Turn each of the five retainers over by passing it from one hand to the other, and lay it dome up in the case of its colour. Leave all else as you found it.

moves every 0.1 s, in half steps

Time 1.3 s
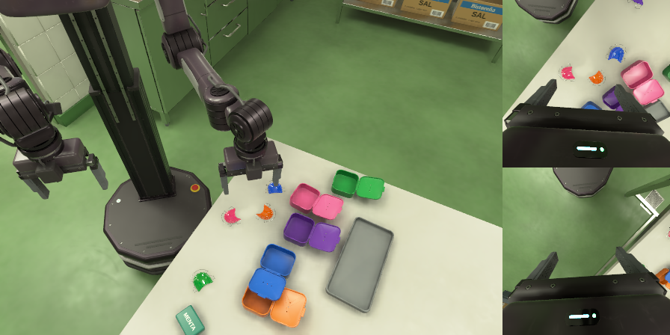C552 R409645350500600500598500519110e351615416 L502662364500600500598500519110e458616442

R497498501 L497498501
hold
Re509498504
hold
R504498500496494500460e509498500 L498494504499506497460
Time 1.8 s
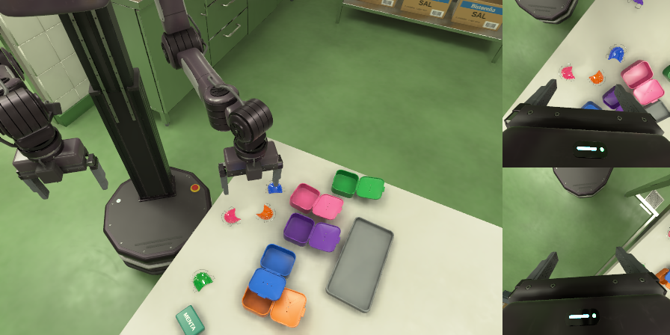C552 R409644350500600500598500519110e352615416 L502662364500600500598500519110e458616442

R519492489485478504500 L500484504498520495500
R534486481474460507500 L501474503496534489500
R544480473470444512500 L502466501495546487500
R550478471469436514500 L502462501496552485500
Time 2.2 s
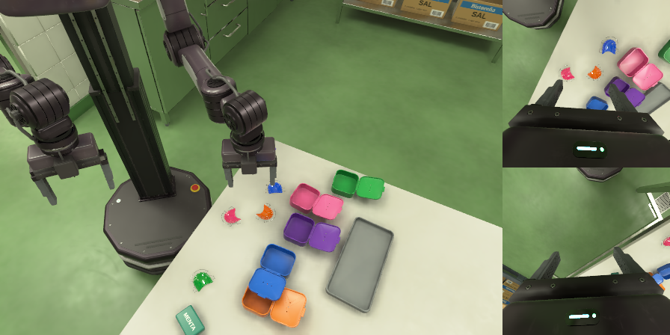C552 R416642346496598483588511545094e351613410 L502658364506600497600493495080e459617446

R550476471472434515500 L502460501496554485500
R552474472475434519500e519478452 L501458503497556483500
R552472472476432522500e533472451 L503456504497556483500
R550470475480432523500e537466451 L504458502500556482500
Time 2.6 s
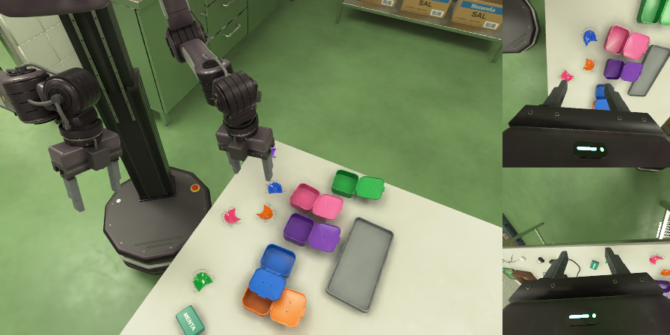C552 R428637339496592461552535578070e354609399 L503649365516598490587481455070e459617451

R547470476481434526500e536460449 L502458501501556480500
R547470476482434527500 L501460503501554480500
R547470476482434529500 L501458503501552480500
R546470478482436531500 L502458501502554479500
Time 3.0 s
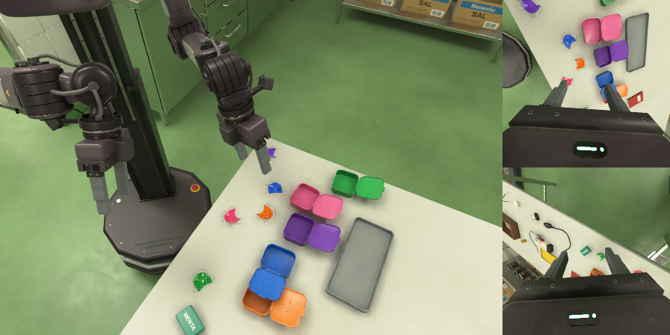C552 R439630333501585448499553585070e360600388 L504640364525595482557470424070e460617455

R544470479482436531500 L504458502502554477500
R545470480482436531500 L504458502504552478500
R544470479483436534500 L502458501505550476500
R544470479483436534500 L502460501506550474500
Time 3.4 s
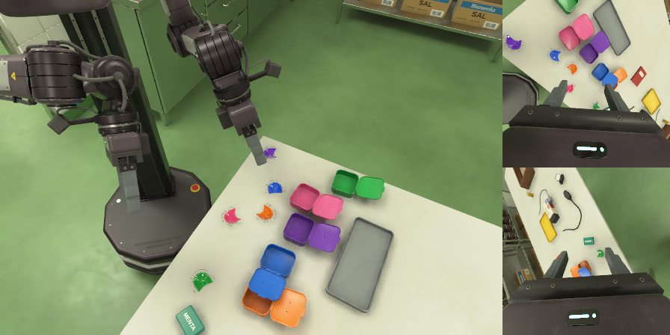C552 R450624328507578438447555564070e364587377 L505631364532591473517466407070e459617458

R544470479482438536500 L502460501506550474500
R543472481481438535500 L502460501507550472500
R544472483481438535500 L502462501508550470500
R542474483481438535500 L504462502508548470500
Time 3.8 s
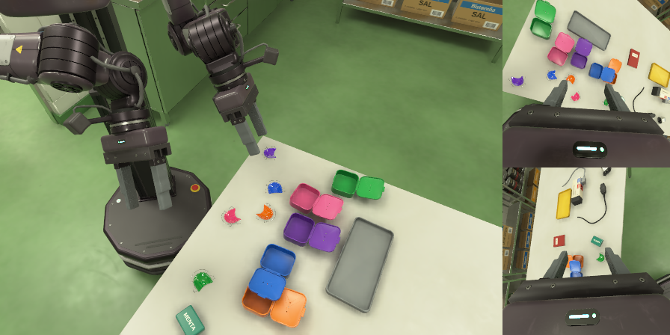C552 R460619323517573433412541522070e368571369 L506623364539585464473473408070e459617460

R542474483481438535500 L504464502509548469500
R540476482479440534500 L503466499509548469500
R540482482477442533500 L505470498509544469500
R536490482479446530500 L504482497508538470500
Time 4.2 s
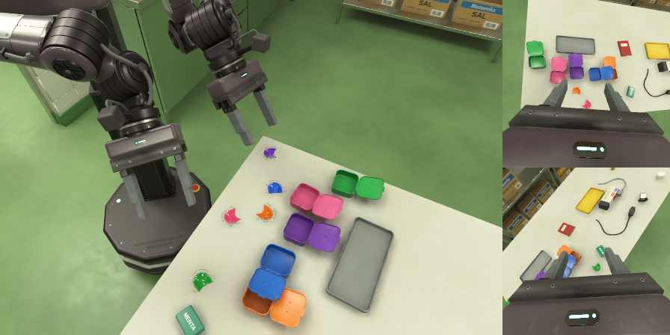C552 R470614318529568432404515474070e372557366 L508616364544577454438490423070e460616462

R529502485484456523500 L505496498506528478500
R520508490489470514500 L504504497504518487500
R507506495 L500504500501508494500
L497500501
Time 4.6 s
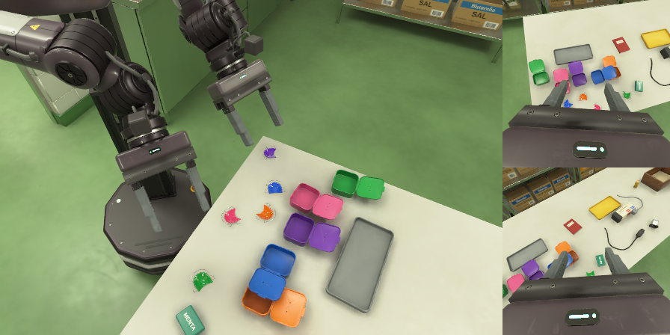C552 R475616315536566434412500452070e374553366 L509616363545574450426500433070e466614467

R494498504500500500500
hold
hold
hold
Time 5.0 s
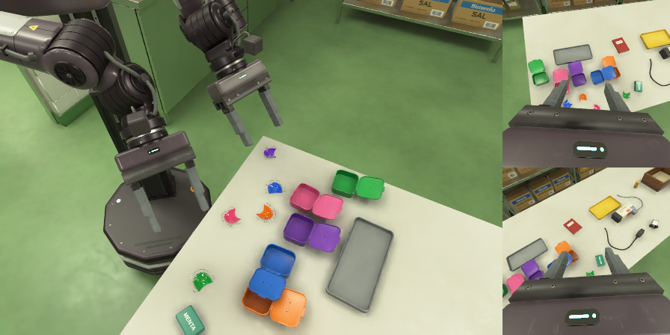C552 R474616315536566434412500452070e373553366 L509616363545574450426500433070e466614467

hold
R496496505 L496496503
L496496505
hold
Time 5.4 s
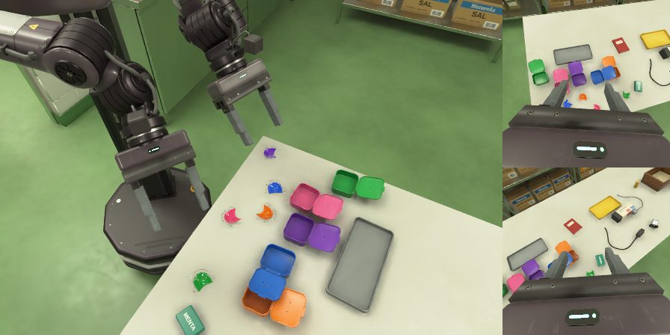C552 R474615316536566434412500452070e373553366 L509616363545574450426500433070e466614467

hold
hold
hold
R496502503 L497502501e507502499
R496510503e504512502 L497508501e507510499
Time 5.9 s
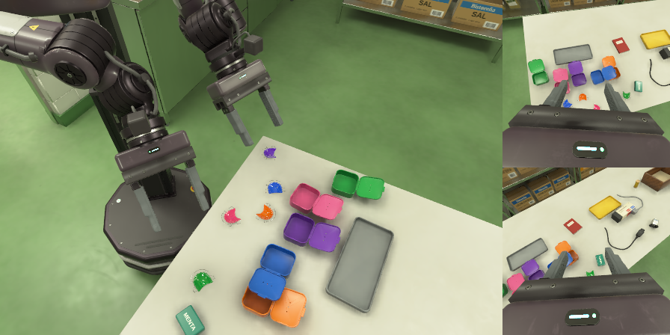C552 R474616316536566434412500452070e373553366 L509616363545574450426500433070e466614467

R496518503e504522502 L496518503e504522497
R496528503e504532502 L496528503e503532495
R496536503e504538502 L497536501e506538496
R497544501e504542502 L499544502e512536503
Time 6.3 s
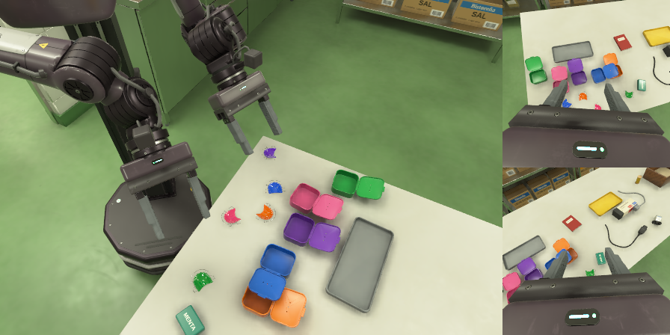C552 R474624316536566434412500452070e373560366 L509624363545574450426500433070e467620468

R497546501e505544503 L496548503e518534509
R496542503e504542502 L496542503e513536502
R496538503e504540502 L496536503e503540495
R496536503e504540502 L497536501e500540496
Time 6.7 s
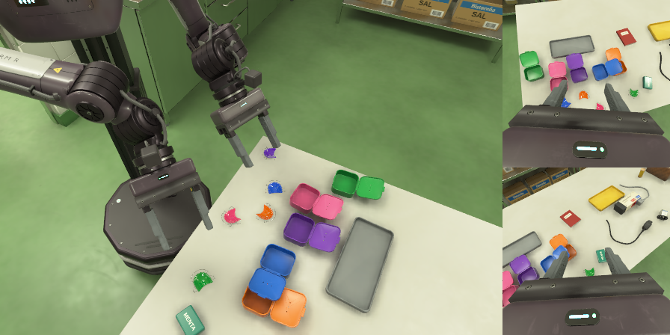C552 R474634316536566434412500452070e373569366 L509634363545574450426500433070e469628469

R496538503e504542502 L497536501e504538497
R496536503e504540502 L496536503e504538495
R497534501e504538502 L499534502e503540495
R497534501e504538502 L499534502e501542494
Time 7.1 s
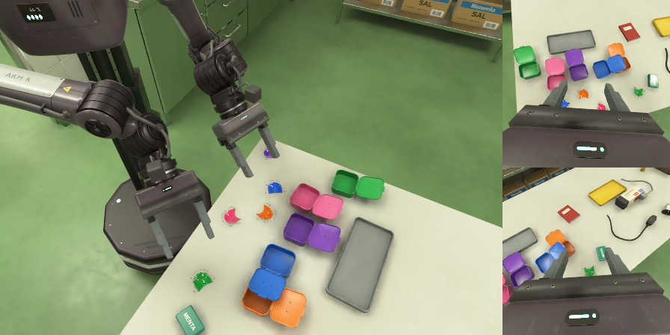C552 R474642316536566434412500452070e373578366 L509642363545574450426500433070e469637470

R496538503e504540502 L496538503e504540497
R496536503e504540502 L496538503e504540497
R496534503e504540502 L497536501e501542494
R496538503e504540502 L497536501e503540495
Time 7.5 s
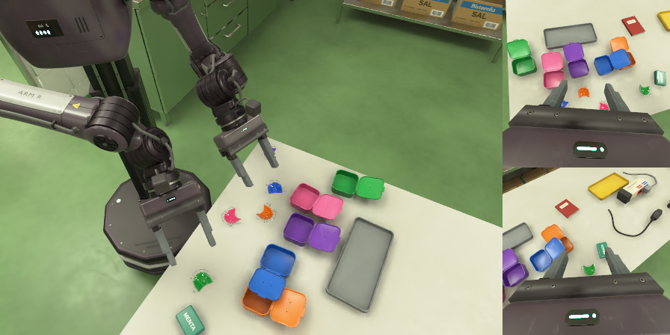C552 R474651316536566434412500452070e373586366 L509651363545574450426500433070e469645469

R497538501e504540502 L497536501e504538497
R497534501e504538502 L499536502e502538496
R498532504e504538502 L498534504e499540493
R498536504e504540502 L496534503e503540495
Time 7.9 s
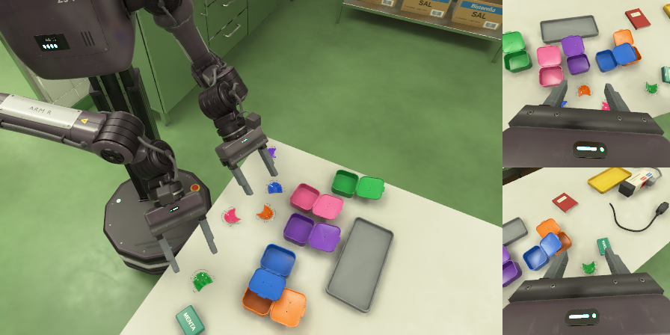C552 R474659316536566434412500452070e373595366 L509659363545574450426500433070e469654469

R496538503e504540502 L497536501e504540497
R497536501e504540502 L497536501e502540496
R497536501e504538502 L497536501e504540497
R496536503e504540502 L499536502e504540495
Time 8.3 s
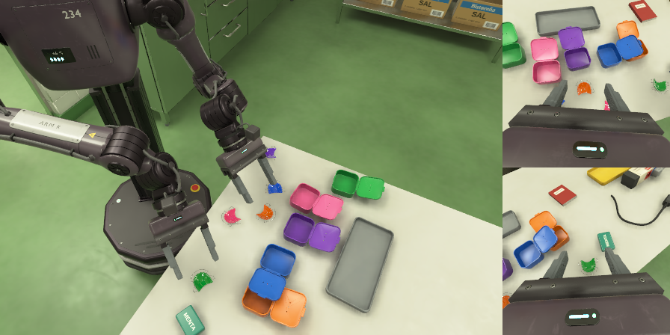C552 R474668316536566434412500452070e373603366 L509668363545574450426500433070e469662469

R496536503e504540502 L498538504e503540495
R497536501e504540502 L496536503e500540496
R497534501e504538502 L497534501e498542495
R496528503e502536501 L497528501e489546486
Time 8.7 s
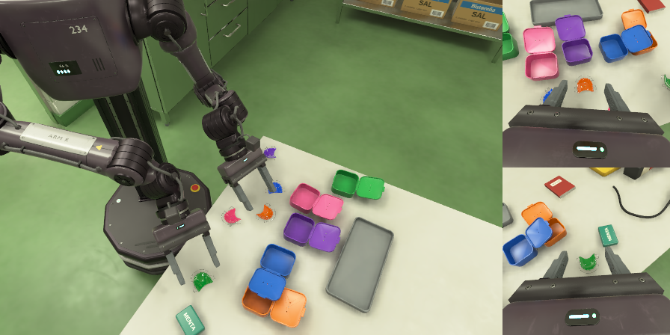C552 R474676316536566434412500452070e373612366 L509676363545574450426500433070e468671469

R496520503e502530501 L497518501e486540482
R497508501 L497508501e495522488
Le504506497
L498500504
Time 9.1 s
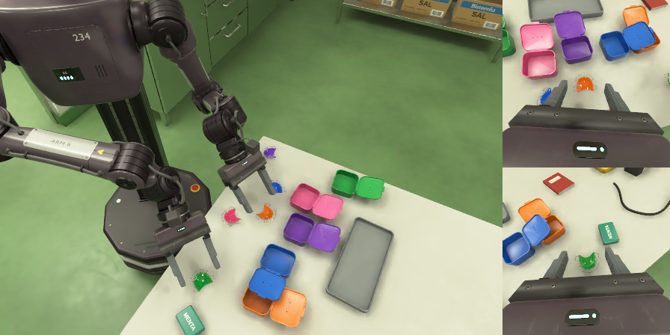C552 R474678316536566434412500452070e373616366 L509678363545574450426500433070e466677467

R498500504
hold
hold
R499512497 L501512498
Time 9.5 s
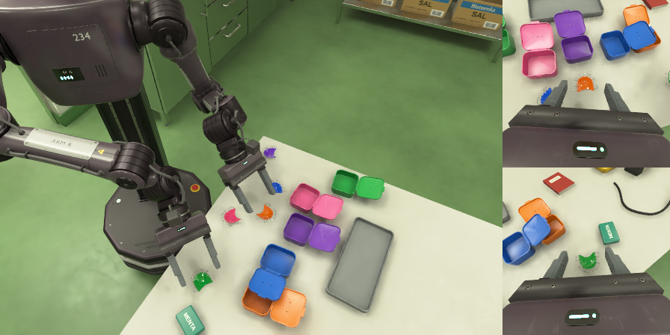C552 R474678316536566434412500452070e373616366 L509678363545574450426500433070e466677467

R501524494 L504524495
R504532493 L507532495
R504532493 L507532495
R503524495 L502526496
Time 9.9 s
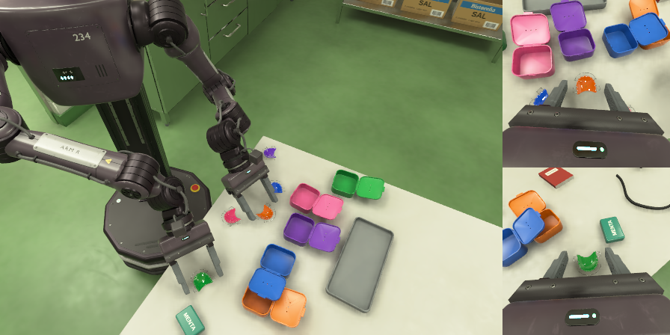C552 R476685314536566434412500452070e376619368 L511685361545574450426500433070e475673472

R499514497500500500481 L499514497500500500481
R496506500 L497506501
L497500501
hold
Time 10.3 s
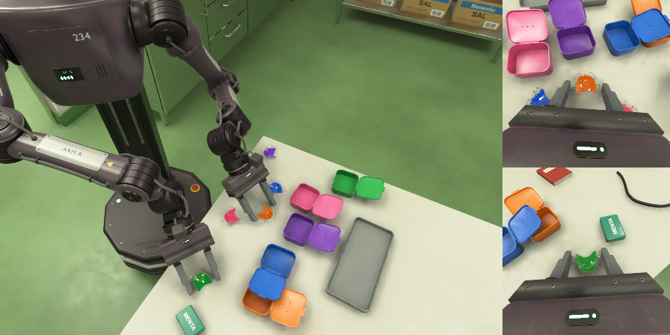C552 R476687313536566434412500452054e376620368 L511687361545574450426500433055e478671474

hold
hold
R499494502501500498496 L497494501
R500474504504500493500 L494476495498502499496
R501452507511502486500 L486460487
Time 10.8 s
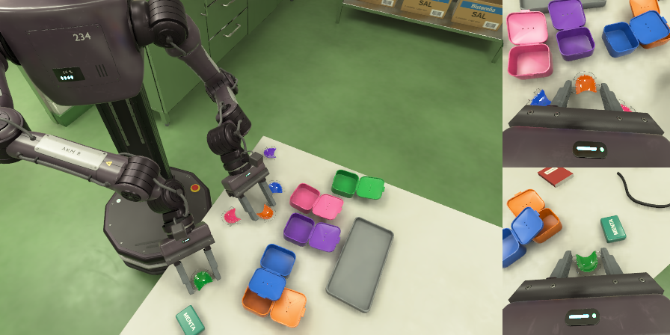C552 R476684313537566435412502452054e375619367 L510685360545574449426500433054e476672472

R504446511527504471500 L461464466496506498500
R508448515543506457500 L439478443495512496500
R509452518552508452500 L427490440497514496500
R512456521556510454500 L419494447498514499500
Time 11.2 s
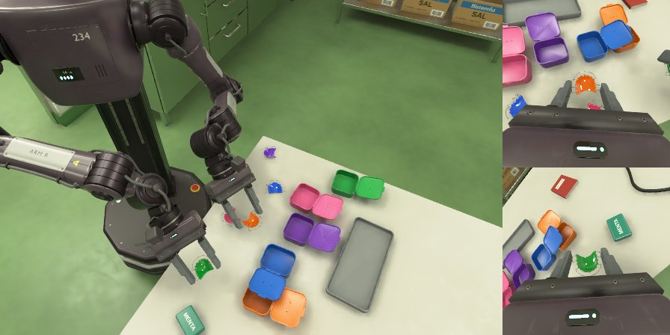C552 R478673316554570453416540463054e365620363 L499680350543572445421500439054e483671463

R512458521559510457500 L412496453499514502500
R509460522561508461500 L411502459502514501500
R507462521562508468500 L416516468504512502500
R507464521562506473500 L431530477505510503500
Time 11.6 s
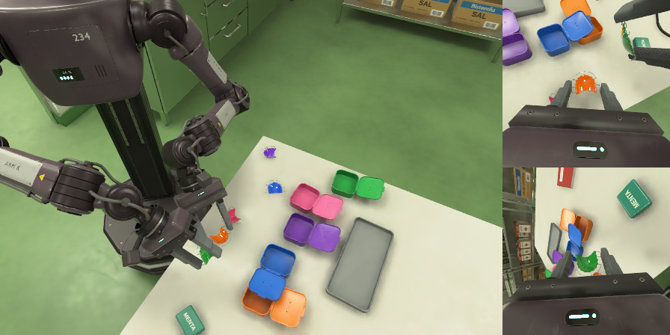C552 R480665320572567480431572496054e361625363 L480681340537573442416500446054e488669452

R508472520553504479500 L459532489
R505478513538502485500 L486526497499502502510
R500486509519502494500 L496512503499502502508
R497494505505500498500 L498504504
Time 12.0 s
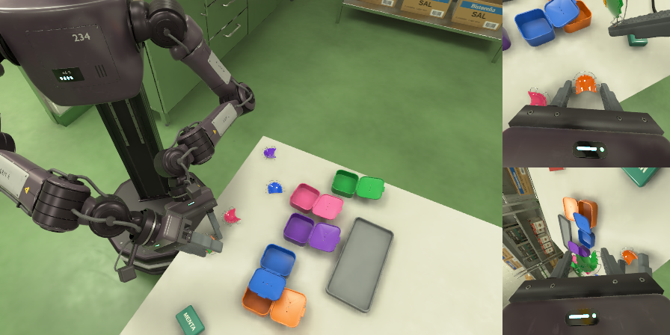C552 R482660323579562497440578520054e364625364 L476687339535574442414500449054e491667451

hold
R496500503 L497494501
R500504509504498497500 L497472501
R501508516510494494500 L500452500497502501500
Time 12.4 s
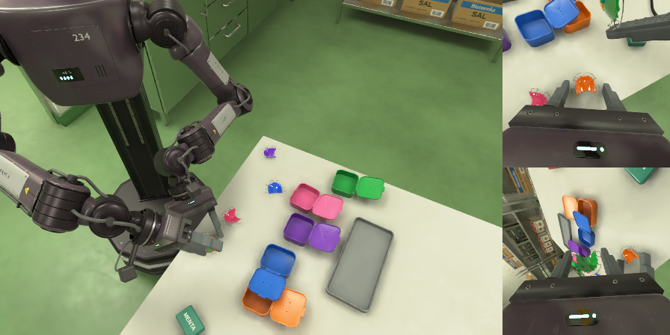C552 R482661324579561499441578521054e364626364 L475685339534574442414500449062e488669450

R501510521513494491500 L504446497485516504500
R503510521515494487500 L509450495470532507493e455522556
R507506526519494485500 L515458501465538512500e440526560
R509506527522496482500 L520464505465538512500e449518542
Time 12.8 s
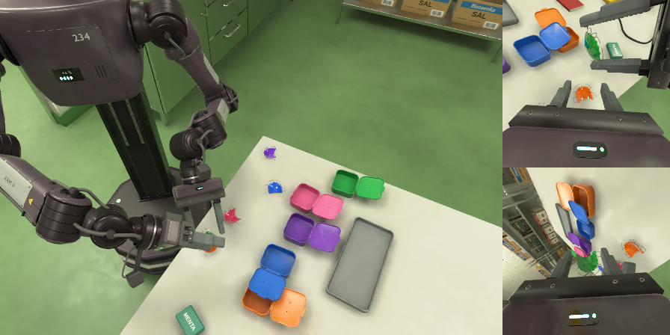C552 R484663328584553510447580528054e364629365 L478674338517563424406487468055e476675460

R508504524523496480500 L520468510469538514500e478504527
R506502523523498480500 L519472511473536514500e504496520
R507498521521498479500 L517468515474536516500e520490514
R506498519519498480500 L519466520474538516500e529488505
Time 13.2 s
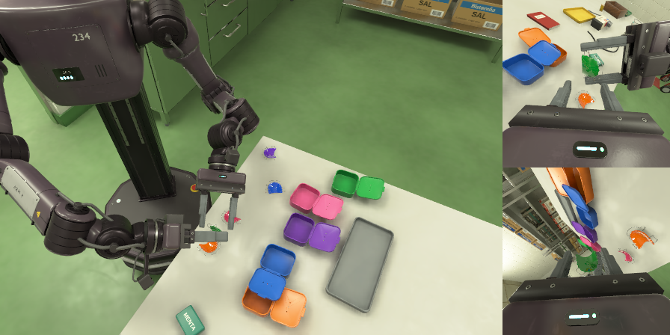C552 R486664333591537520458581541054e365634368 L482668340488545412404472499055e475674465

R505496518517500484500 L522460524476538517500
R502494514515500487500 L520460523479538521500
R501494512512500490500 L511464514484532519500e553474488
R501496507509500491500 L504474506491526514500e554470493
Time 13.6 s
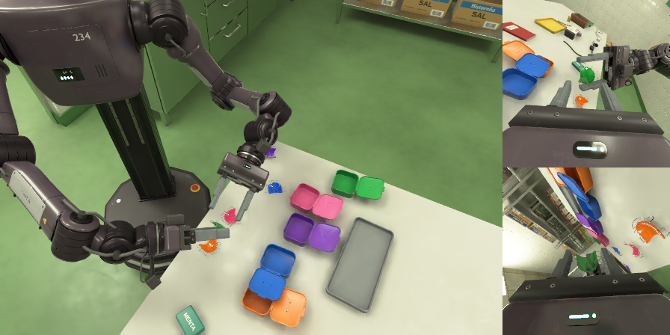C552 R488663335594525523466580550054e366638370 L487660345459528413413461529055e484670465

R499498506 L499484502496514507500e537480493
hold
hold
L496498503
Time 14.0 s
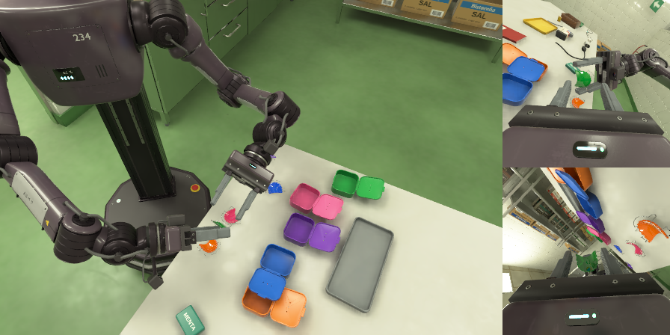C552 R488663336594523524468580551054e366638370 L487658345452525416416459535055e488668464

hold
hold
L495502496499504502500
L492504489498506504500
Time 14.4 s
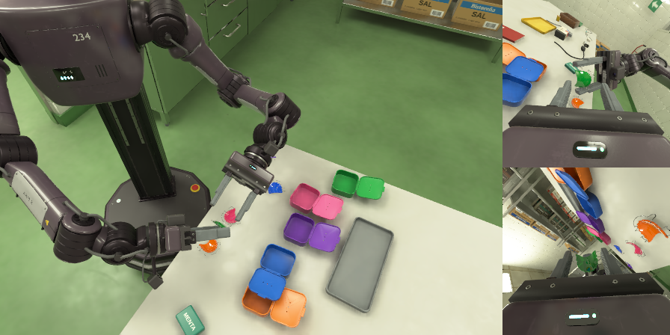C552 R488663336594523524468580551054e366638370 L487659344451524417417458537055e489668464

L490504484497506505500
L487504480496506503500
L484506479499504502500
L484504479499502502500
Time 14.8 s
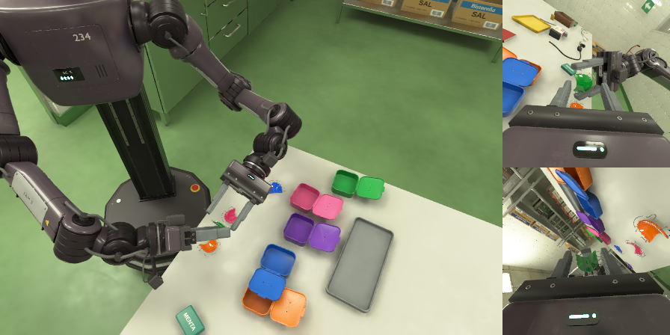C552 R488663336594523524468580551054e366638370 L484661339447522418420457541055e490668460

L486502484
L491500491500500500483
L495500497
hold
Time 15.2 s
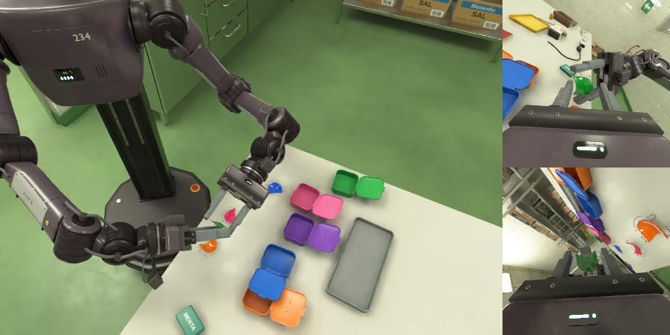C552 R488663336594523524468580551054e366638370 L483661337447522418420456541043e489668458

L497498501
R496498503500500500510
R496498503500500500507 L496496503500500500496
hold
hold
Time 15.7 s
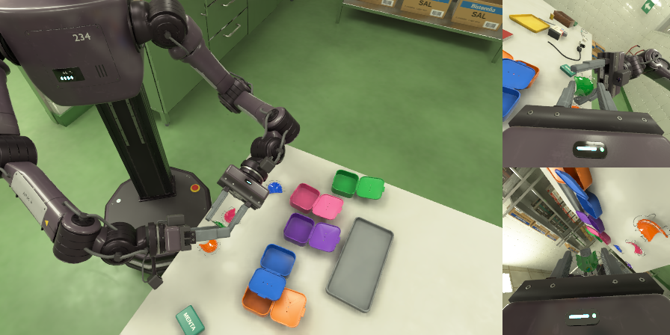C552 R488663336594523524468579552061e366638370 L483661337447522418420457541041e489668458

hold
hold
R494496504 L502498505
R473492500496498500500 L517494524
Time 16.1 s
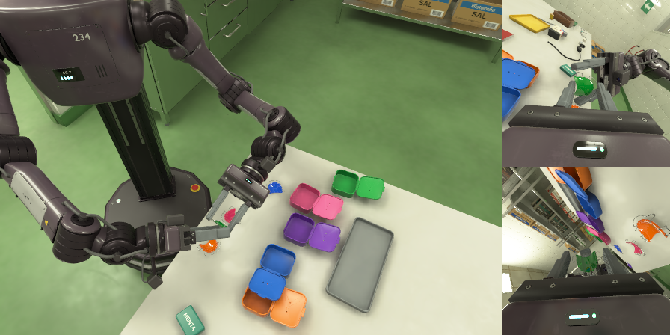C552 R487663336594523524468580551061e366638370 L484661338447522418420456541041e490668458

R455490500487494500500 L538490545505498498500e526478533
R468498516465484499500 L562494564523492498500e554450553
R494508535441476498509 L582502573540486500500e577418562
R509512540430472497500 L592510572551482500500e581402553
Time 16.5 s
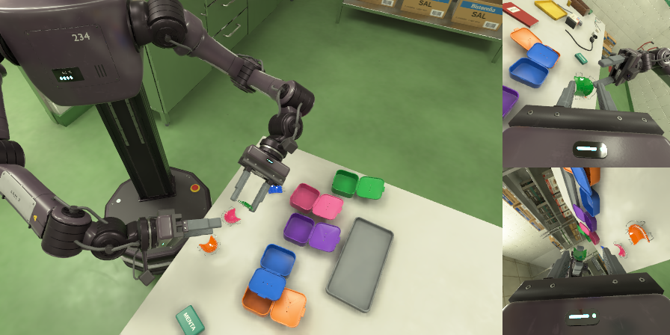C552 R483664340591531528464591518061e360638368 L499661352453539421417450524041e499657470

R512514539430468497500 L592514567555478500500e577390538
R511514537430466497500 L591516560558472499500e570382525
R509512536431466495500 L591516555558468499500e560380509
R508514533432466494500 L592516554556466499500e548396488
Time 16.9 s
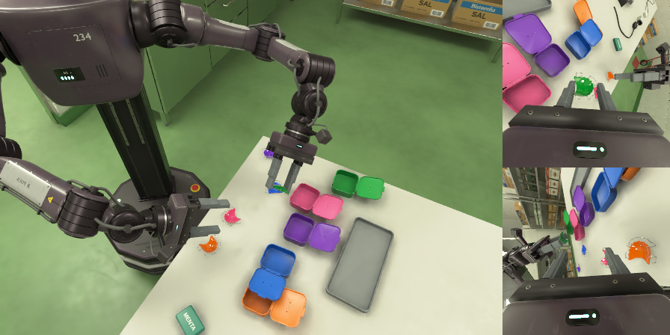C552 R486667347585544530469586460070e362632365 L520665365468570437417447483041e514633476

R507512530434464494500 L594516553555462498500
R507512530433462496500 L597516552555458496500
R507512530434462494500 L601516549554456493500
R506514529436460495500 L602518547551454491500
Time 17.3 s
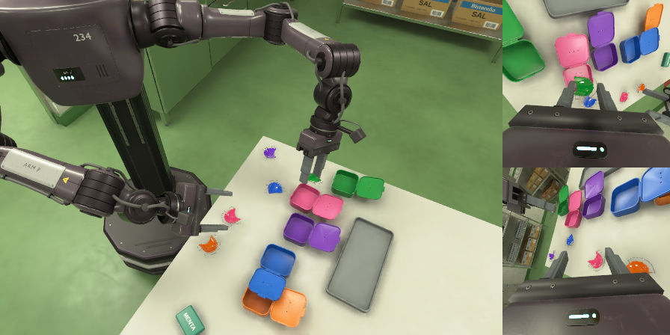C552 R488671354578556528491555417070e364625363 L542669375486592463428465440041e521615469

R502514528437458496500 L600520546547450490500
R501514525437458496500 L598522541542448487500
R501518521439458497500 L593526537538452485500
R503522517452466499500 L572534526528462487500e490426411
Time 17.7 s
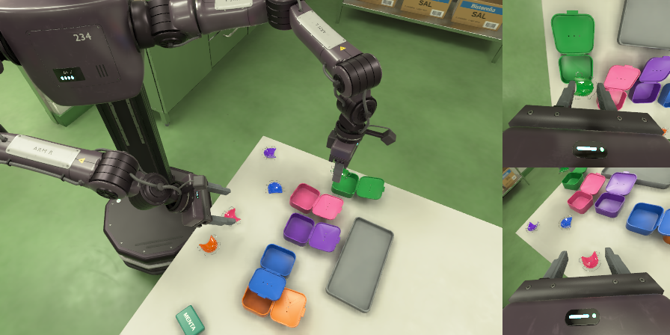C552 R490675358571567523521511403070e367617363 L562675382503600491454493412041e523595454

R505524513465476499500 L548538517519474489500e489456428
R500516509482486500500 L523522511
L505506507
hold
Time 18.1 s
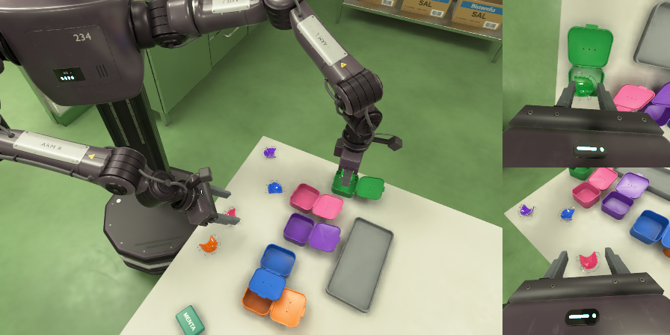C552 R490678360569569521530500404070e370615364 L567679384507600497461500408041e521589445

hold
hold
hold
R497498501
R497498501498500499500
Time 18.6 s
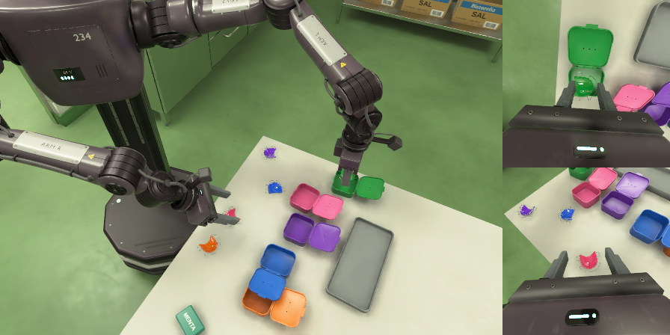C552 R490678359569569522529501404070e370615364 L567679384507600497461500408041e521589445

hold
hold
R500510500 L498510504499500493500
R505524503 L499522502495500487500
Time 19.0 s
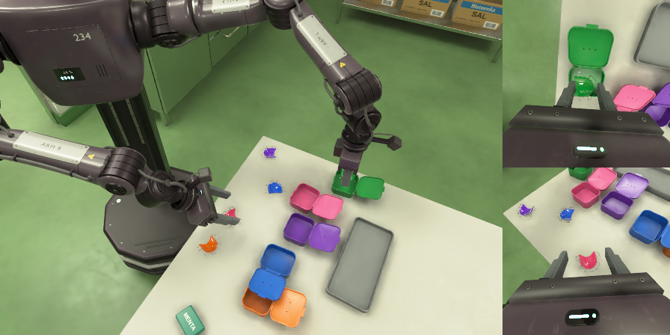C552 R490679359569569521529500404070e370615364 L567680384509600497461500408041e521590446

R509532504 L499528502494500490500
R508532506 L499530502495500496500
R505526504 L498524504499500497500
R501516503500500500481 L495512502501500498510
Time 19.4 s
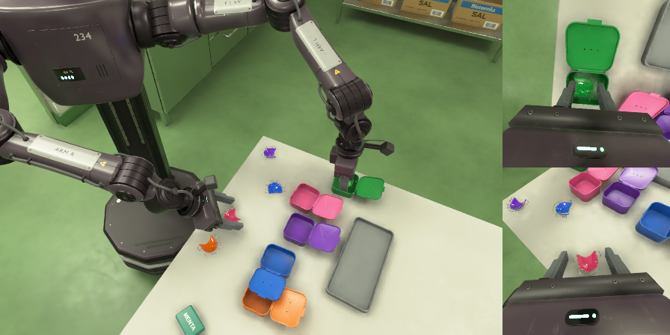C552 R493686360569569521530500404070e373619366 L568687384514599494461500408041e522593449

R499504502 L495504502500500500504
hold
L498496504
hold
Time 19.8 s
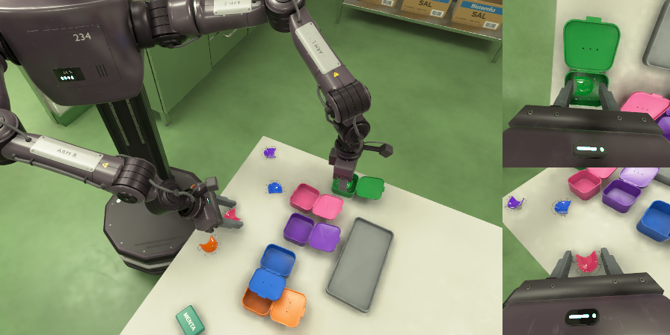C552 R493687360569569521529500404054e374619367 L568688384514599494461500408048e522593448

hold
R496494500501502498500 L496492503
R495468496505506498496 L496470503
R496442489512514495500 L493444505
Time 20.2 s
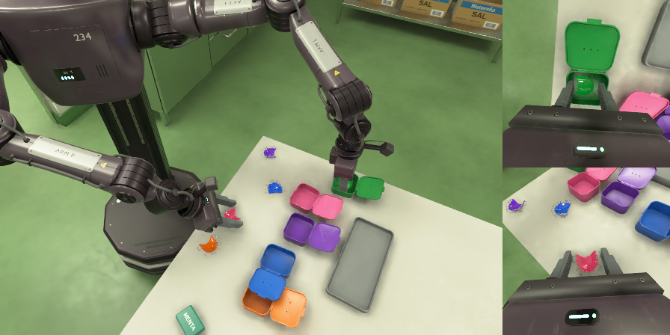C552 R493684359570569521527501404054e373618366 L568686383513599494461500408045e522592449

R495432473528528489500 L479426516503500508500
R492434456542542483500 L462424533507500517526
R492442447553548479500 L439446548510496525500e494470508
R495450446556548476500 L419476561513492533500e493470514
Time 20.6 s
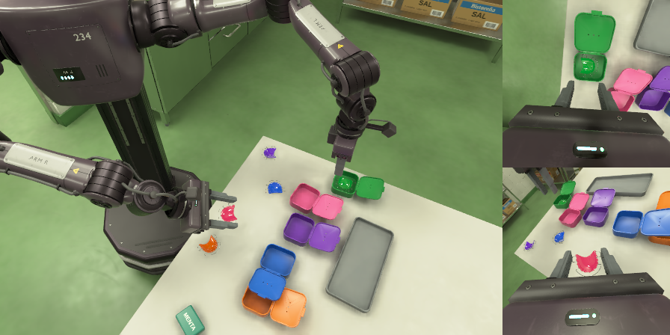C552 R492670350582554517501528404054e363623363 L560672389502600498461499408045e522589454

R494456448559544475500 L410492565513486533500e495482524
R494458448560540473500 L408498566511482532500e493482532
R492460447562534473500 L404502564508480529500e490476539
R491462446565530472500 L404504560507478526500e486470542
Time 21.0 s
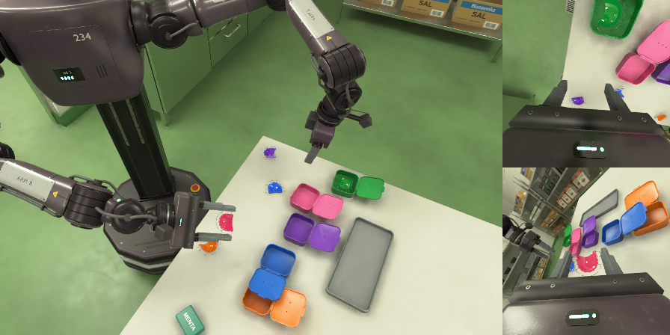C552 R491661338595531510484570430054e356636365 L541671402479598504473498404071e520585462

R491464446566526470500 L404510556506474523500e481460540
R491468449563524471500 L409516549506474521500e475450532
R492474458553516474500 L428528538504480515500e483470521
R493480470539510479500 L450536525503486508500e496496513
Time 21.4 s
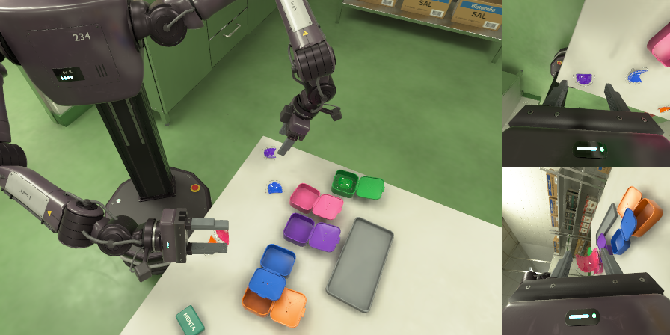C552 R490655327600507502494596472054e357644370 L522675412465593503490499400071e515576471

R496488485521506488500 L472524511500492504500
hold
hold
hold
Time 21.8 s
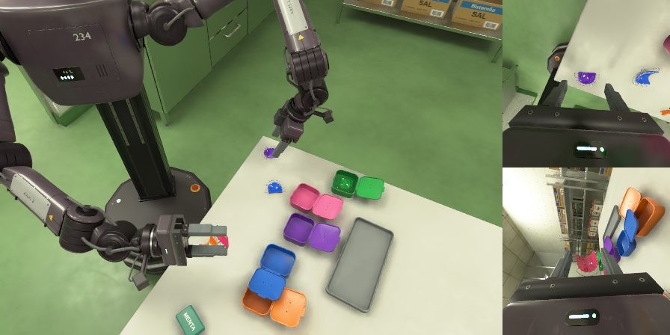C552 R490654325600502500498598482054e358646371 L519679413463593502494499400071e515576472

hold
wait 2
R498496504
hold
hold
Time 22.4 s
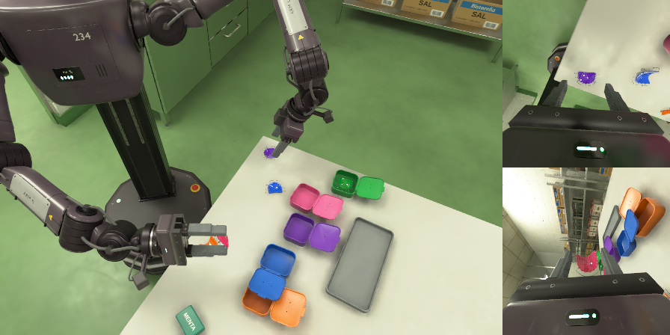C552 R490653325600502500498598481054e358646371 L519678413463593502494499400071e515576472

hold
L496512503
L496526503
L495534502
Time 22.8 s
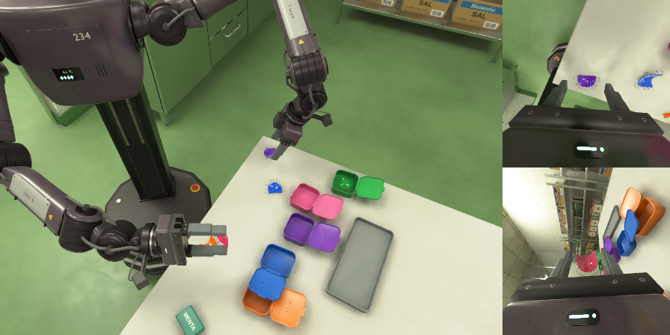C552 R490653325600502500498598481054e358646371 L519682413462593502494499400071e516578472

L495534502
L493526501
L495514502501500498481
L496506503
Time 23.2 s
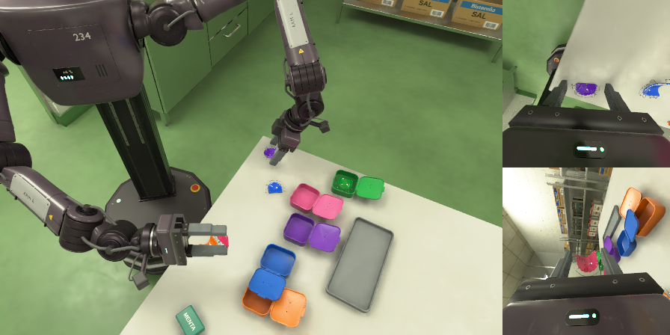C552 R490653325600502500498598481054e358646371 L518688413463593502494500400071e517581470

hold
hold
hold
hold
L496494500
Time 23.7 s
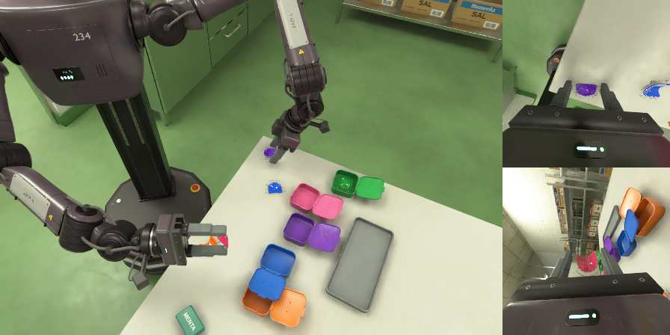C552 R490653325600502500498598481054e358646371 L518688413463593502494500400054e517581470

L490478493499498502496
L482462478499494502500
L462468450500488504500
L443484425502484505500
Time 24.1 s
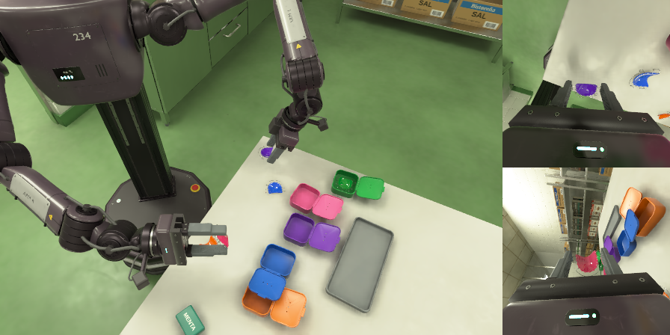C552 R489653325600502500498598481054e358646371 L514682407461592500499500400054e518582470

L438494417501480503500
L440498417500476500500
L443506425499474497500
L450518438498476495500
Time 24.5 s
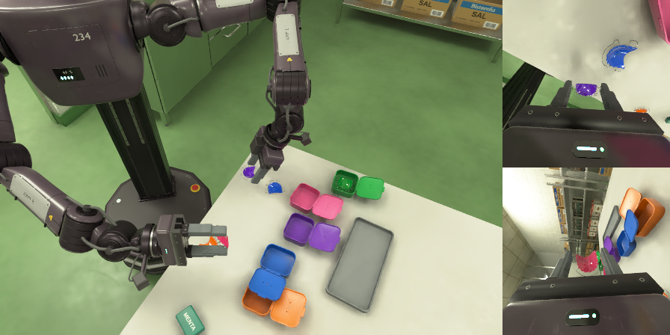C552 R490654325600502500498598481054e358646371 L501683388461592494516501401054e522599465

L470526465498484495500
L487526489499494497510
L497516501500500500508
hold
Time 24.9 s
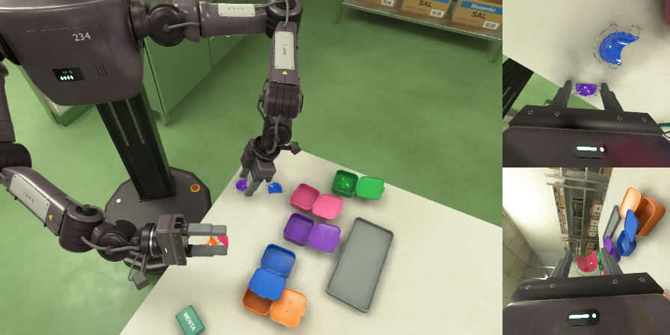C552 R490653325600502500498598481054e358646371 L498688383464593491523500403054e523608462

L498498504
hold
hold
L498494504
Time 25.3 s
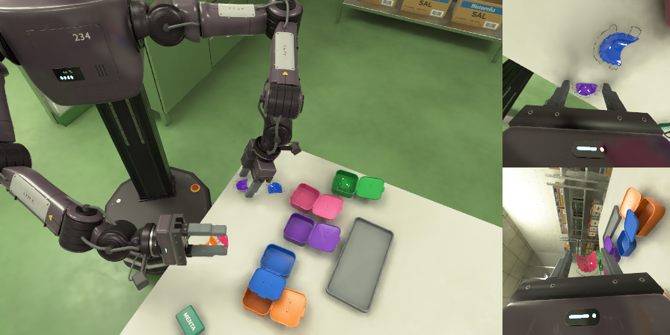C552 R489653325600502500498598481054e358646371 L498688383463593491523500403062e523608462

R498498508503506499500 L498472504
R499498515505512498500 L495448496497498501500
R499500524508518497500 L484430468487496514500
R499502530512522495500 L475422437475494528493
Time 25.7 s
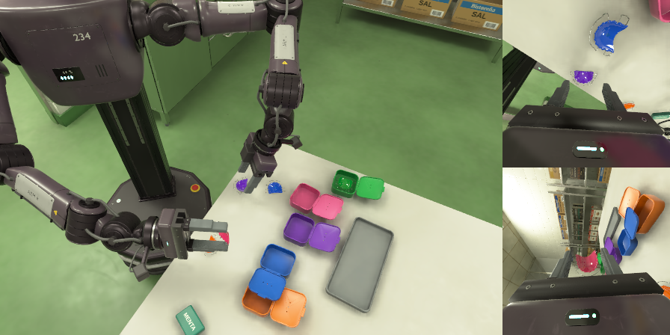C552 R490654328600501492498599485054e356651375 L497678380460591487524497403062e523605463

R499508538517526493500 L480424417469488541500
R499512539518528491500 L490430411468484547500
R498514537517524488500 L501432411471482550500
R498514532516520490500 L505432416474480549500
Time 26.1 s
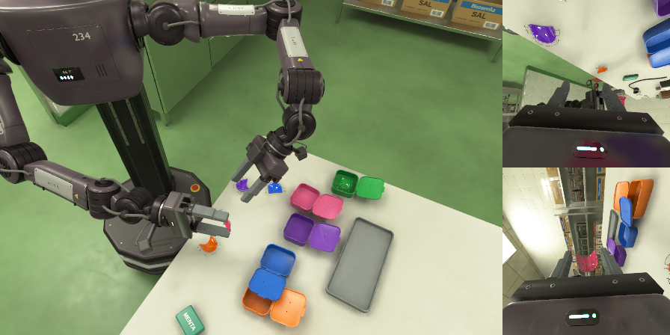C552 R490656336596497473502600498054e354664387 L495662361436567463538486408056e523610461

R498512523513514491500 L497452429482484538500
R498508519510510494500 L488474447490490526500
R497504512504506495500 L487488472496494513500
hold
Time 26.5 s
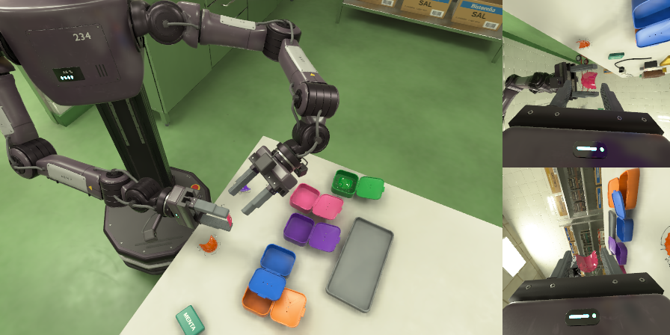C552 R490659339593495464507600505054e355668394 L494655348427548452548487413055e522620456

L496498503
hold
hold
hold
hold
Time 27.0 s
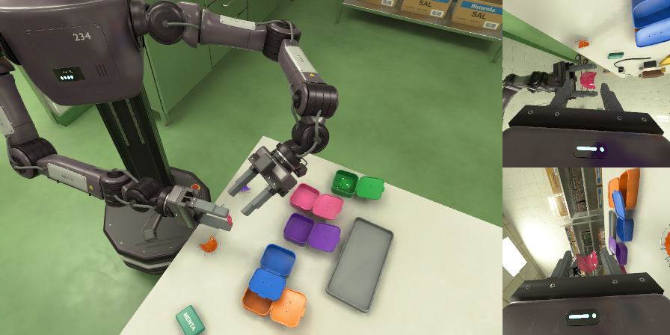C552 R490659339593495465508600505054e355668394 L494655348427548452549487414055e522620456

L496498505
L495498506
hold
hold
hold
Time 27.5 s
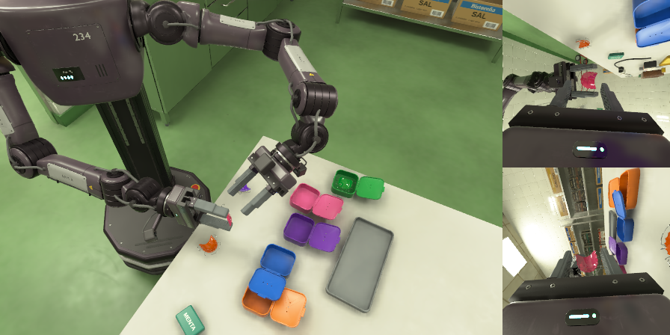C552 R490659339593495465508600505054e355668394 L494655348427549452549487414055e522620456

L487504496
L476510490498502499500
L470514488
L469516485
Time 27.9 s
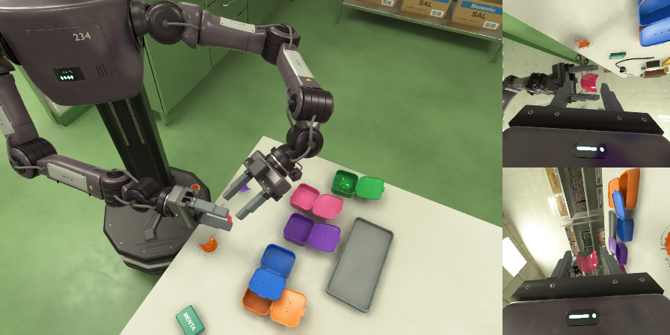C552 R490659339593495465507600505054e355668394 L490658346427548452548487413055e521623454

L477512489
L485506495500500500483
hold
hold
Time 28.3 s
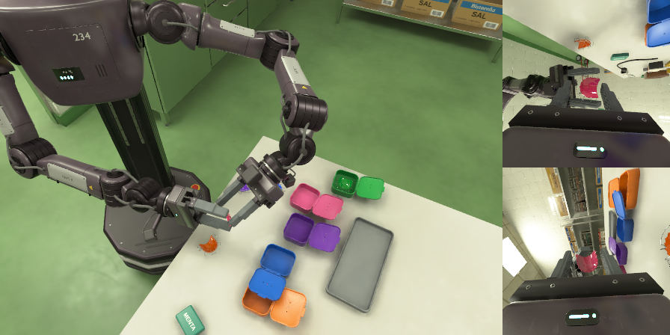C552 R490659339593495465508600505054e355668394 L487660344427548452548487413054e521625452

L496498503
hold
hold
R497498501500500500510 L496498505500500500496
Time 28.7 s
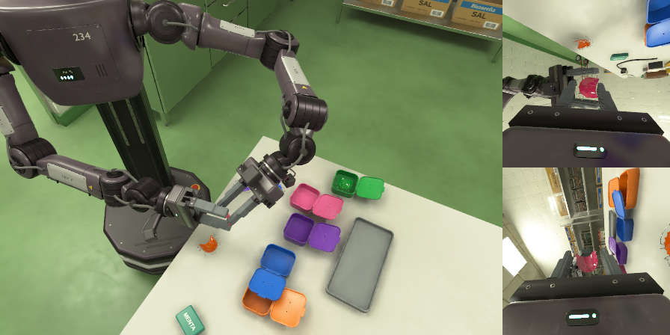C552 R490659339593495465507600505054e355668394 L487660344427548452548487413041e521625452

R497498501500500500507
hold
hold
hold
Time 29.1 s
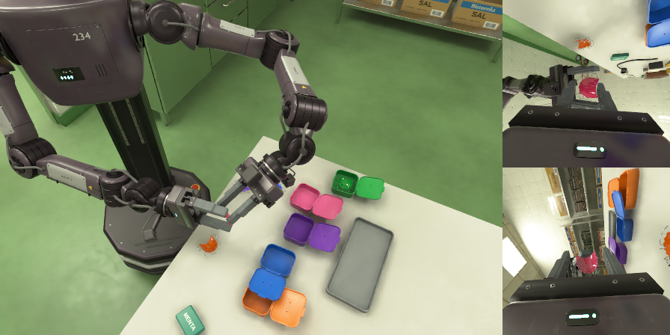C552 R490659339593495465507600505061e355668394 L487660344427548452548487413041e521625452

hold
R494498504 L503498504
R475500515499498502500 L522496513
R457504528493494505500 L545498526499500493500
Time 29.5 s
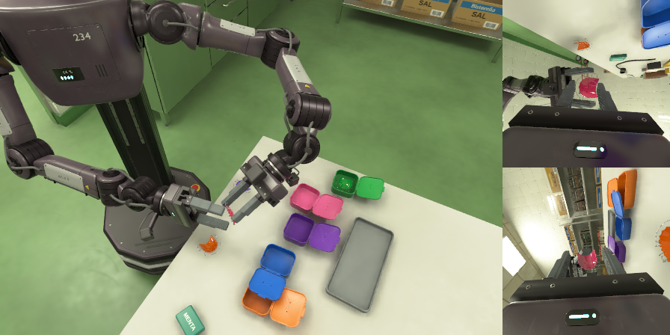C552 R487659341594496466506600504061e353669395 L491660346427549452548486413041e521624453

R475512548473482518500 L559514538497506470500
R507520563456468532509 L566530543493512446500
R524522565444464537500 L565534540492516434500
R527522562440464537500 L559534538494520430500
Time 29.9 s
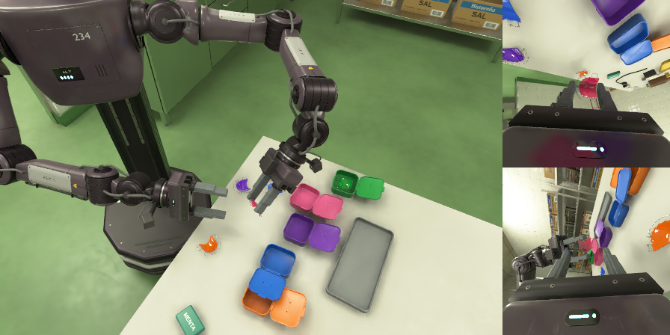C552 R488664354599510487486594469061e346664386 L505666354447572455529466411041e523614458

R527520562439464535500 L556528536498524430500
R524516561439464530500 L554522535500526431500
R520514559437462529500 L554518535502528432500
R517514557437462529500 L556514536504528433500
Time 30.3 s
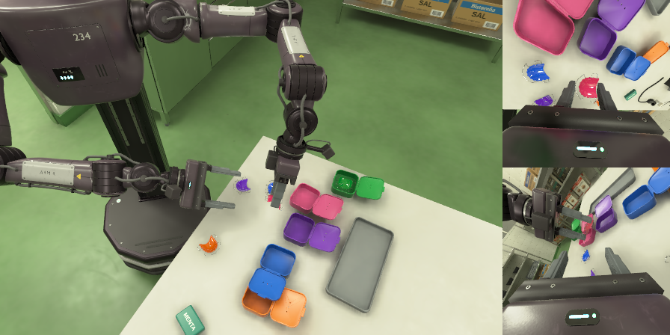C552 R494668367595532504482563425070e351652374 L518671361482591463490461408041e523609460

R512516557438462527500 L558510537507530435500
R508518557438462527500 L559508535514532435500
R504518555439462528500 L561508534516532439500
R503522553442462527500 L559512533518530444500
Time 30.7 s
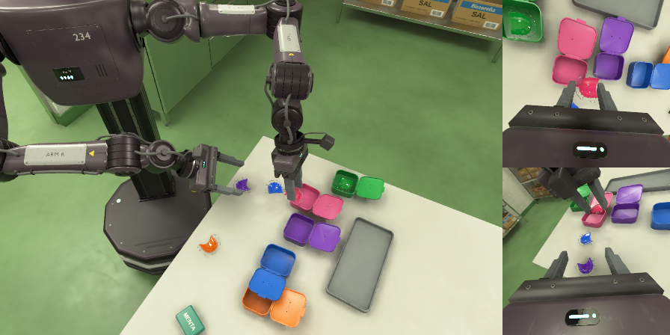C552 R496672379583554510499519402070e361636367 L532674368519594472454484413041e523608461

R502530541456470523500 L546520529515524456500
R502532528470480516500 L530526521510516469500
R499520515485488508500 L514518511505506485500
R497506505495496502500 L501506503503502495500
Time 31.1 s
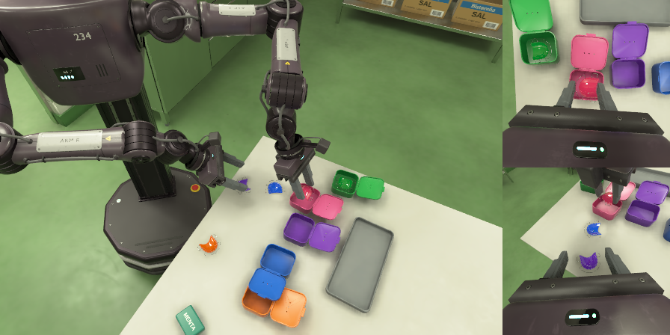C552 R497678384576564509512500401070e369629367 L538679372534591476443500418041e523608461

hold
hold
hold
hold
R500498504 L499498502
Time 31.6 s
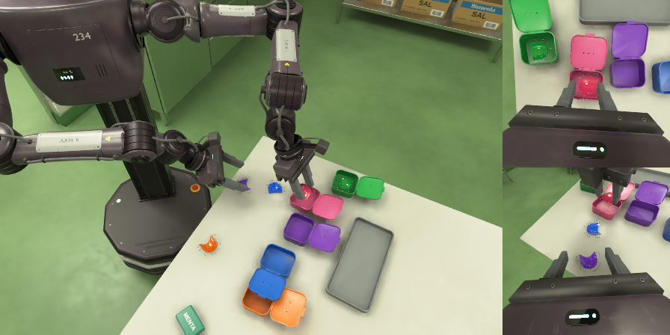C552 R497678384576564509511500401070e369629367 L538678372535591477443500418041e523608461

hold
hold
hold
R502510501 L500508500
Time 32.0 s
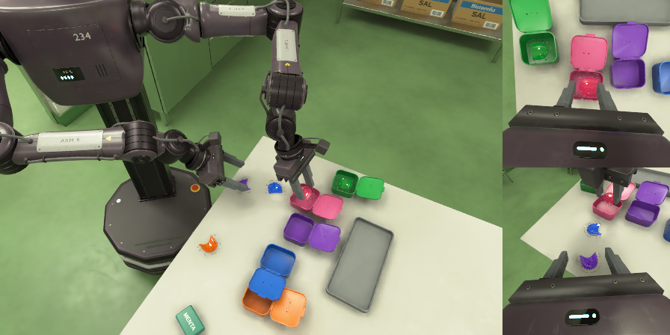C552 R497678384576564509511500401070e369629367 L538679372535591476443500418041e523608461

R509524500 L500522500
R511532501 L500532500
R511532501500500500500 L499534502
R506526501 L498524504
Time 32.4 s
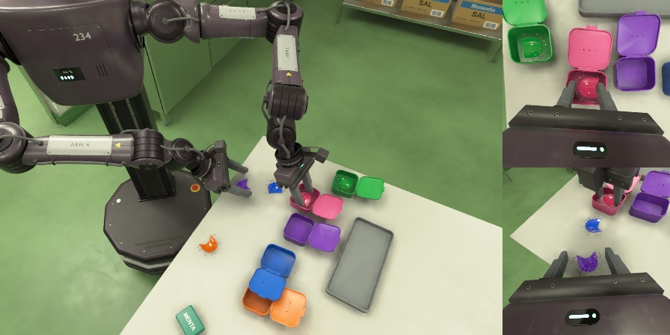C552 R500685384576565509511500401070e372631369 L538686372534591477443500418041e523610460

R503514504500500500481 L496512503498502499510
L496504503500502500504
R497500501 L497500501500500500500
hold
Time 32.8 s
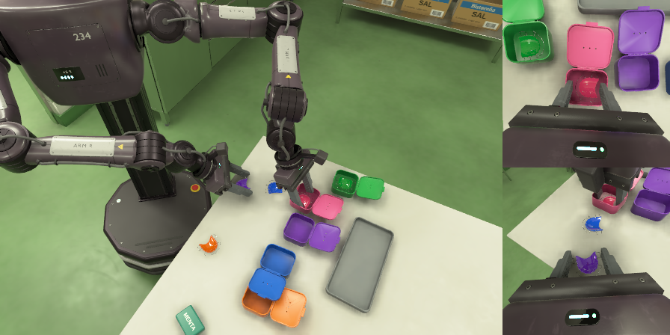C552 R501687384576564509511500401054e373632370 L538687371534591476443500418050e523610460

hold
hold
R497496501500500500496 L498494504
R495476497504504497500 L498474504
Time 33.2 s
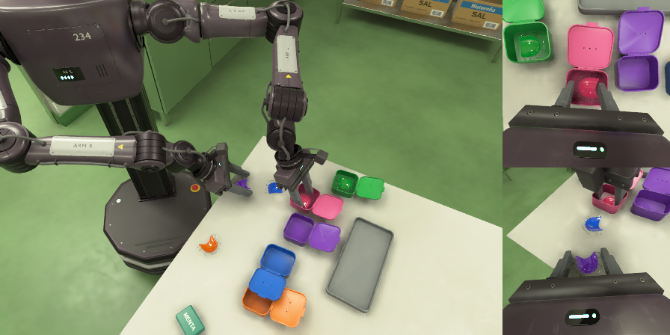C552 R501686384576564509511501401054e373631370 L538686372534591476443500418045e523610460

R488454492511508496500 L496454503500502500500
R474450481529518494500e465518490 L491448514504510497500
R462458468547528490500 L485454526509522495500
R455470460554530489500 L468476533512540497500
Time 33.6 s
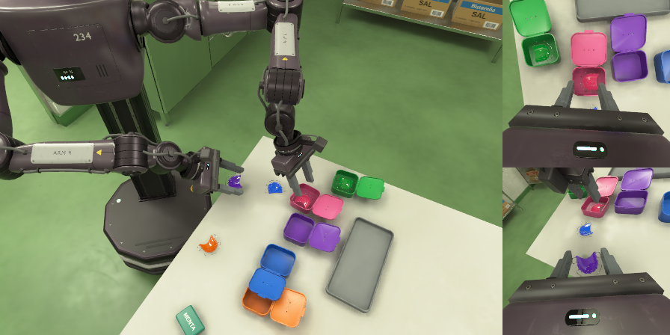C552 R495677378581557512496526404054e364635368 L536677375533591476433505426045e523605463

R456476458556530490500 L448496533514556503526
R459482460558528490500 L434504526512562508500
R460484463555526491500 L430500517507558512500
R466488470546520493500 L438504508503546512500
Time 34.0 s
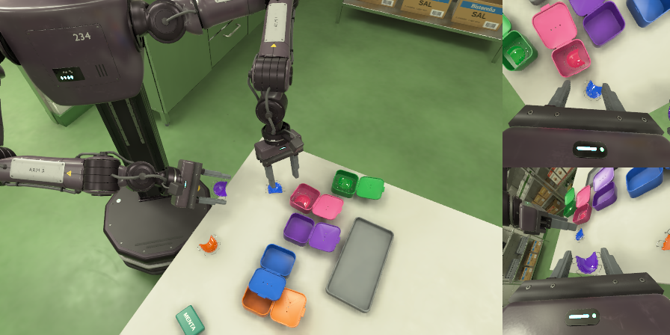C552 R486673369587546516480564426054e351645369 L523677380516595472408504462066e520593470

R475492479534514494500 L453506500501532512500
R487496489519506498500 L473506500501518507500
hold
R499498502
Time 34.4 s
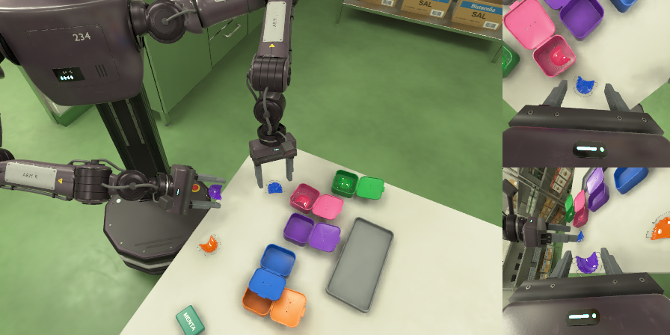C552 R484672367589542518478573435054e348648370 L518679379509595471404501473071e520592470

hold
hold
hold
R496498500
hold
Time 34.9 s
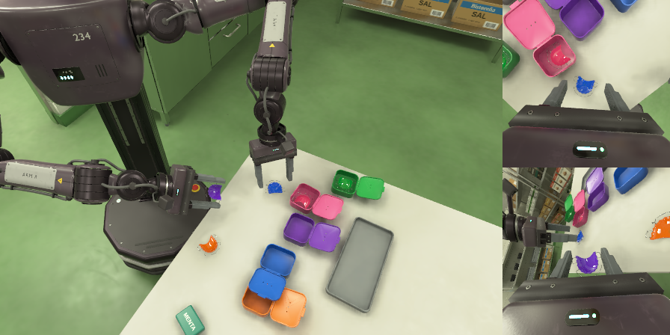C552 R483672367589542518478573435054e348648370 L518679379509595471404500473071e520592470

hold
hold
L498510499
L501524498
R497500501 L502534496
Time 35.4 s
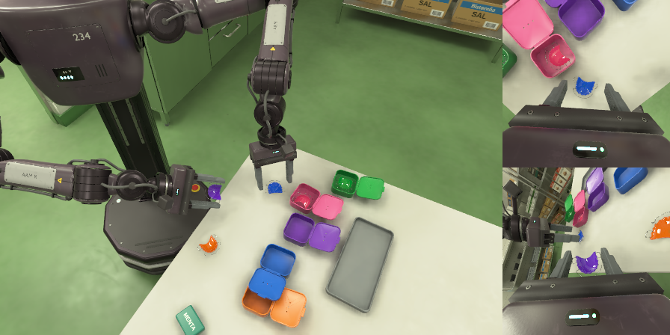C552 R483672367589542518478572435054e348648370 L518681379509595471404500472071e521593470

L501536498
L498526499
L498514499498500499481
L497506501
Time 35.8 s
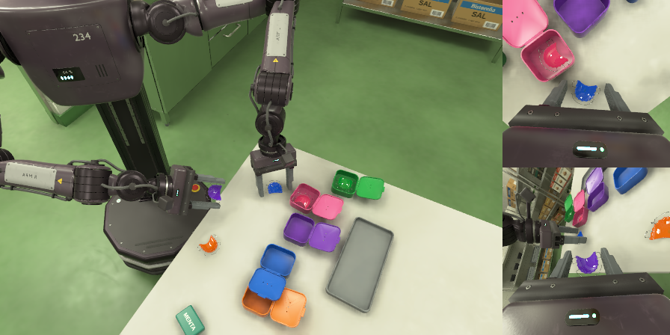C552 R483673367589542518478572435054e348648370 L519688378509595471404500472071e521596468

hold
L499498502500500500500
hold
hold
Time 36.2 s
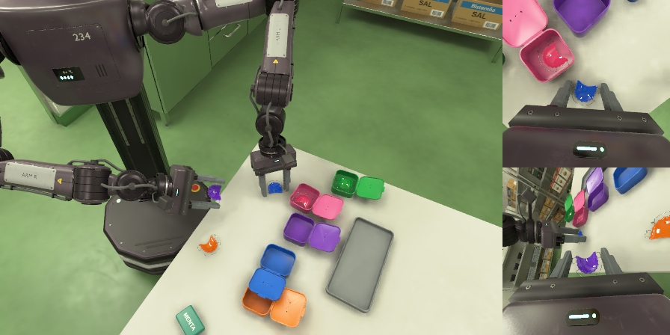C552 R483673367589542518478572435054e348648370 L519688378509595471404500472054e521596468

L496494500500502500496
L489480499502514501500
L479468497502530501500
L466474492502548501500
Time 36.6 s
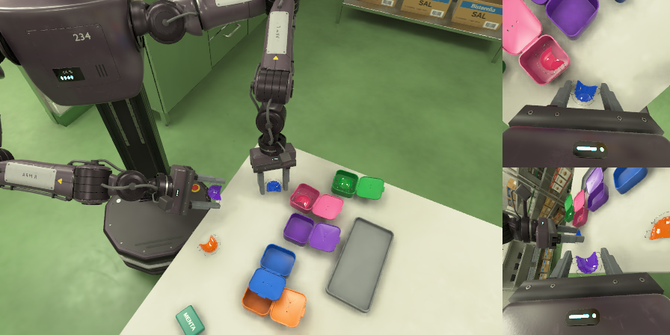C552 R483673367589542518478573435054e348648370 L517685377505595471401500484054e521595468

L454488493504564502500
L447496494504572502500
L444498497502574501500
L438496499498574499500
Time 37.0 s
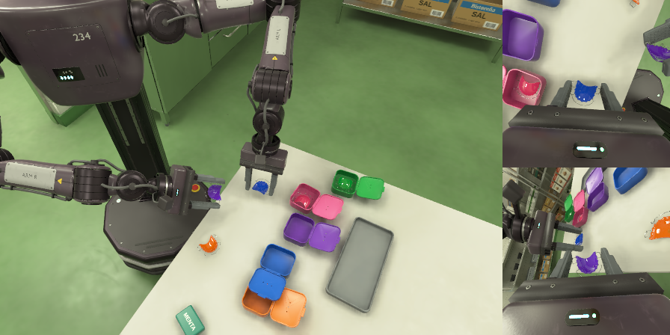C552 R483673367589543518478572435054e348648370 L506683376489596474406499535054e522600466

L434496503497572501500
L432498507497572501500
L437504507497568501500
L456520508497546501500
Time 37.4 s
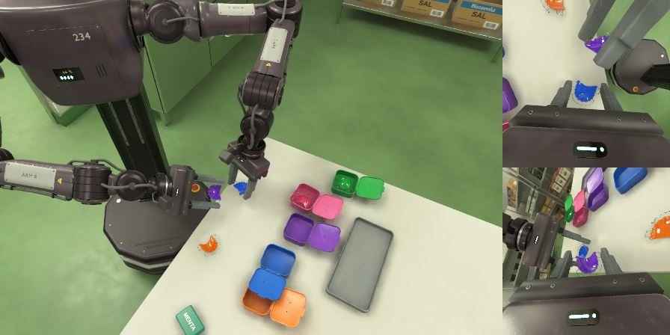C552 R483673367589542518478572435054e348648370 L492683376477595482438500579054e523609461

L479530506499520502510
L494522504500506500508
hold
hold
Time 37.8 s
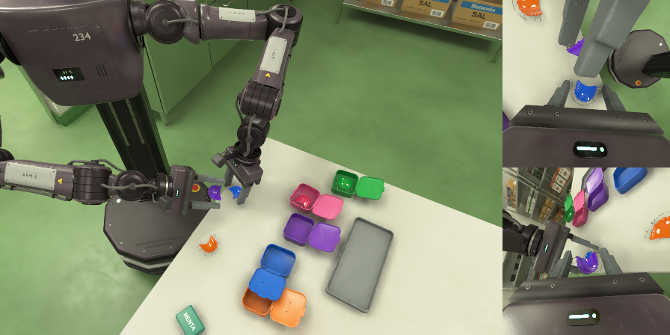C552 R483673367589543518478572435054e348648370 L490688377475595484446500584064e523612460

R498496499503502499500 L496494503
R502492481515512501500 L497474501
R508490461530524501500 L497452496498498504500
R511486445544534501500 L491438473492494521500
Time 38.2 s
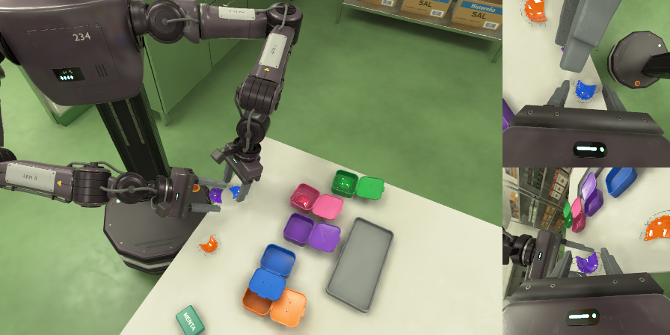C552 R484671362590541515473580446054e349649371 L489683376474595483445500584062e523610460

R513482437552540499500 L486434446484490537493
R512482435554542495500 L489442430481488548500
R510484434554544493500 L495450424479486557500
R507482436554544489500 L503454421480484559500
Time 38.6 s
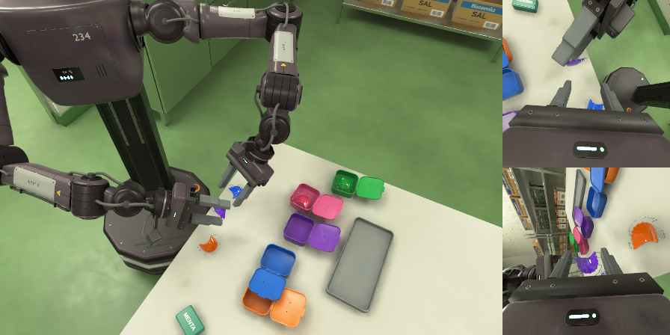C552 R487668348594535501465593493054e353653375 L488670362446578468440490579055e523611460

R504482437554542484500 L511454423480484559500
R500482440553540482500 L515454427480484559500e494548471
R498482445551540478500 L517458433482484556500
R496484458542532478500 L507468441486488542500
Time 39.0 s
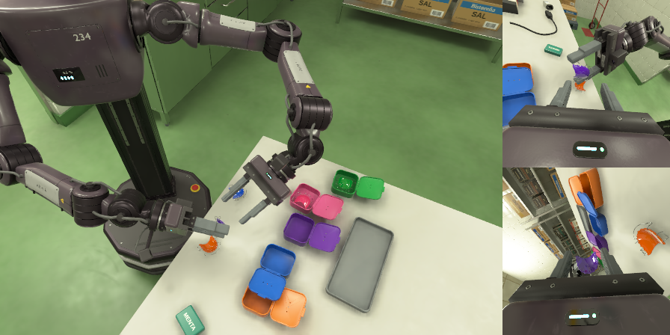C552 R488665334596525484483590540054e356659382 L492661345423542451439474574055e522621454

R493490470528524483500 L492482456491492527500
R494492484514512489500 L490492475496496513500
R496496498504504495500
hold
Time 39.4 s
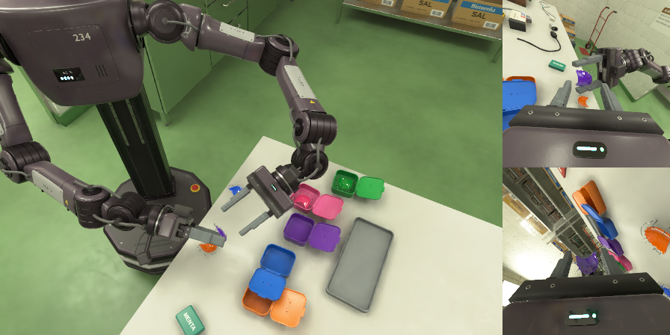C552 R488663330595519477496584554054e357662385 L491659338420530448440468573055e520626449

L497498505
hold
R497498501
hold
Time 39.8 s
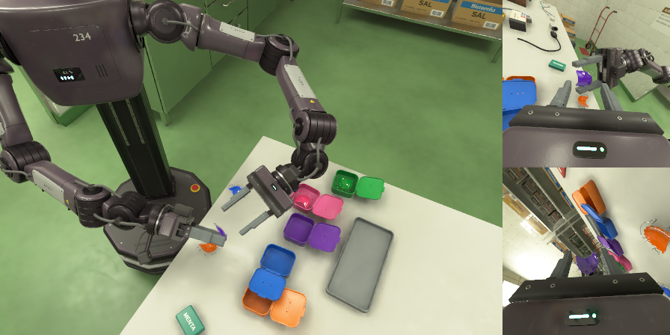C552 R488664330595519477496584553054e357662386 L491659339420530447440468573055e520626450

L494498504
hold
hold
hold
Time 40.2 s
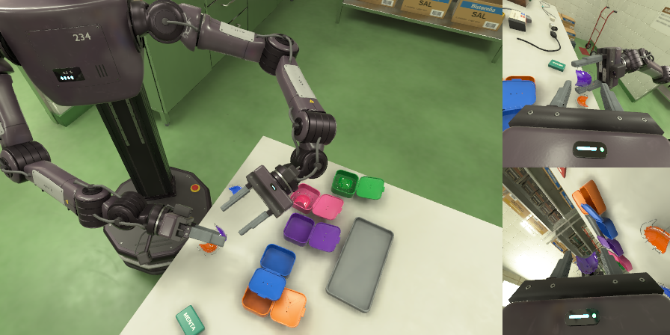C552 R488663330595519477496584553054e357662385 L491659339420530447440468573055e520626450

L487502496
L477506489500502500500
L469508482
L469510482
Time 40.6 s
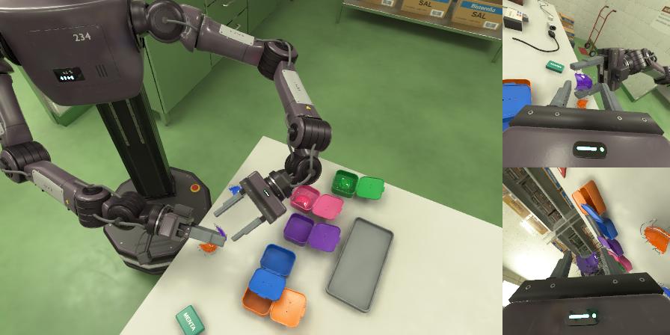C552 R488664330595520477496584553054e357662385 L486661335420530448441468574055e519629447

L473508487
L483502494498500499483
L491500500
hold
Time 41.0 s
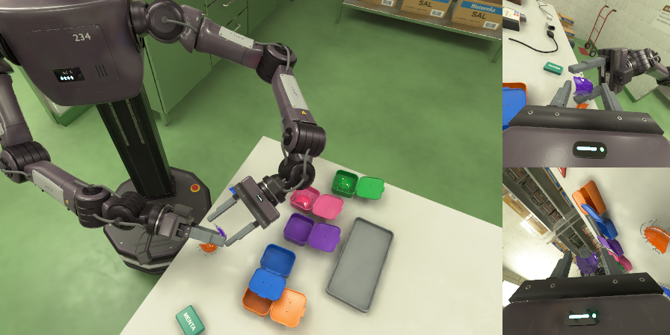C552 R488663330595520477496584553054e357662385 L483662334420530448441469574054e519630445

hold
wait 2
R497498501500500500510
R497498501500500500507 L496496503500500500496
hold
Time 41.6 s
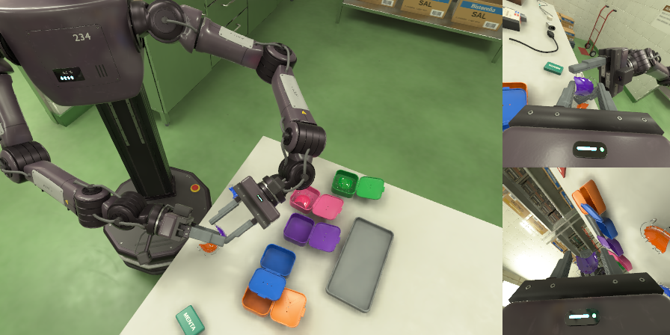C552 R488663330595520477496584554054e357661385 L483662334420530448440469574041e519630445

hold
hold
hold
R494496504 L500498504
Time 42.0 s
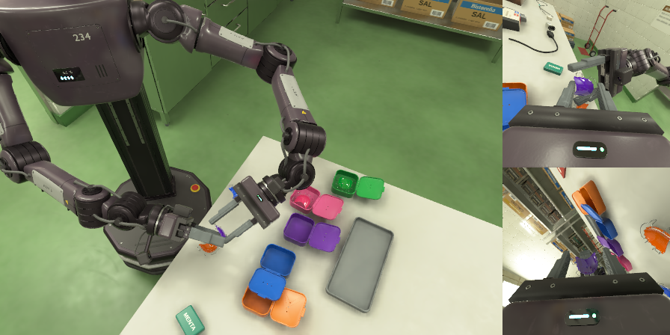C552 R488663330595520477496584554061e357661385 L483661334420530448441469574041e519630445

R473492509497500501500 L518494513502500501500
R455490518492496503500 L540492522506498501500
R466494537472482507500 L553500519529490501500
R489502550451470514509 L557512510552482499500
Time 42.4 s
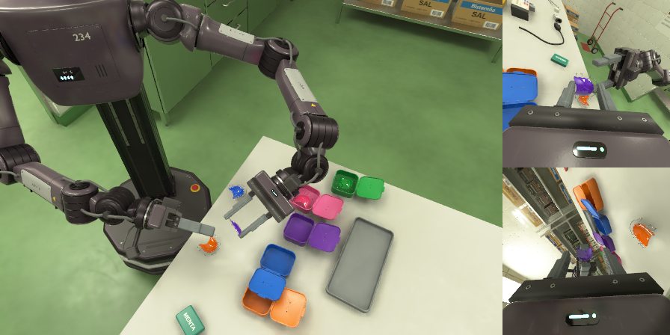C552 R481663336596521482488591540061e350663385 L493662337422537449437458565041e520627446

R506508552441464516500 L556522503562476497500
R515510552438464517500 L551524500564470496500e498474454
R515510552438466517500 L546524502561466494500e501466461
R512508553438464517500e510466469 L542520505558464490500e501462462
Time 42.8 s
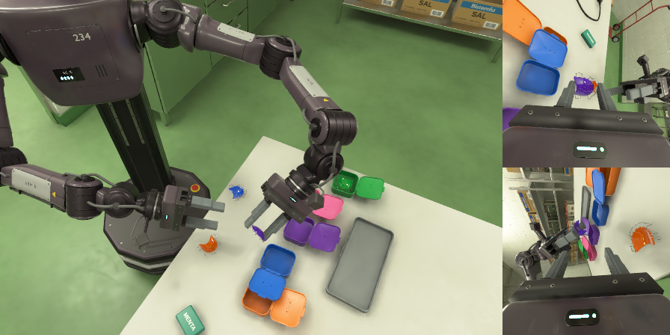C552 R485665346596529497471595489070e348656377 L505667337435562456425438523041e520621438

R510508552438464514500e515464469 L540518509554462489500e498462463
R511510550438464512500 L539516508552460490500e495462464
R509510549440462513500 L538514509548458488500e494464466
R508510548440462513500 L539512512545458484500e492464465
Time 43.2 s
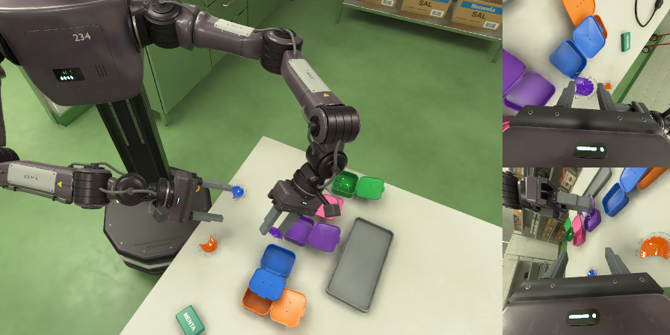C552 R488668357591540507473575439070e350648371 L514671338453582467420445475041e520612432

R505508549440460513500 L539512517545456482500e492462463
R502510550440458513500 L538510518541454480500e490462466
R499510548441458511500 L538508523539452479500e490462466
R498512550443456512500 L537508525537452478500e483464461
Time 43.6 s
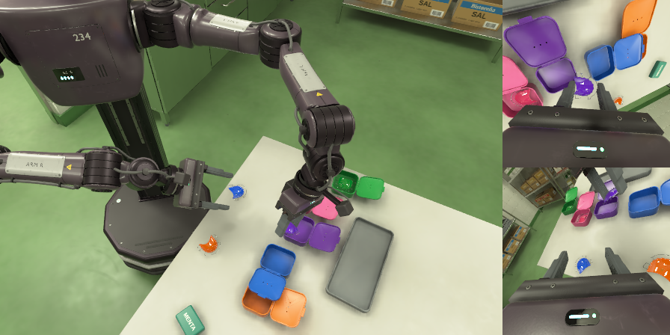C552 R489671368584553514492537407070e354637365 L523674342476595482431470434041e518604426

R497516547445456513500 L535508528535452475500e480464459
R496522545448458510500 L534512530533456474500e479468461
R498528537460464509500 L526518528524464478500e482482464
R500530527474474507500 L515524523517474484500e486494473
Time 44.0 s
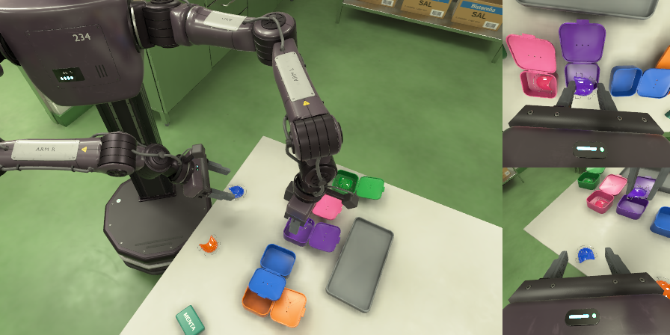C552 R489676376574565517519503402070e361627363 L531678348496600499452497413041e515597420

R499518515487488505500 L506518514509488491500e489494481
R497504505 Le493496488
hold
hold
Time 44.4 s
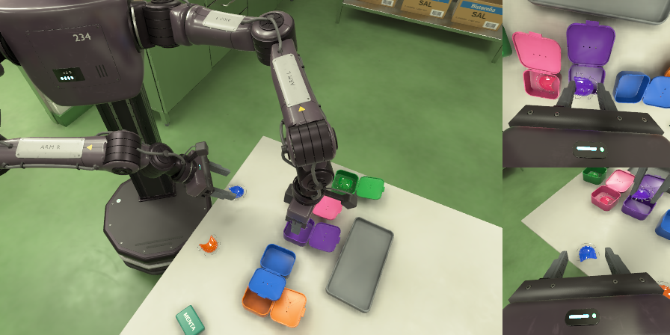C552 R489678377573567517523500403070e363626364 L531679349498600501454500411041e514596418

R502512501 L497510501
R509524500 L500524500501498503500e491506482
R510532503 L499532502e491506482
R510532503 L499530502
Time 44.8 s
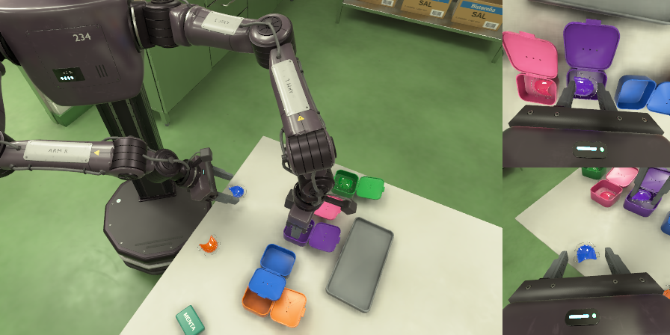C552 R491684377573567517522500403070e365628365 L532685348497600502455500411041e513597417

R505526503 L496524503
R502514505500500500481 L496514503500500500510
R498506504 L496504503500500500504
hold
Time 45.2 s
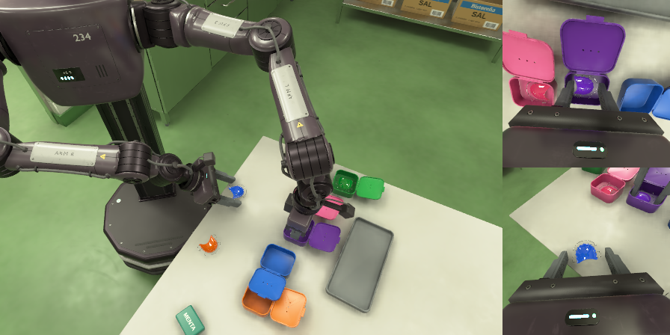C552 R492687377572567517522500403063e366630366 L532688348497600502455500411050e513599416

R497498501
hold
hold
R497494501501500498500 L496494503
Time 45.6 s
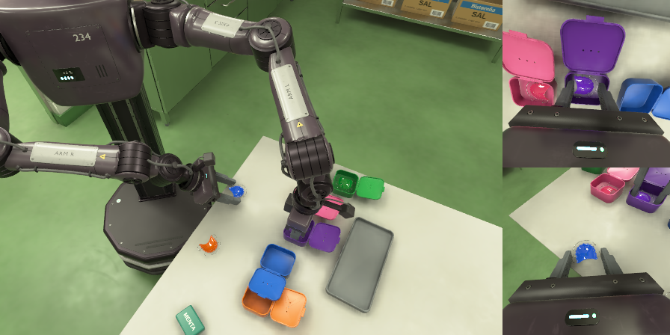C552 R492687377573567517522500403054e366630366 L532688348497600502455500411045e513599416

R495470496506506496496 L496472503
R495446488515514496500 L496448500499500502500e495472497
R491442473531528491500 L487430494493494510500e496464503
R488452456548542483500 L476422486487486522510e498466508
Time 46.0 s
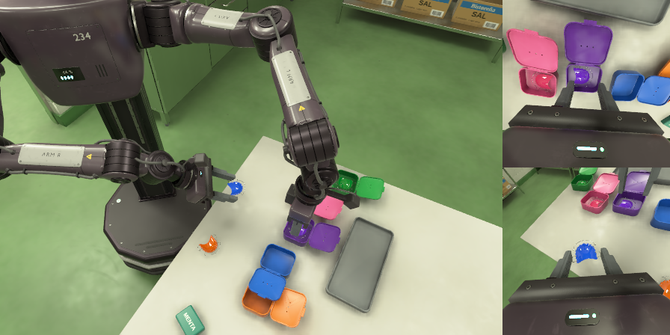C552 R491677373579560516507517402054e362631365 L530676347491600498458494409045e514593418

R488464447559548480500 L464436478483476540500
R490468442559548480500 L455450469478468554500e508506515
R492472438560546478500 L453464468479466561500e514520518
R493472437561544476500 L450464469480468564500e513534515
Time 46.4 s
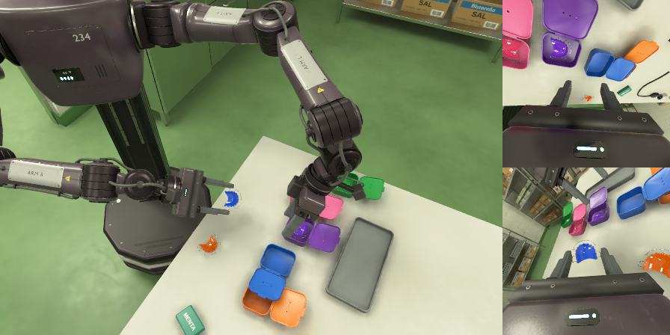C552 R489670359591540508481560422054e352643368 L521666340456587477488469406055e516593423

R494470435560542473500 L447464472485468568500e510542512
R493468432561540472500 L446464474490470571500e509548509
R495468428560538467500 L447466476494474571500e504552506
R497466428560536465500 L446468478499478571500e505560504
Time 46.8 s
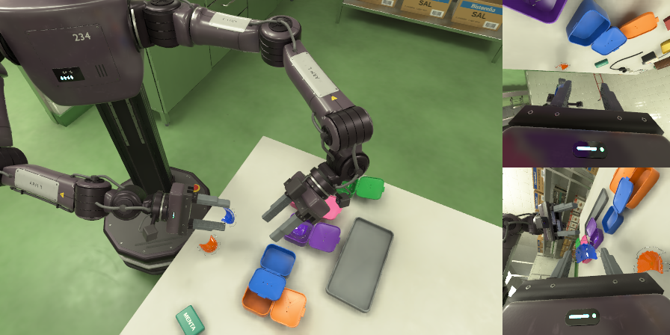C552 R488664343598518493481592465054e349655376 L510658334425553459526467409055e519603427

R498462426556534463500 L442468478503482571500e500564500
R498464426551532463500 L440472482508488566500e494566495
R499466437541526466500 L446482483508494548500e489554490
R499472453531518473500 L455492487506498529500
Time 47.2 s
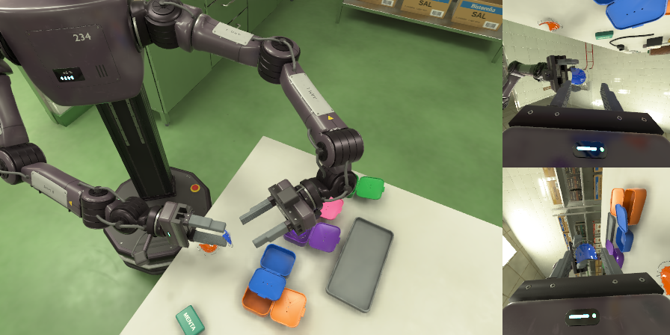C552 R489657328597498475503600502054e355661384 L499653329413521455543487411055e518616428

R497482474517510484500 L470496494
L487498500
hold
L496498503499500502500
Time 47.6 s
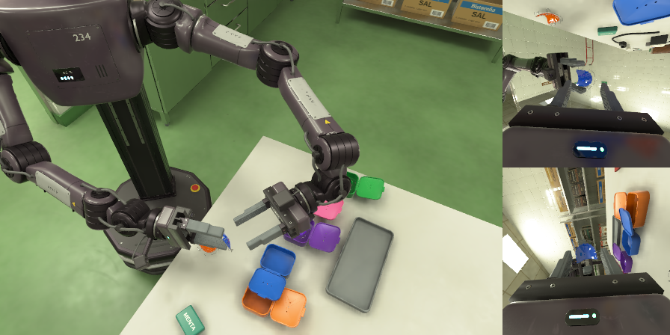C552 R489655326596494472508599507054e357662386 L497653328412518455543489411055e518618428

hold
hold
L496498505
hold
R498496504
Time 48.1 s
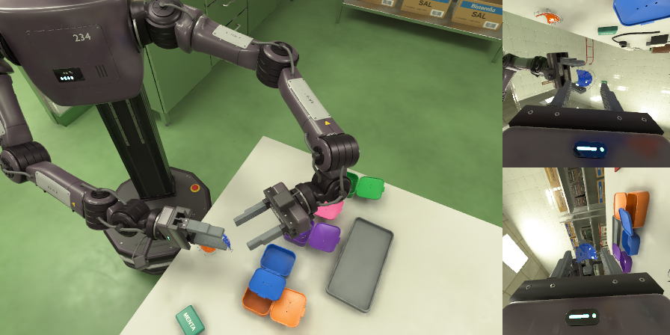C552 R489655326596494472508599507054e357662386 L497653328412517455543489411055e518619427

hold
R498496504
hold
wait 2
L484498497500498500500
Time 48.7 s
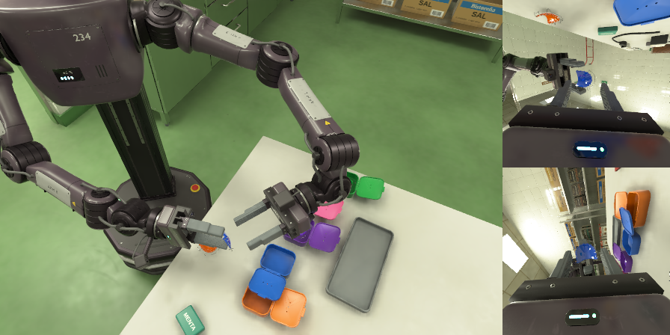C552 R489655327596494472508599507054e357662386 L497653328412517455544489411055e518619427

L471500490
L463502489498498499500
L462504486
L469504490
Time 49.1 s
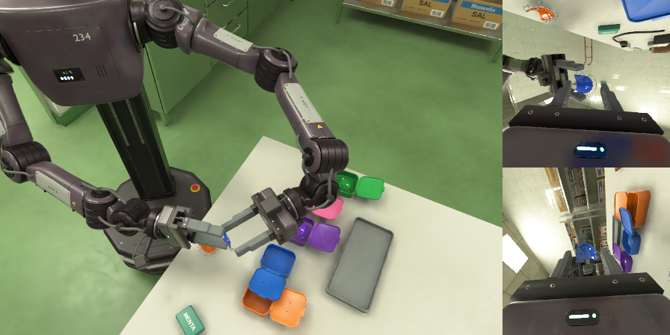C552 R489655327596494472508599507054e357662386 L490655325413517454544488411055e517623428

L480500495500500500483
L489498499
hold
hold
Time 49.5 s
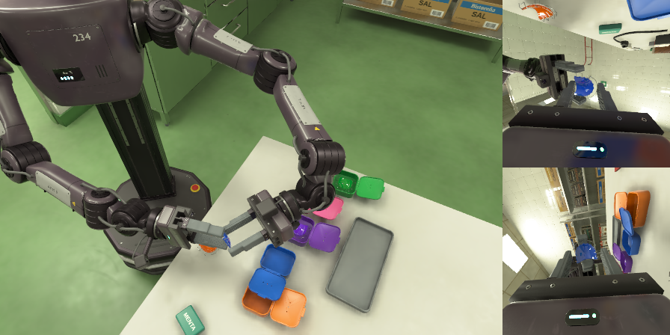C552 R489655326596495472508599507054e357662386 L488655324413517454544488411041e516624428

R496496503500500500510
R497496501500500500507
R497498501 L496498503501500498496
hold
R496498503
hold
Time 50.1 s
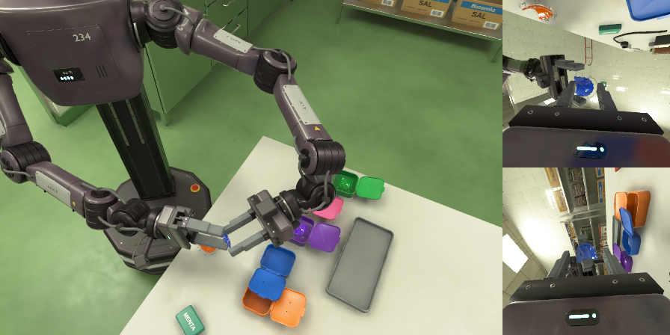C552 R489655326596495472508599507061e357662386 L488655324413518454544488411041e516624428

R494498504 L499496506
R476502508498500504500 L519496516503498499500
R459510516492498512500 L540498524512496495500
R472522520479490534500 L547510514531492482500
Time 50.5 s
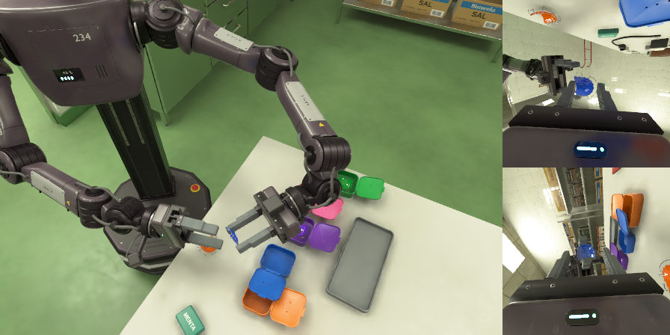C552 R484656328596498473503600504061e352664386 L494655326414521454546491411041e517621429

R495534520467484555509 L543522499552486470500
R503536517458484564500 L538530490563482462500e486428442
R499538520453484564500 L536534491563480457500e477422442
R494532522451482560500 L535534497560478454500e470424439
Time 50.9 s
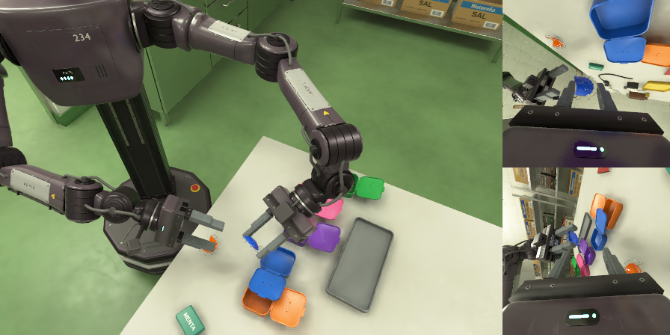C552 R484664332592534479461588473062e350652374 L503662325430560462557515419041e515607420

R487530522451480560500 L534532503559476451500e458426431
R479528525451480559500 L533532505554474448500e448440428
R473526524451480559500 L530532506550472447500e437452425
R469526527451482559500 L528538511547472445500e430470424
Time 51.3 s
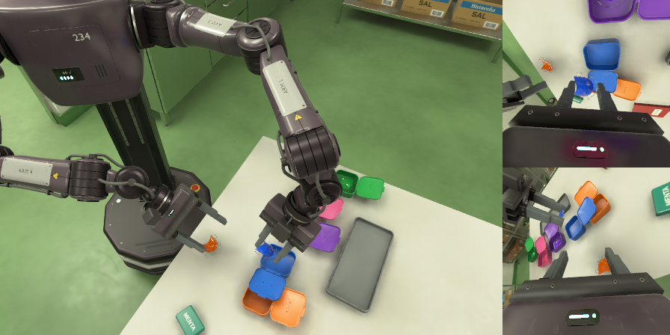C552 R480671337573563473437547439070e354639366 L511669325464592484578520441041e506593407

R465526525454484558500 L530538512541476442500
R468524520463488549500 L522540515531482450500
R475524515474492534500 L511540514520488463500
R486514511487496518500 L503526512511494481500
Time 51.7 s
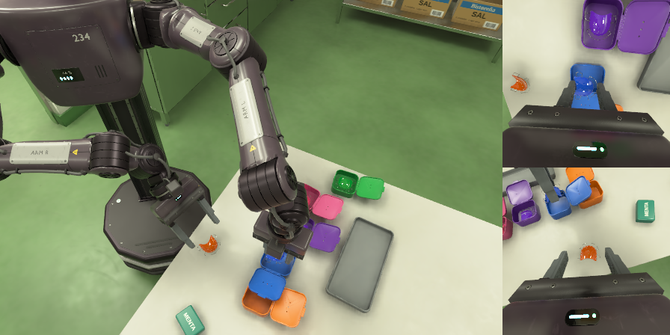C552 R474677341551575459434503425070e362631365 L517678327501600504590501456041e494593395

hold
L493500505
R497498501500500500500
R497500501 L496500505
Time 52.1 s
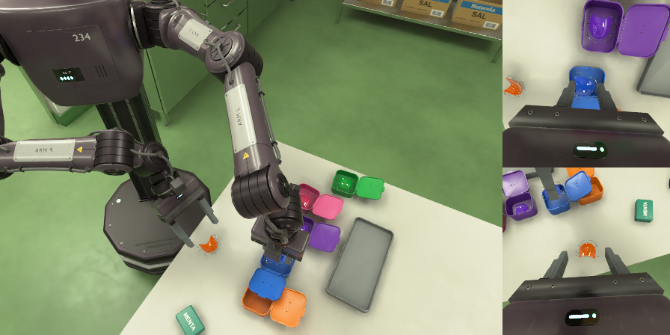C552 R474678341549576457434500424070e363630365 L517679328503600506590500457041e493594394

R503512499 L496512503
R506524496 L496522503
R507532495 L496530503498500499500
R505534494 L496532505
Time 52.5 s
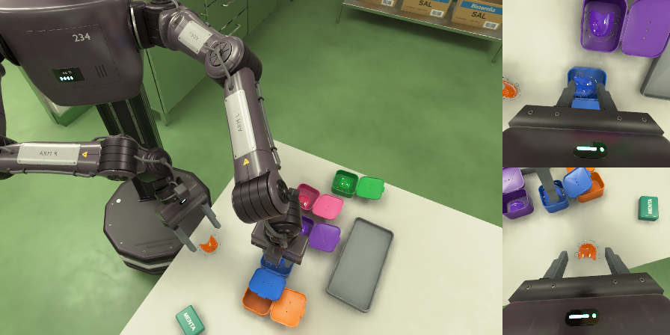C552 R475683340549576457435500424070e364631366 L517684327503600506590500457041e493596393

R504526497 L497524505
R500514500500500500481 L497514505500500500510
R497504501 L496504505500500500504
R497500501 L496500505
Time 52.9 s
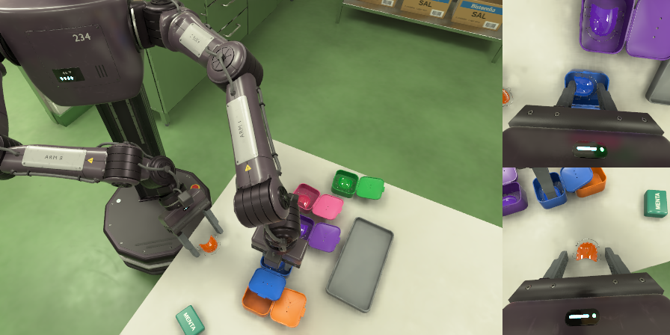C552 R476687339549576457435500424070e364632366 L517688327503600506590500457041e493599393

hold
hold
hold
hold
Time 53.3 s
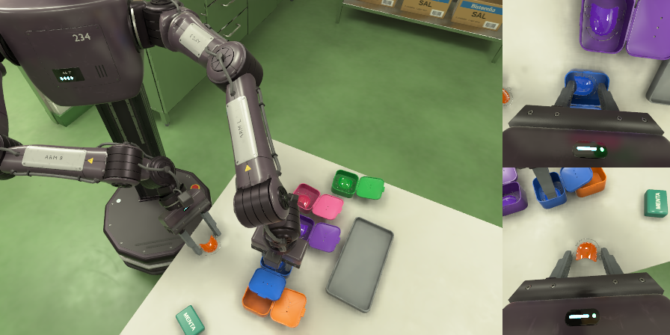C552 R476687339549576457435500424054e364632366 L517688327503600506590500457045e493599393

hold
R497494501501502498500 L496496505
R500476500507504490496 L496490505
R504458500516510481500 L496482505
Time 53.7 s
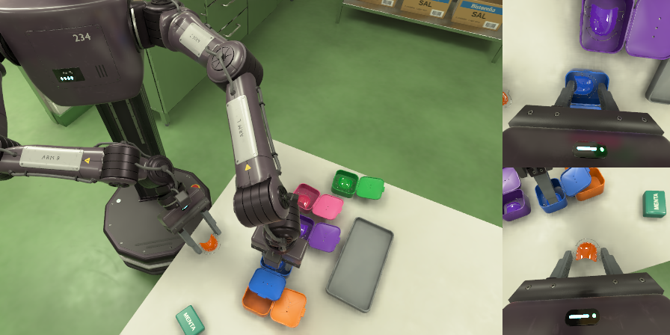C552 R476684339552575459433506426054e363632366 L517687327503600506590500457045e493598393

R512454497531520468500 L496474505
R520460496547526458500 L496470505
R521468494556528454500e485546517 L497472505
R519472494555526456500 L496476503497500501540
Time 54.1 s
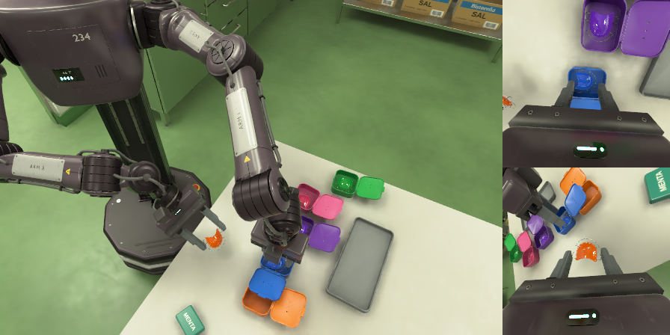C552 R481676338567569474429551451054e359639368 L517681327503600505590500457045e493596394

R514478494545520466500 L495480502497500501540
R511482496536514477500 L494482504497500501540
R506490501520508487500 L496488505497500501540
L497494505500500500540
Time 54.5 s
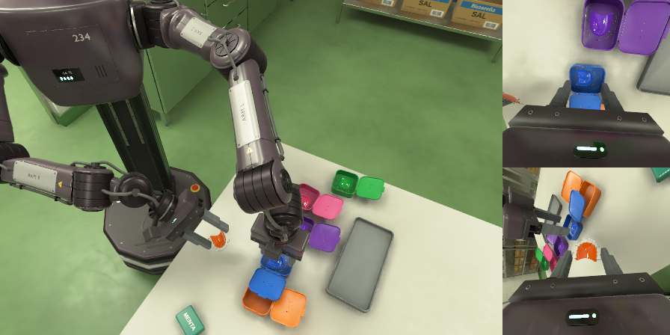C552 R483673337575563482434569470054e359644370 L517678327502600503590500457063e495593396

L496498505500500500532
R496496500500500500500
hold
R498498504
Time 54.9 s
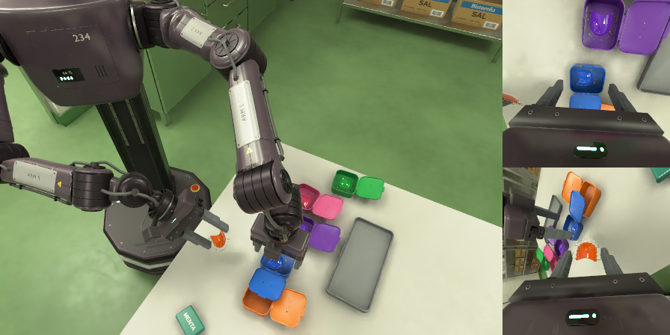C552 R483673336575563482434569471054e359644370 L517678327502600503590500457088e495593396

R498498504
hold
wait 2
L498512504
L498524504500498500500
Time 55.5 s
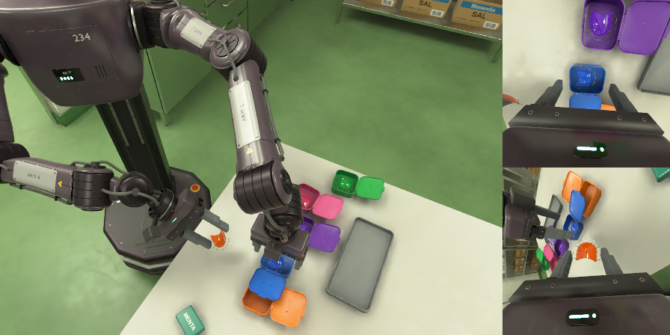C552 R483673337575563482434569470054e359644370 L517679327502600503590500457088e495594395

L498532504
L496532503500498500500
L496524503
L497514505
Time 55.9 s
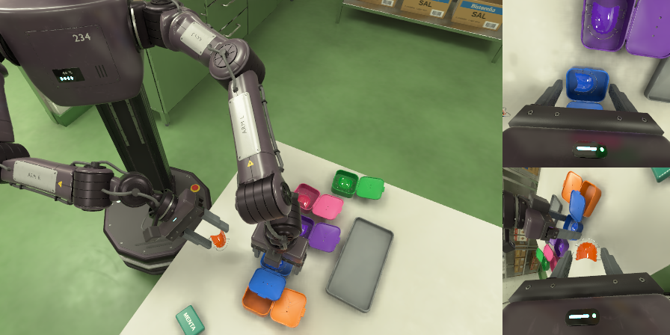C552 R483673337575563482434569470054e359644370 L517686327501600504591500458088e494598394

L497506505
L497500505
hold
L497498505500500500483
hold
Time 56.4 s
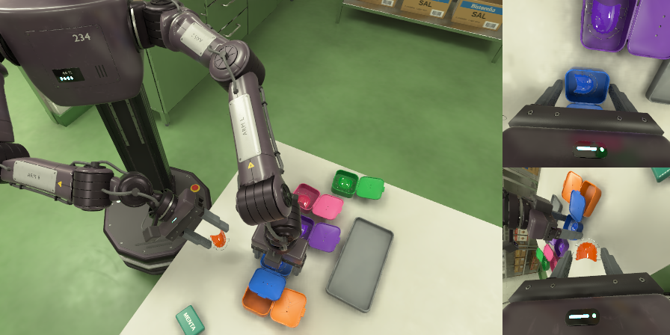C552 R483673337575563482434569470054e359644370 L517687327501600504591500458088e495599394

hold
hold
hold
L496496505
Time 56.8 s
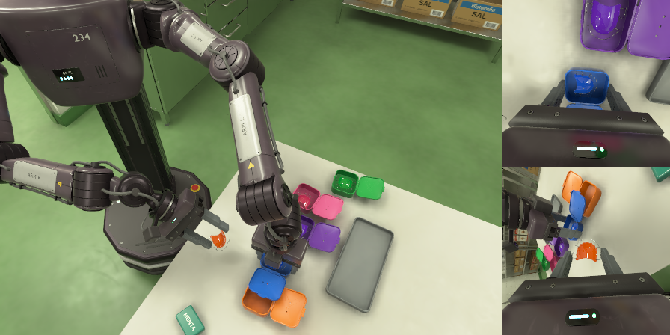C552 R483673337575563482434569470054e359644370 L517687327501600504591500458074e495599394

hold
L496496509500508500497
L497494516500518500500
L496494522498526499500
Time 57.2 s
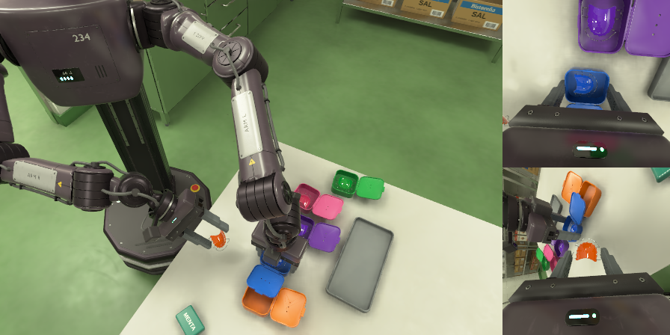C552 R483673336575563482434569470054e359644370 L517687328502600503586500450074e496598396

L495496524498532499500e516482517
L495498524500534500500
L493498523500532500500
L495500520500526500500
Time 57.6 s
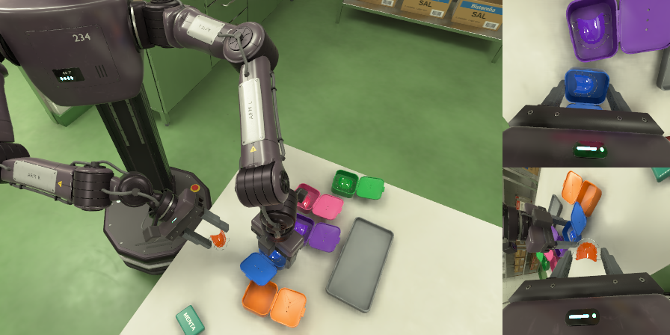C552 R483673337575563482434569470054e359644370 L516687333503600502572500430074e502593401

L497500516500518500511
L497498510500510500500
hold
hold
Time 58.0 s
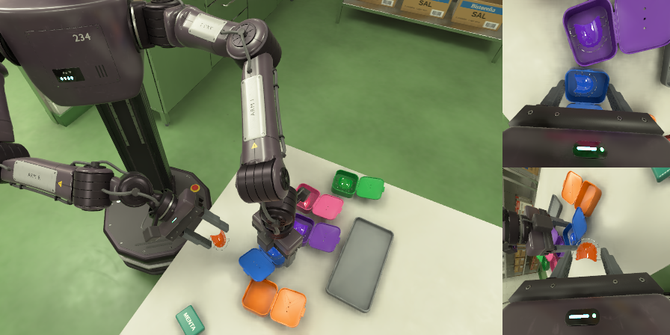C552 R483673337575563482434569470054e359644370 L516687334503600502567500426083e503593403

hold
hold
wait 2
R494488495519508485500 L497472501
R490478488537516469500 L493442501498498504500
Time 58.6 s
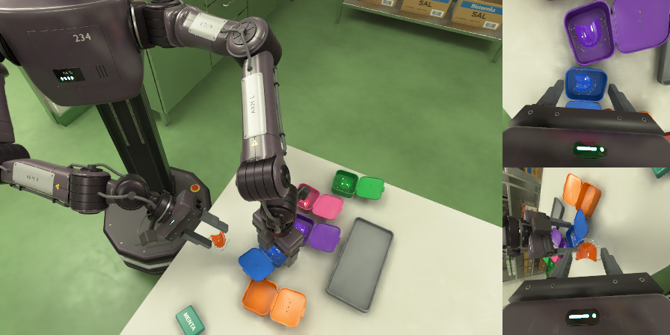C552 R483672336579559484439577480054e358645371 L516683334502600502567500426085e503592403

R486474484550520462500 L475426497491482522500
R487468480559522457500 L458426491483468543470
R492466480564522456500 L449434486480462559500
R493466479564522456500 L445442484483462567500
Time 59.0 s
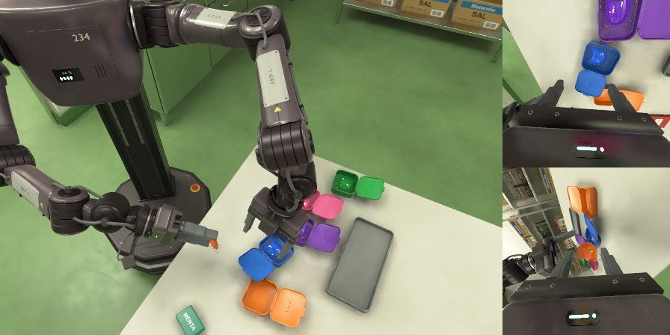C552 R481665331593536492467590527054e355654377 L507668331469594487580518442085e509590412

R492466476563522457500 L443444484488464570500
R490466475565520458500 L439444484492468572500
R491466478564516456500 L436444485495472575500e517542524
R492466480559514456500 L438446485496478572500
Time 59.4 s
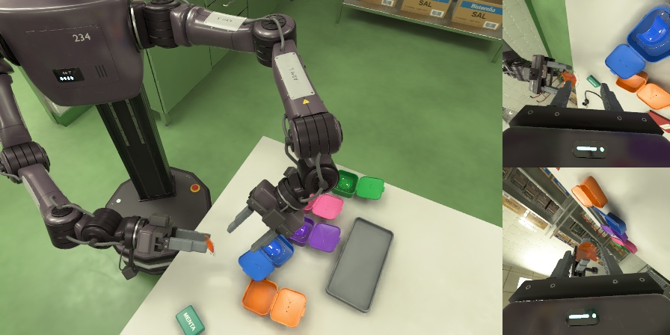C552 R479658325599509489501571571054e357661385 L495656327430565471571557459055e515598420

R495472482550512462500 L443462485499486557500
R495478487536510471500 L451480487499492539500
R495488493519504485500 L468492493498496521500
L487496498
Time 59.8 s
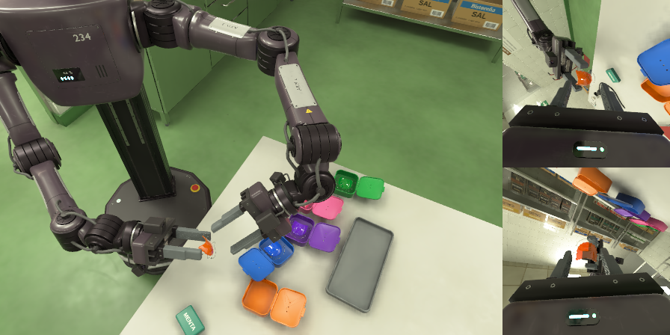C552 R479654323599494485516551584054e361664391 L487653325418546467557573462055e517606423

R497496501500500500500
R498498504
L495500502
L485504499
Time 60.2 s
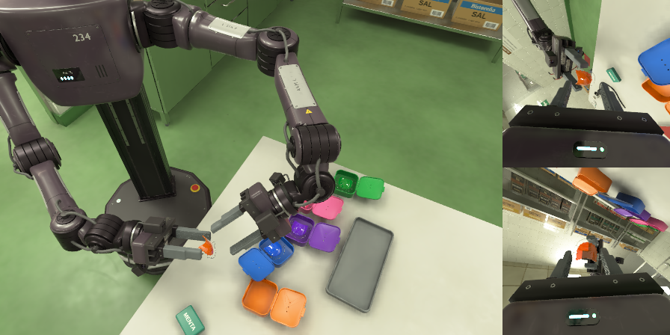C552 R479654323599494484516551584054e361664391 L487653324418546467556573462055e517607423

L473508496503498499500
L466514492
L465516490
L473512491
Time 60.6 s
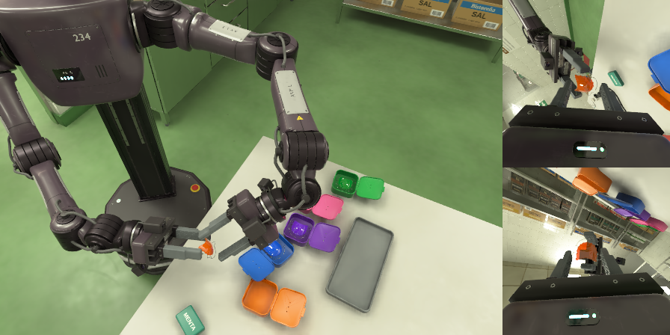C552 R479654323599494484516551584054e361664391 L480656322418547467557573463055e516610422

L482506496500500500483
hold
hold
hold
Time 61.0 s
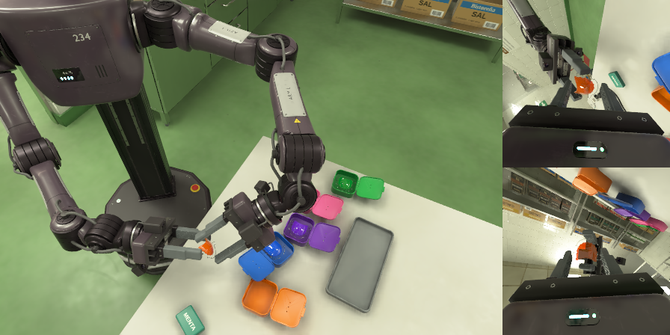C552 R479654323599495484516551584054e361664391 L479657322418547467557574463047e516610421

L496500503
hold
R497498501500500500510
R497498501498500499507 L496498503500500500496
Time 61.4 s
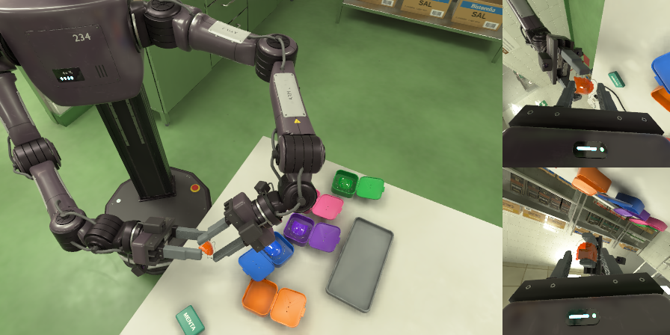C552 R479654323599495485516551585054e361664391 L479657321418547467557573463041e516610421

hold
hold
R496496503 L501494503
R484498506 L520484505504498497500
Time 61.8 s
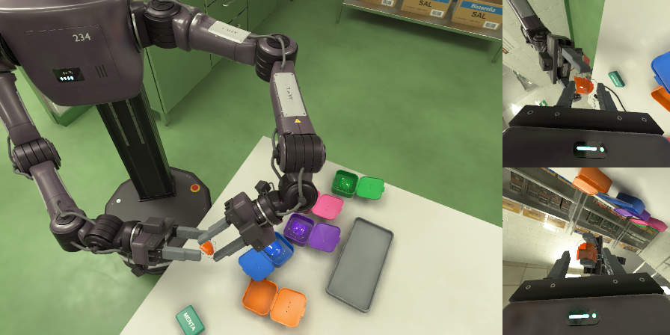C552 R479654323599494485516552584061e361664391 L480656322418547467557574463041e516610421

R471500506 L541478502510492494500
R454500507e480514513 L548496483526478479500
R444500506497500501509 L546524465542466465500
R433502501494500504500 L541538458548458457500
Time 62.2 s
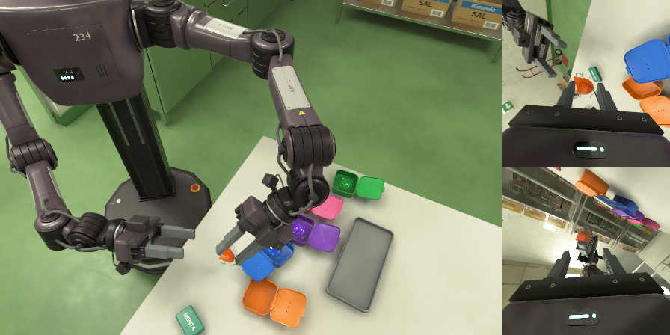C552 R469655324599495485516553583061e356668394 L491658317435568466574567492041e513604416

R428502496493500505500 L540540459547454454500
R427500494491500505500 L542538465543450452500
R429500494490498506500 L543538472540450450500
R435500493490498506500 L543538481535448446500e421474426
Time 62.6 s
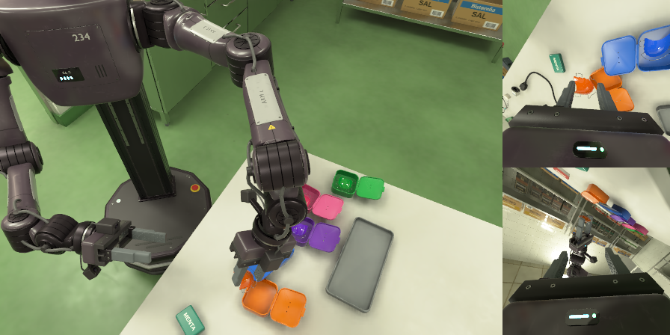C552 R453656322599499485513559580070e345670394 L501667309475594476586533539041e501598400

R442500492488500505500 L540536486529450445500e411486428
R454500493491500505500 L534532490518460453500e420502441
R467498495494498504500 L523534498512472466500
R483498498 L513520502504486482500
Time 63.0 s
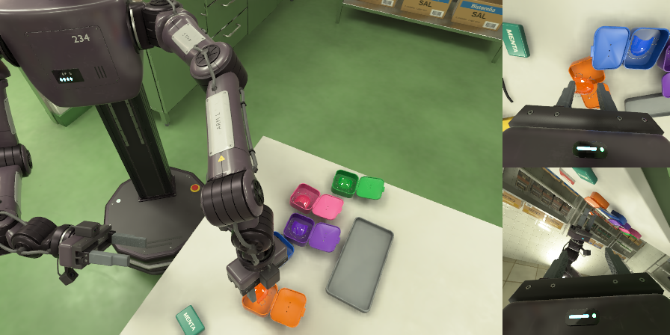C552 R444656320599501486510564576070e338671393 L507675306510599487577501563041e486597389

L502506505501496494500
hold
hold
hold
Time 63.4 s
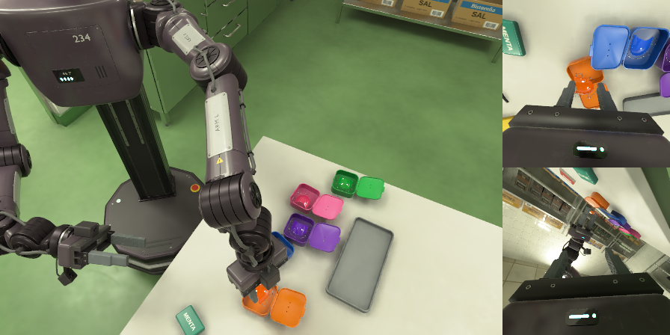C552 R444656320599501486510564576070e338670393 L508675307511599487577500564041e486597389

hold
L496502505
R499500502
L496500507
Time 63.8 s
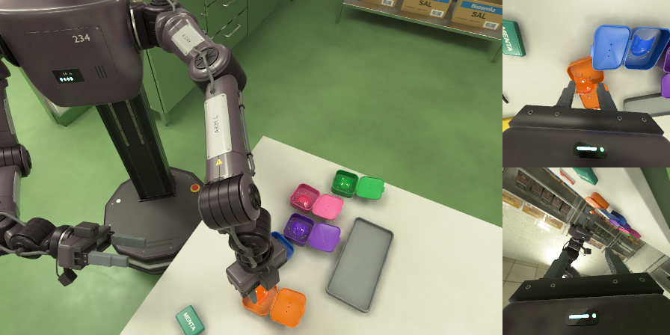C552 R444656320599501486510564576070e338670393 L508675306511599487577500564041e485597388

hold
hold
hold
L497516505
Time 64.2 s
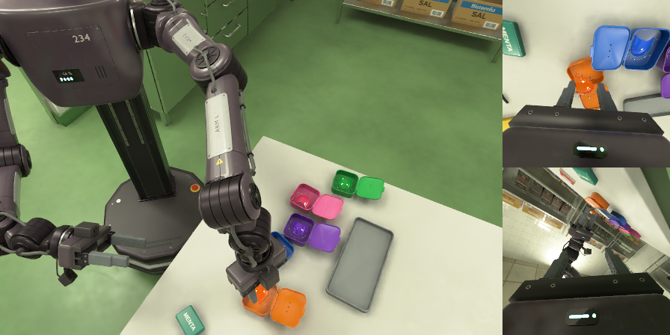C552 R444656320599501486510564576070e338670393 L508676307511599487577500564041e486597389

L497534505
L497546505
L496548503
L496538505
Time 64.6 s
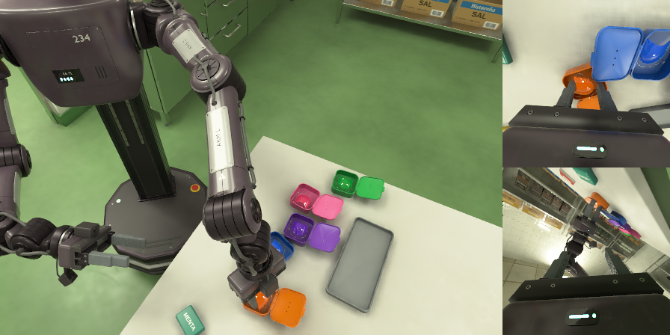C552 R444656320599501486510564576070e338670393 L508686307511599487577500564041e485603388

L496520505500502500510
R496498503 L496508507500500500503
hold
hold
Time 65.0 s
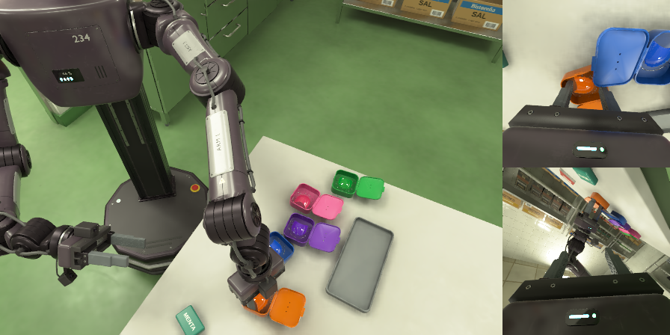C552 R444656320599501486510564576070e338670393 L508688307511599487577500564044e485604388

hold
hold
L497494505
L497470505
L497440505
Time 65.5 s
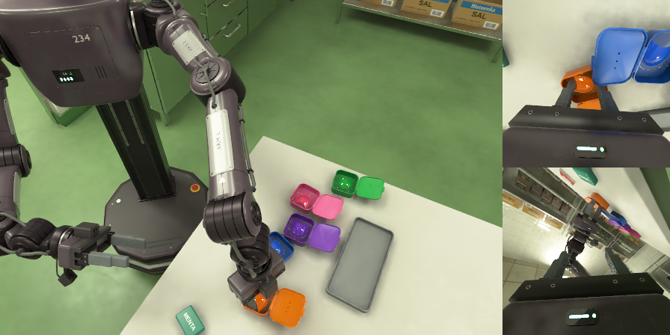C552 R444656320599501486510564576070e338670393 L508686307511599487577500564044e485603388

L497416505498500499500
L496402503497502501500
L498386495493502501500e493442505
L498382486487504500526e496438509
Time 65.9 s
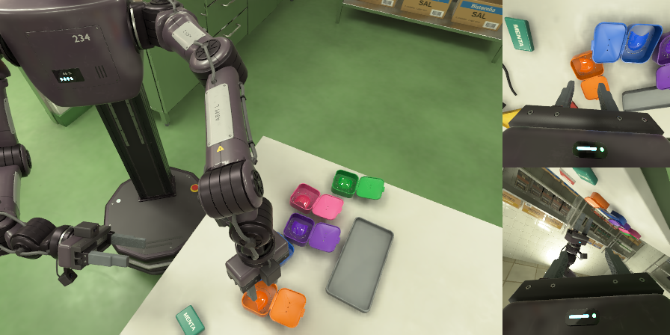C552 R444656320599501486510564576070e338670393 L508665305510598484578502563044e486592390

L500398487484504501500e498454508
L499424488488504501500e491474505
L499458493493502501500
hold
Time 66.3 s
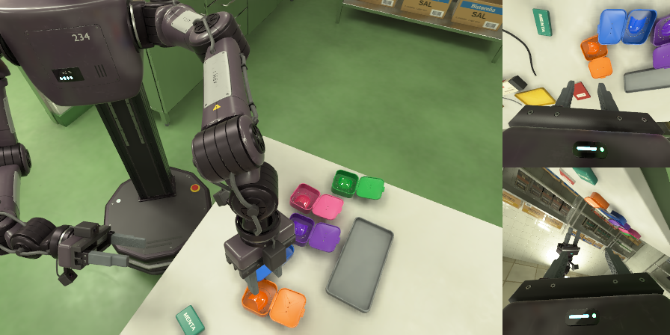C552 R444656320599501486510564576070e338670393 L508648302509596475579508561044e487584392

hold
hold
L495498506
hold
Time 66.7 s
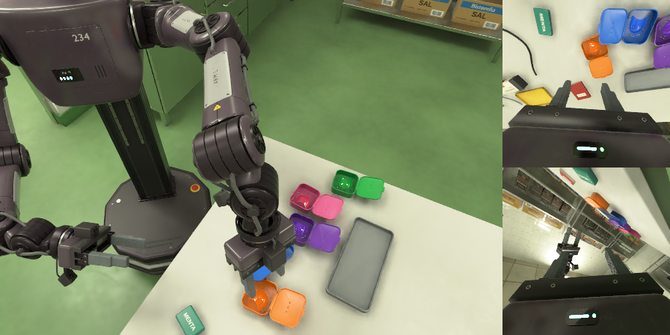C552 R444656320599501486510564576070e338670393 L508648302509596475579508560064e487584393

L497498505
hold
hold
hold
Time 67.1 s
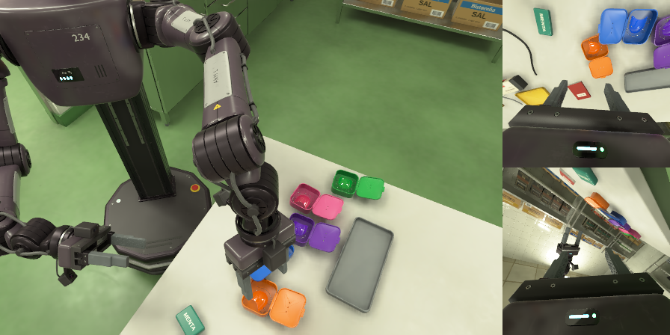C552 R444656320599501486510564576070e338670393 L508648302509596475579508561070e487584393

hold
hold
hold
hold
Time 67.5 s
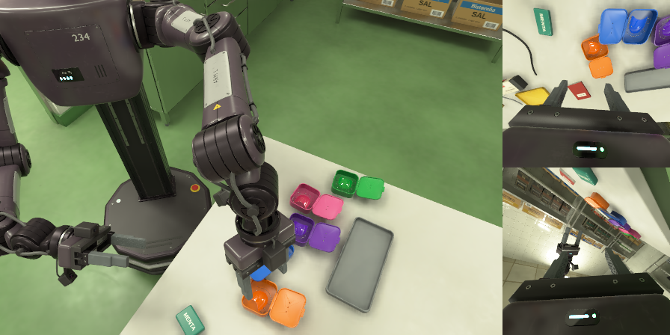C552 R444656320599501486510564576070e338670393 L508648302509596475579508561070e487584393

hold
hold
hold
hold
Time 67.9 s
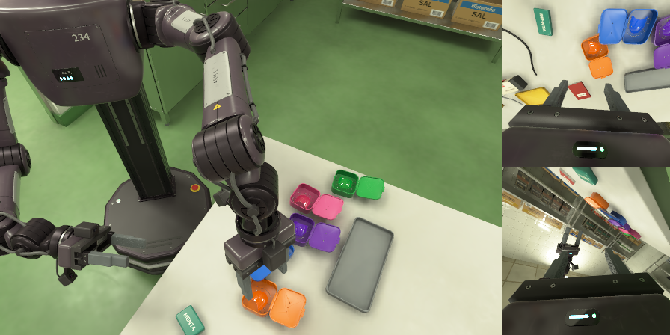C552 R444656320599501486510564576070e338670393 L508648302509596475579508561070e487584393

done
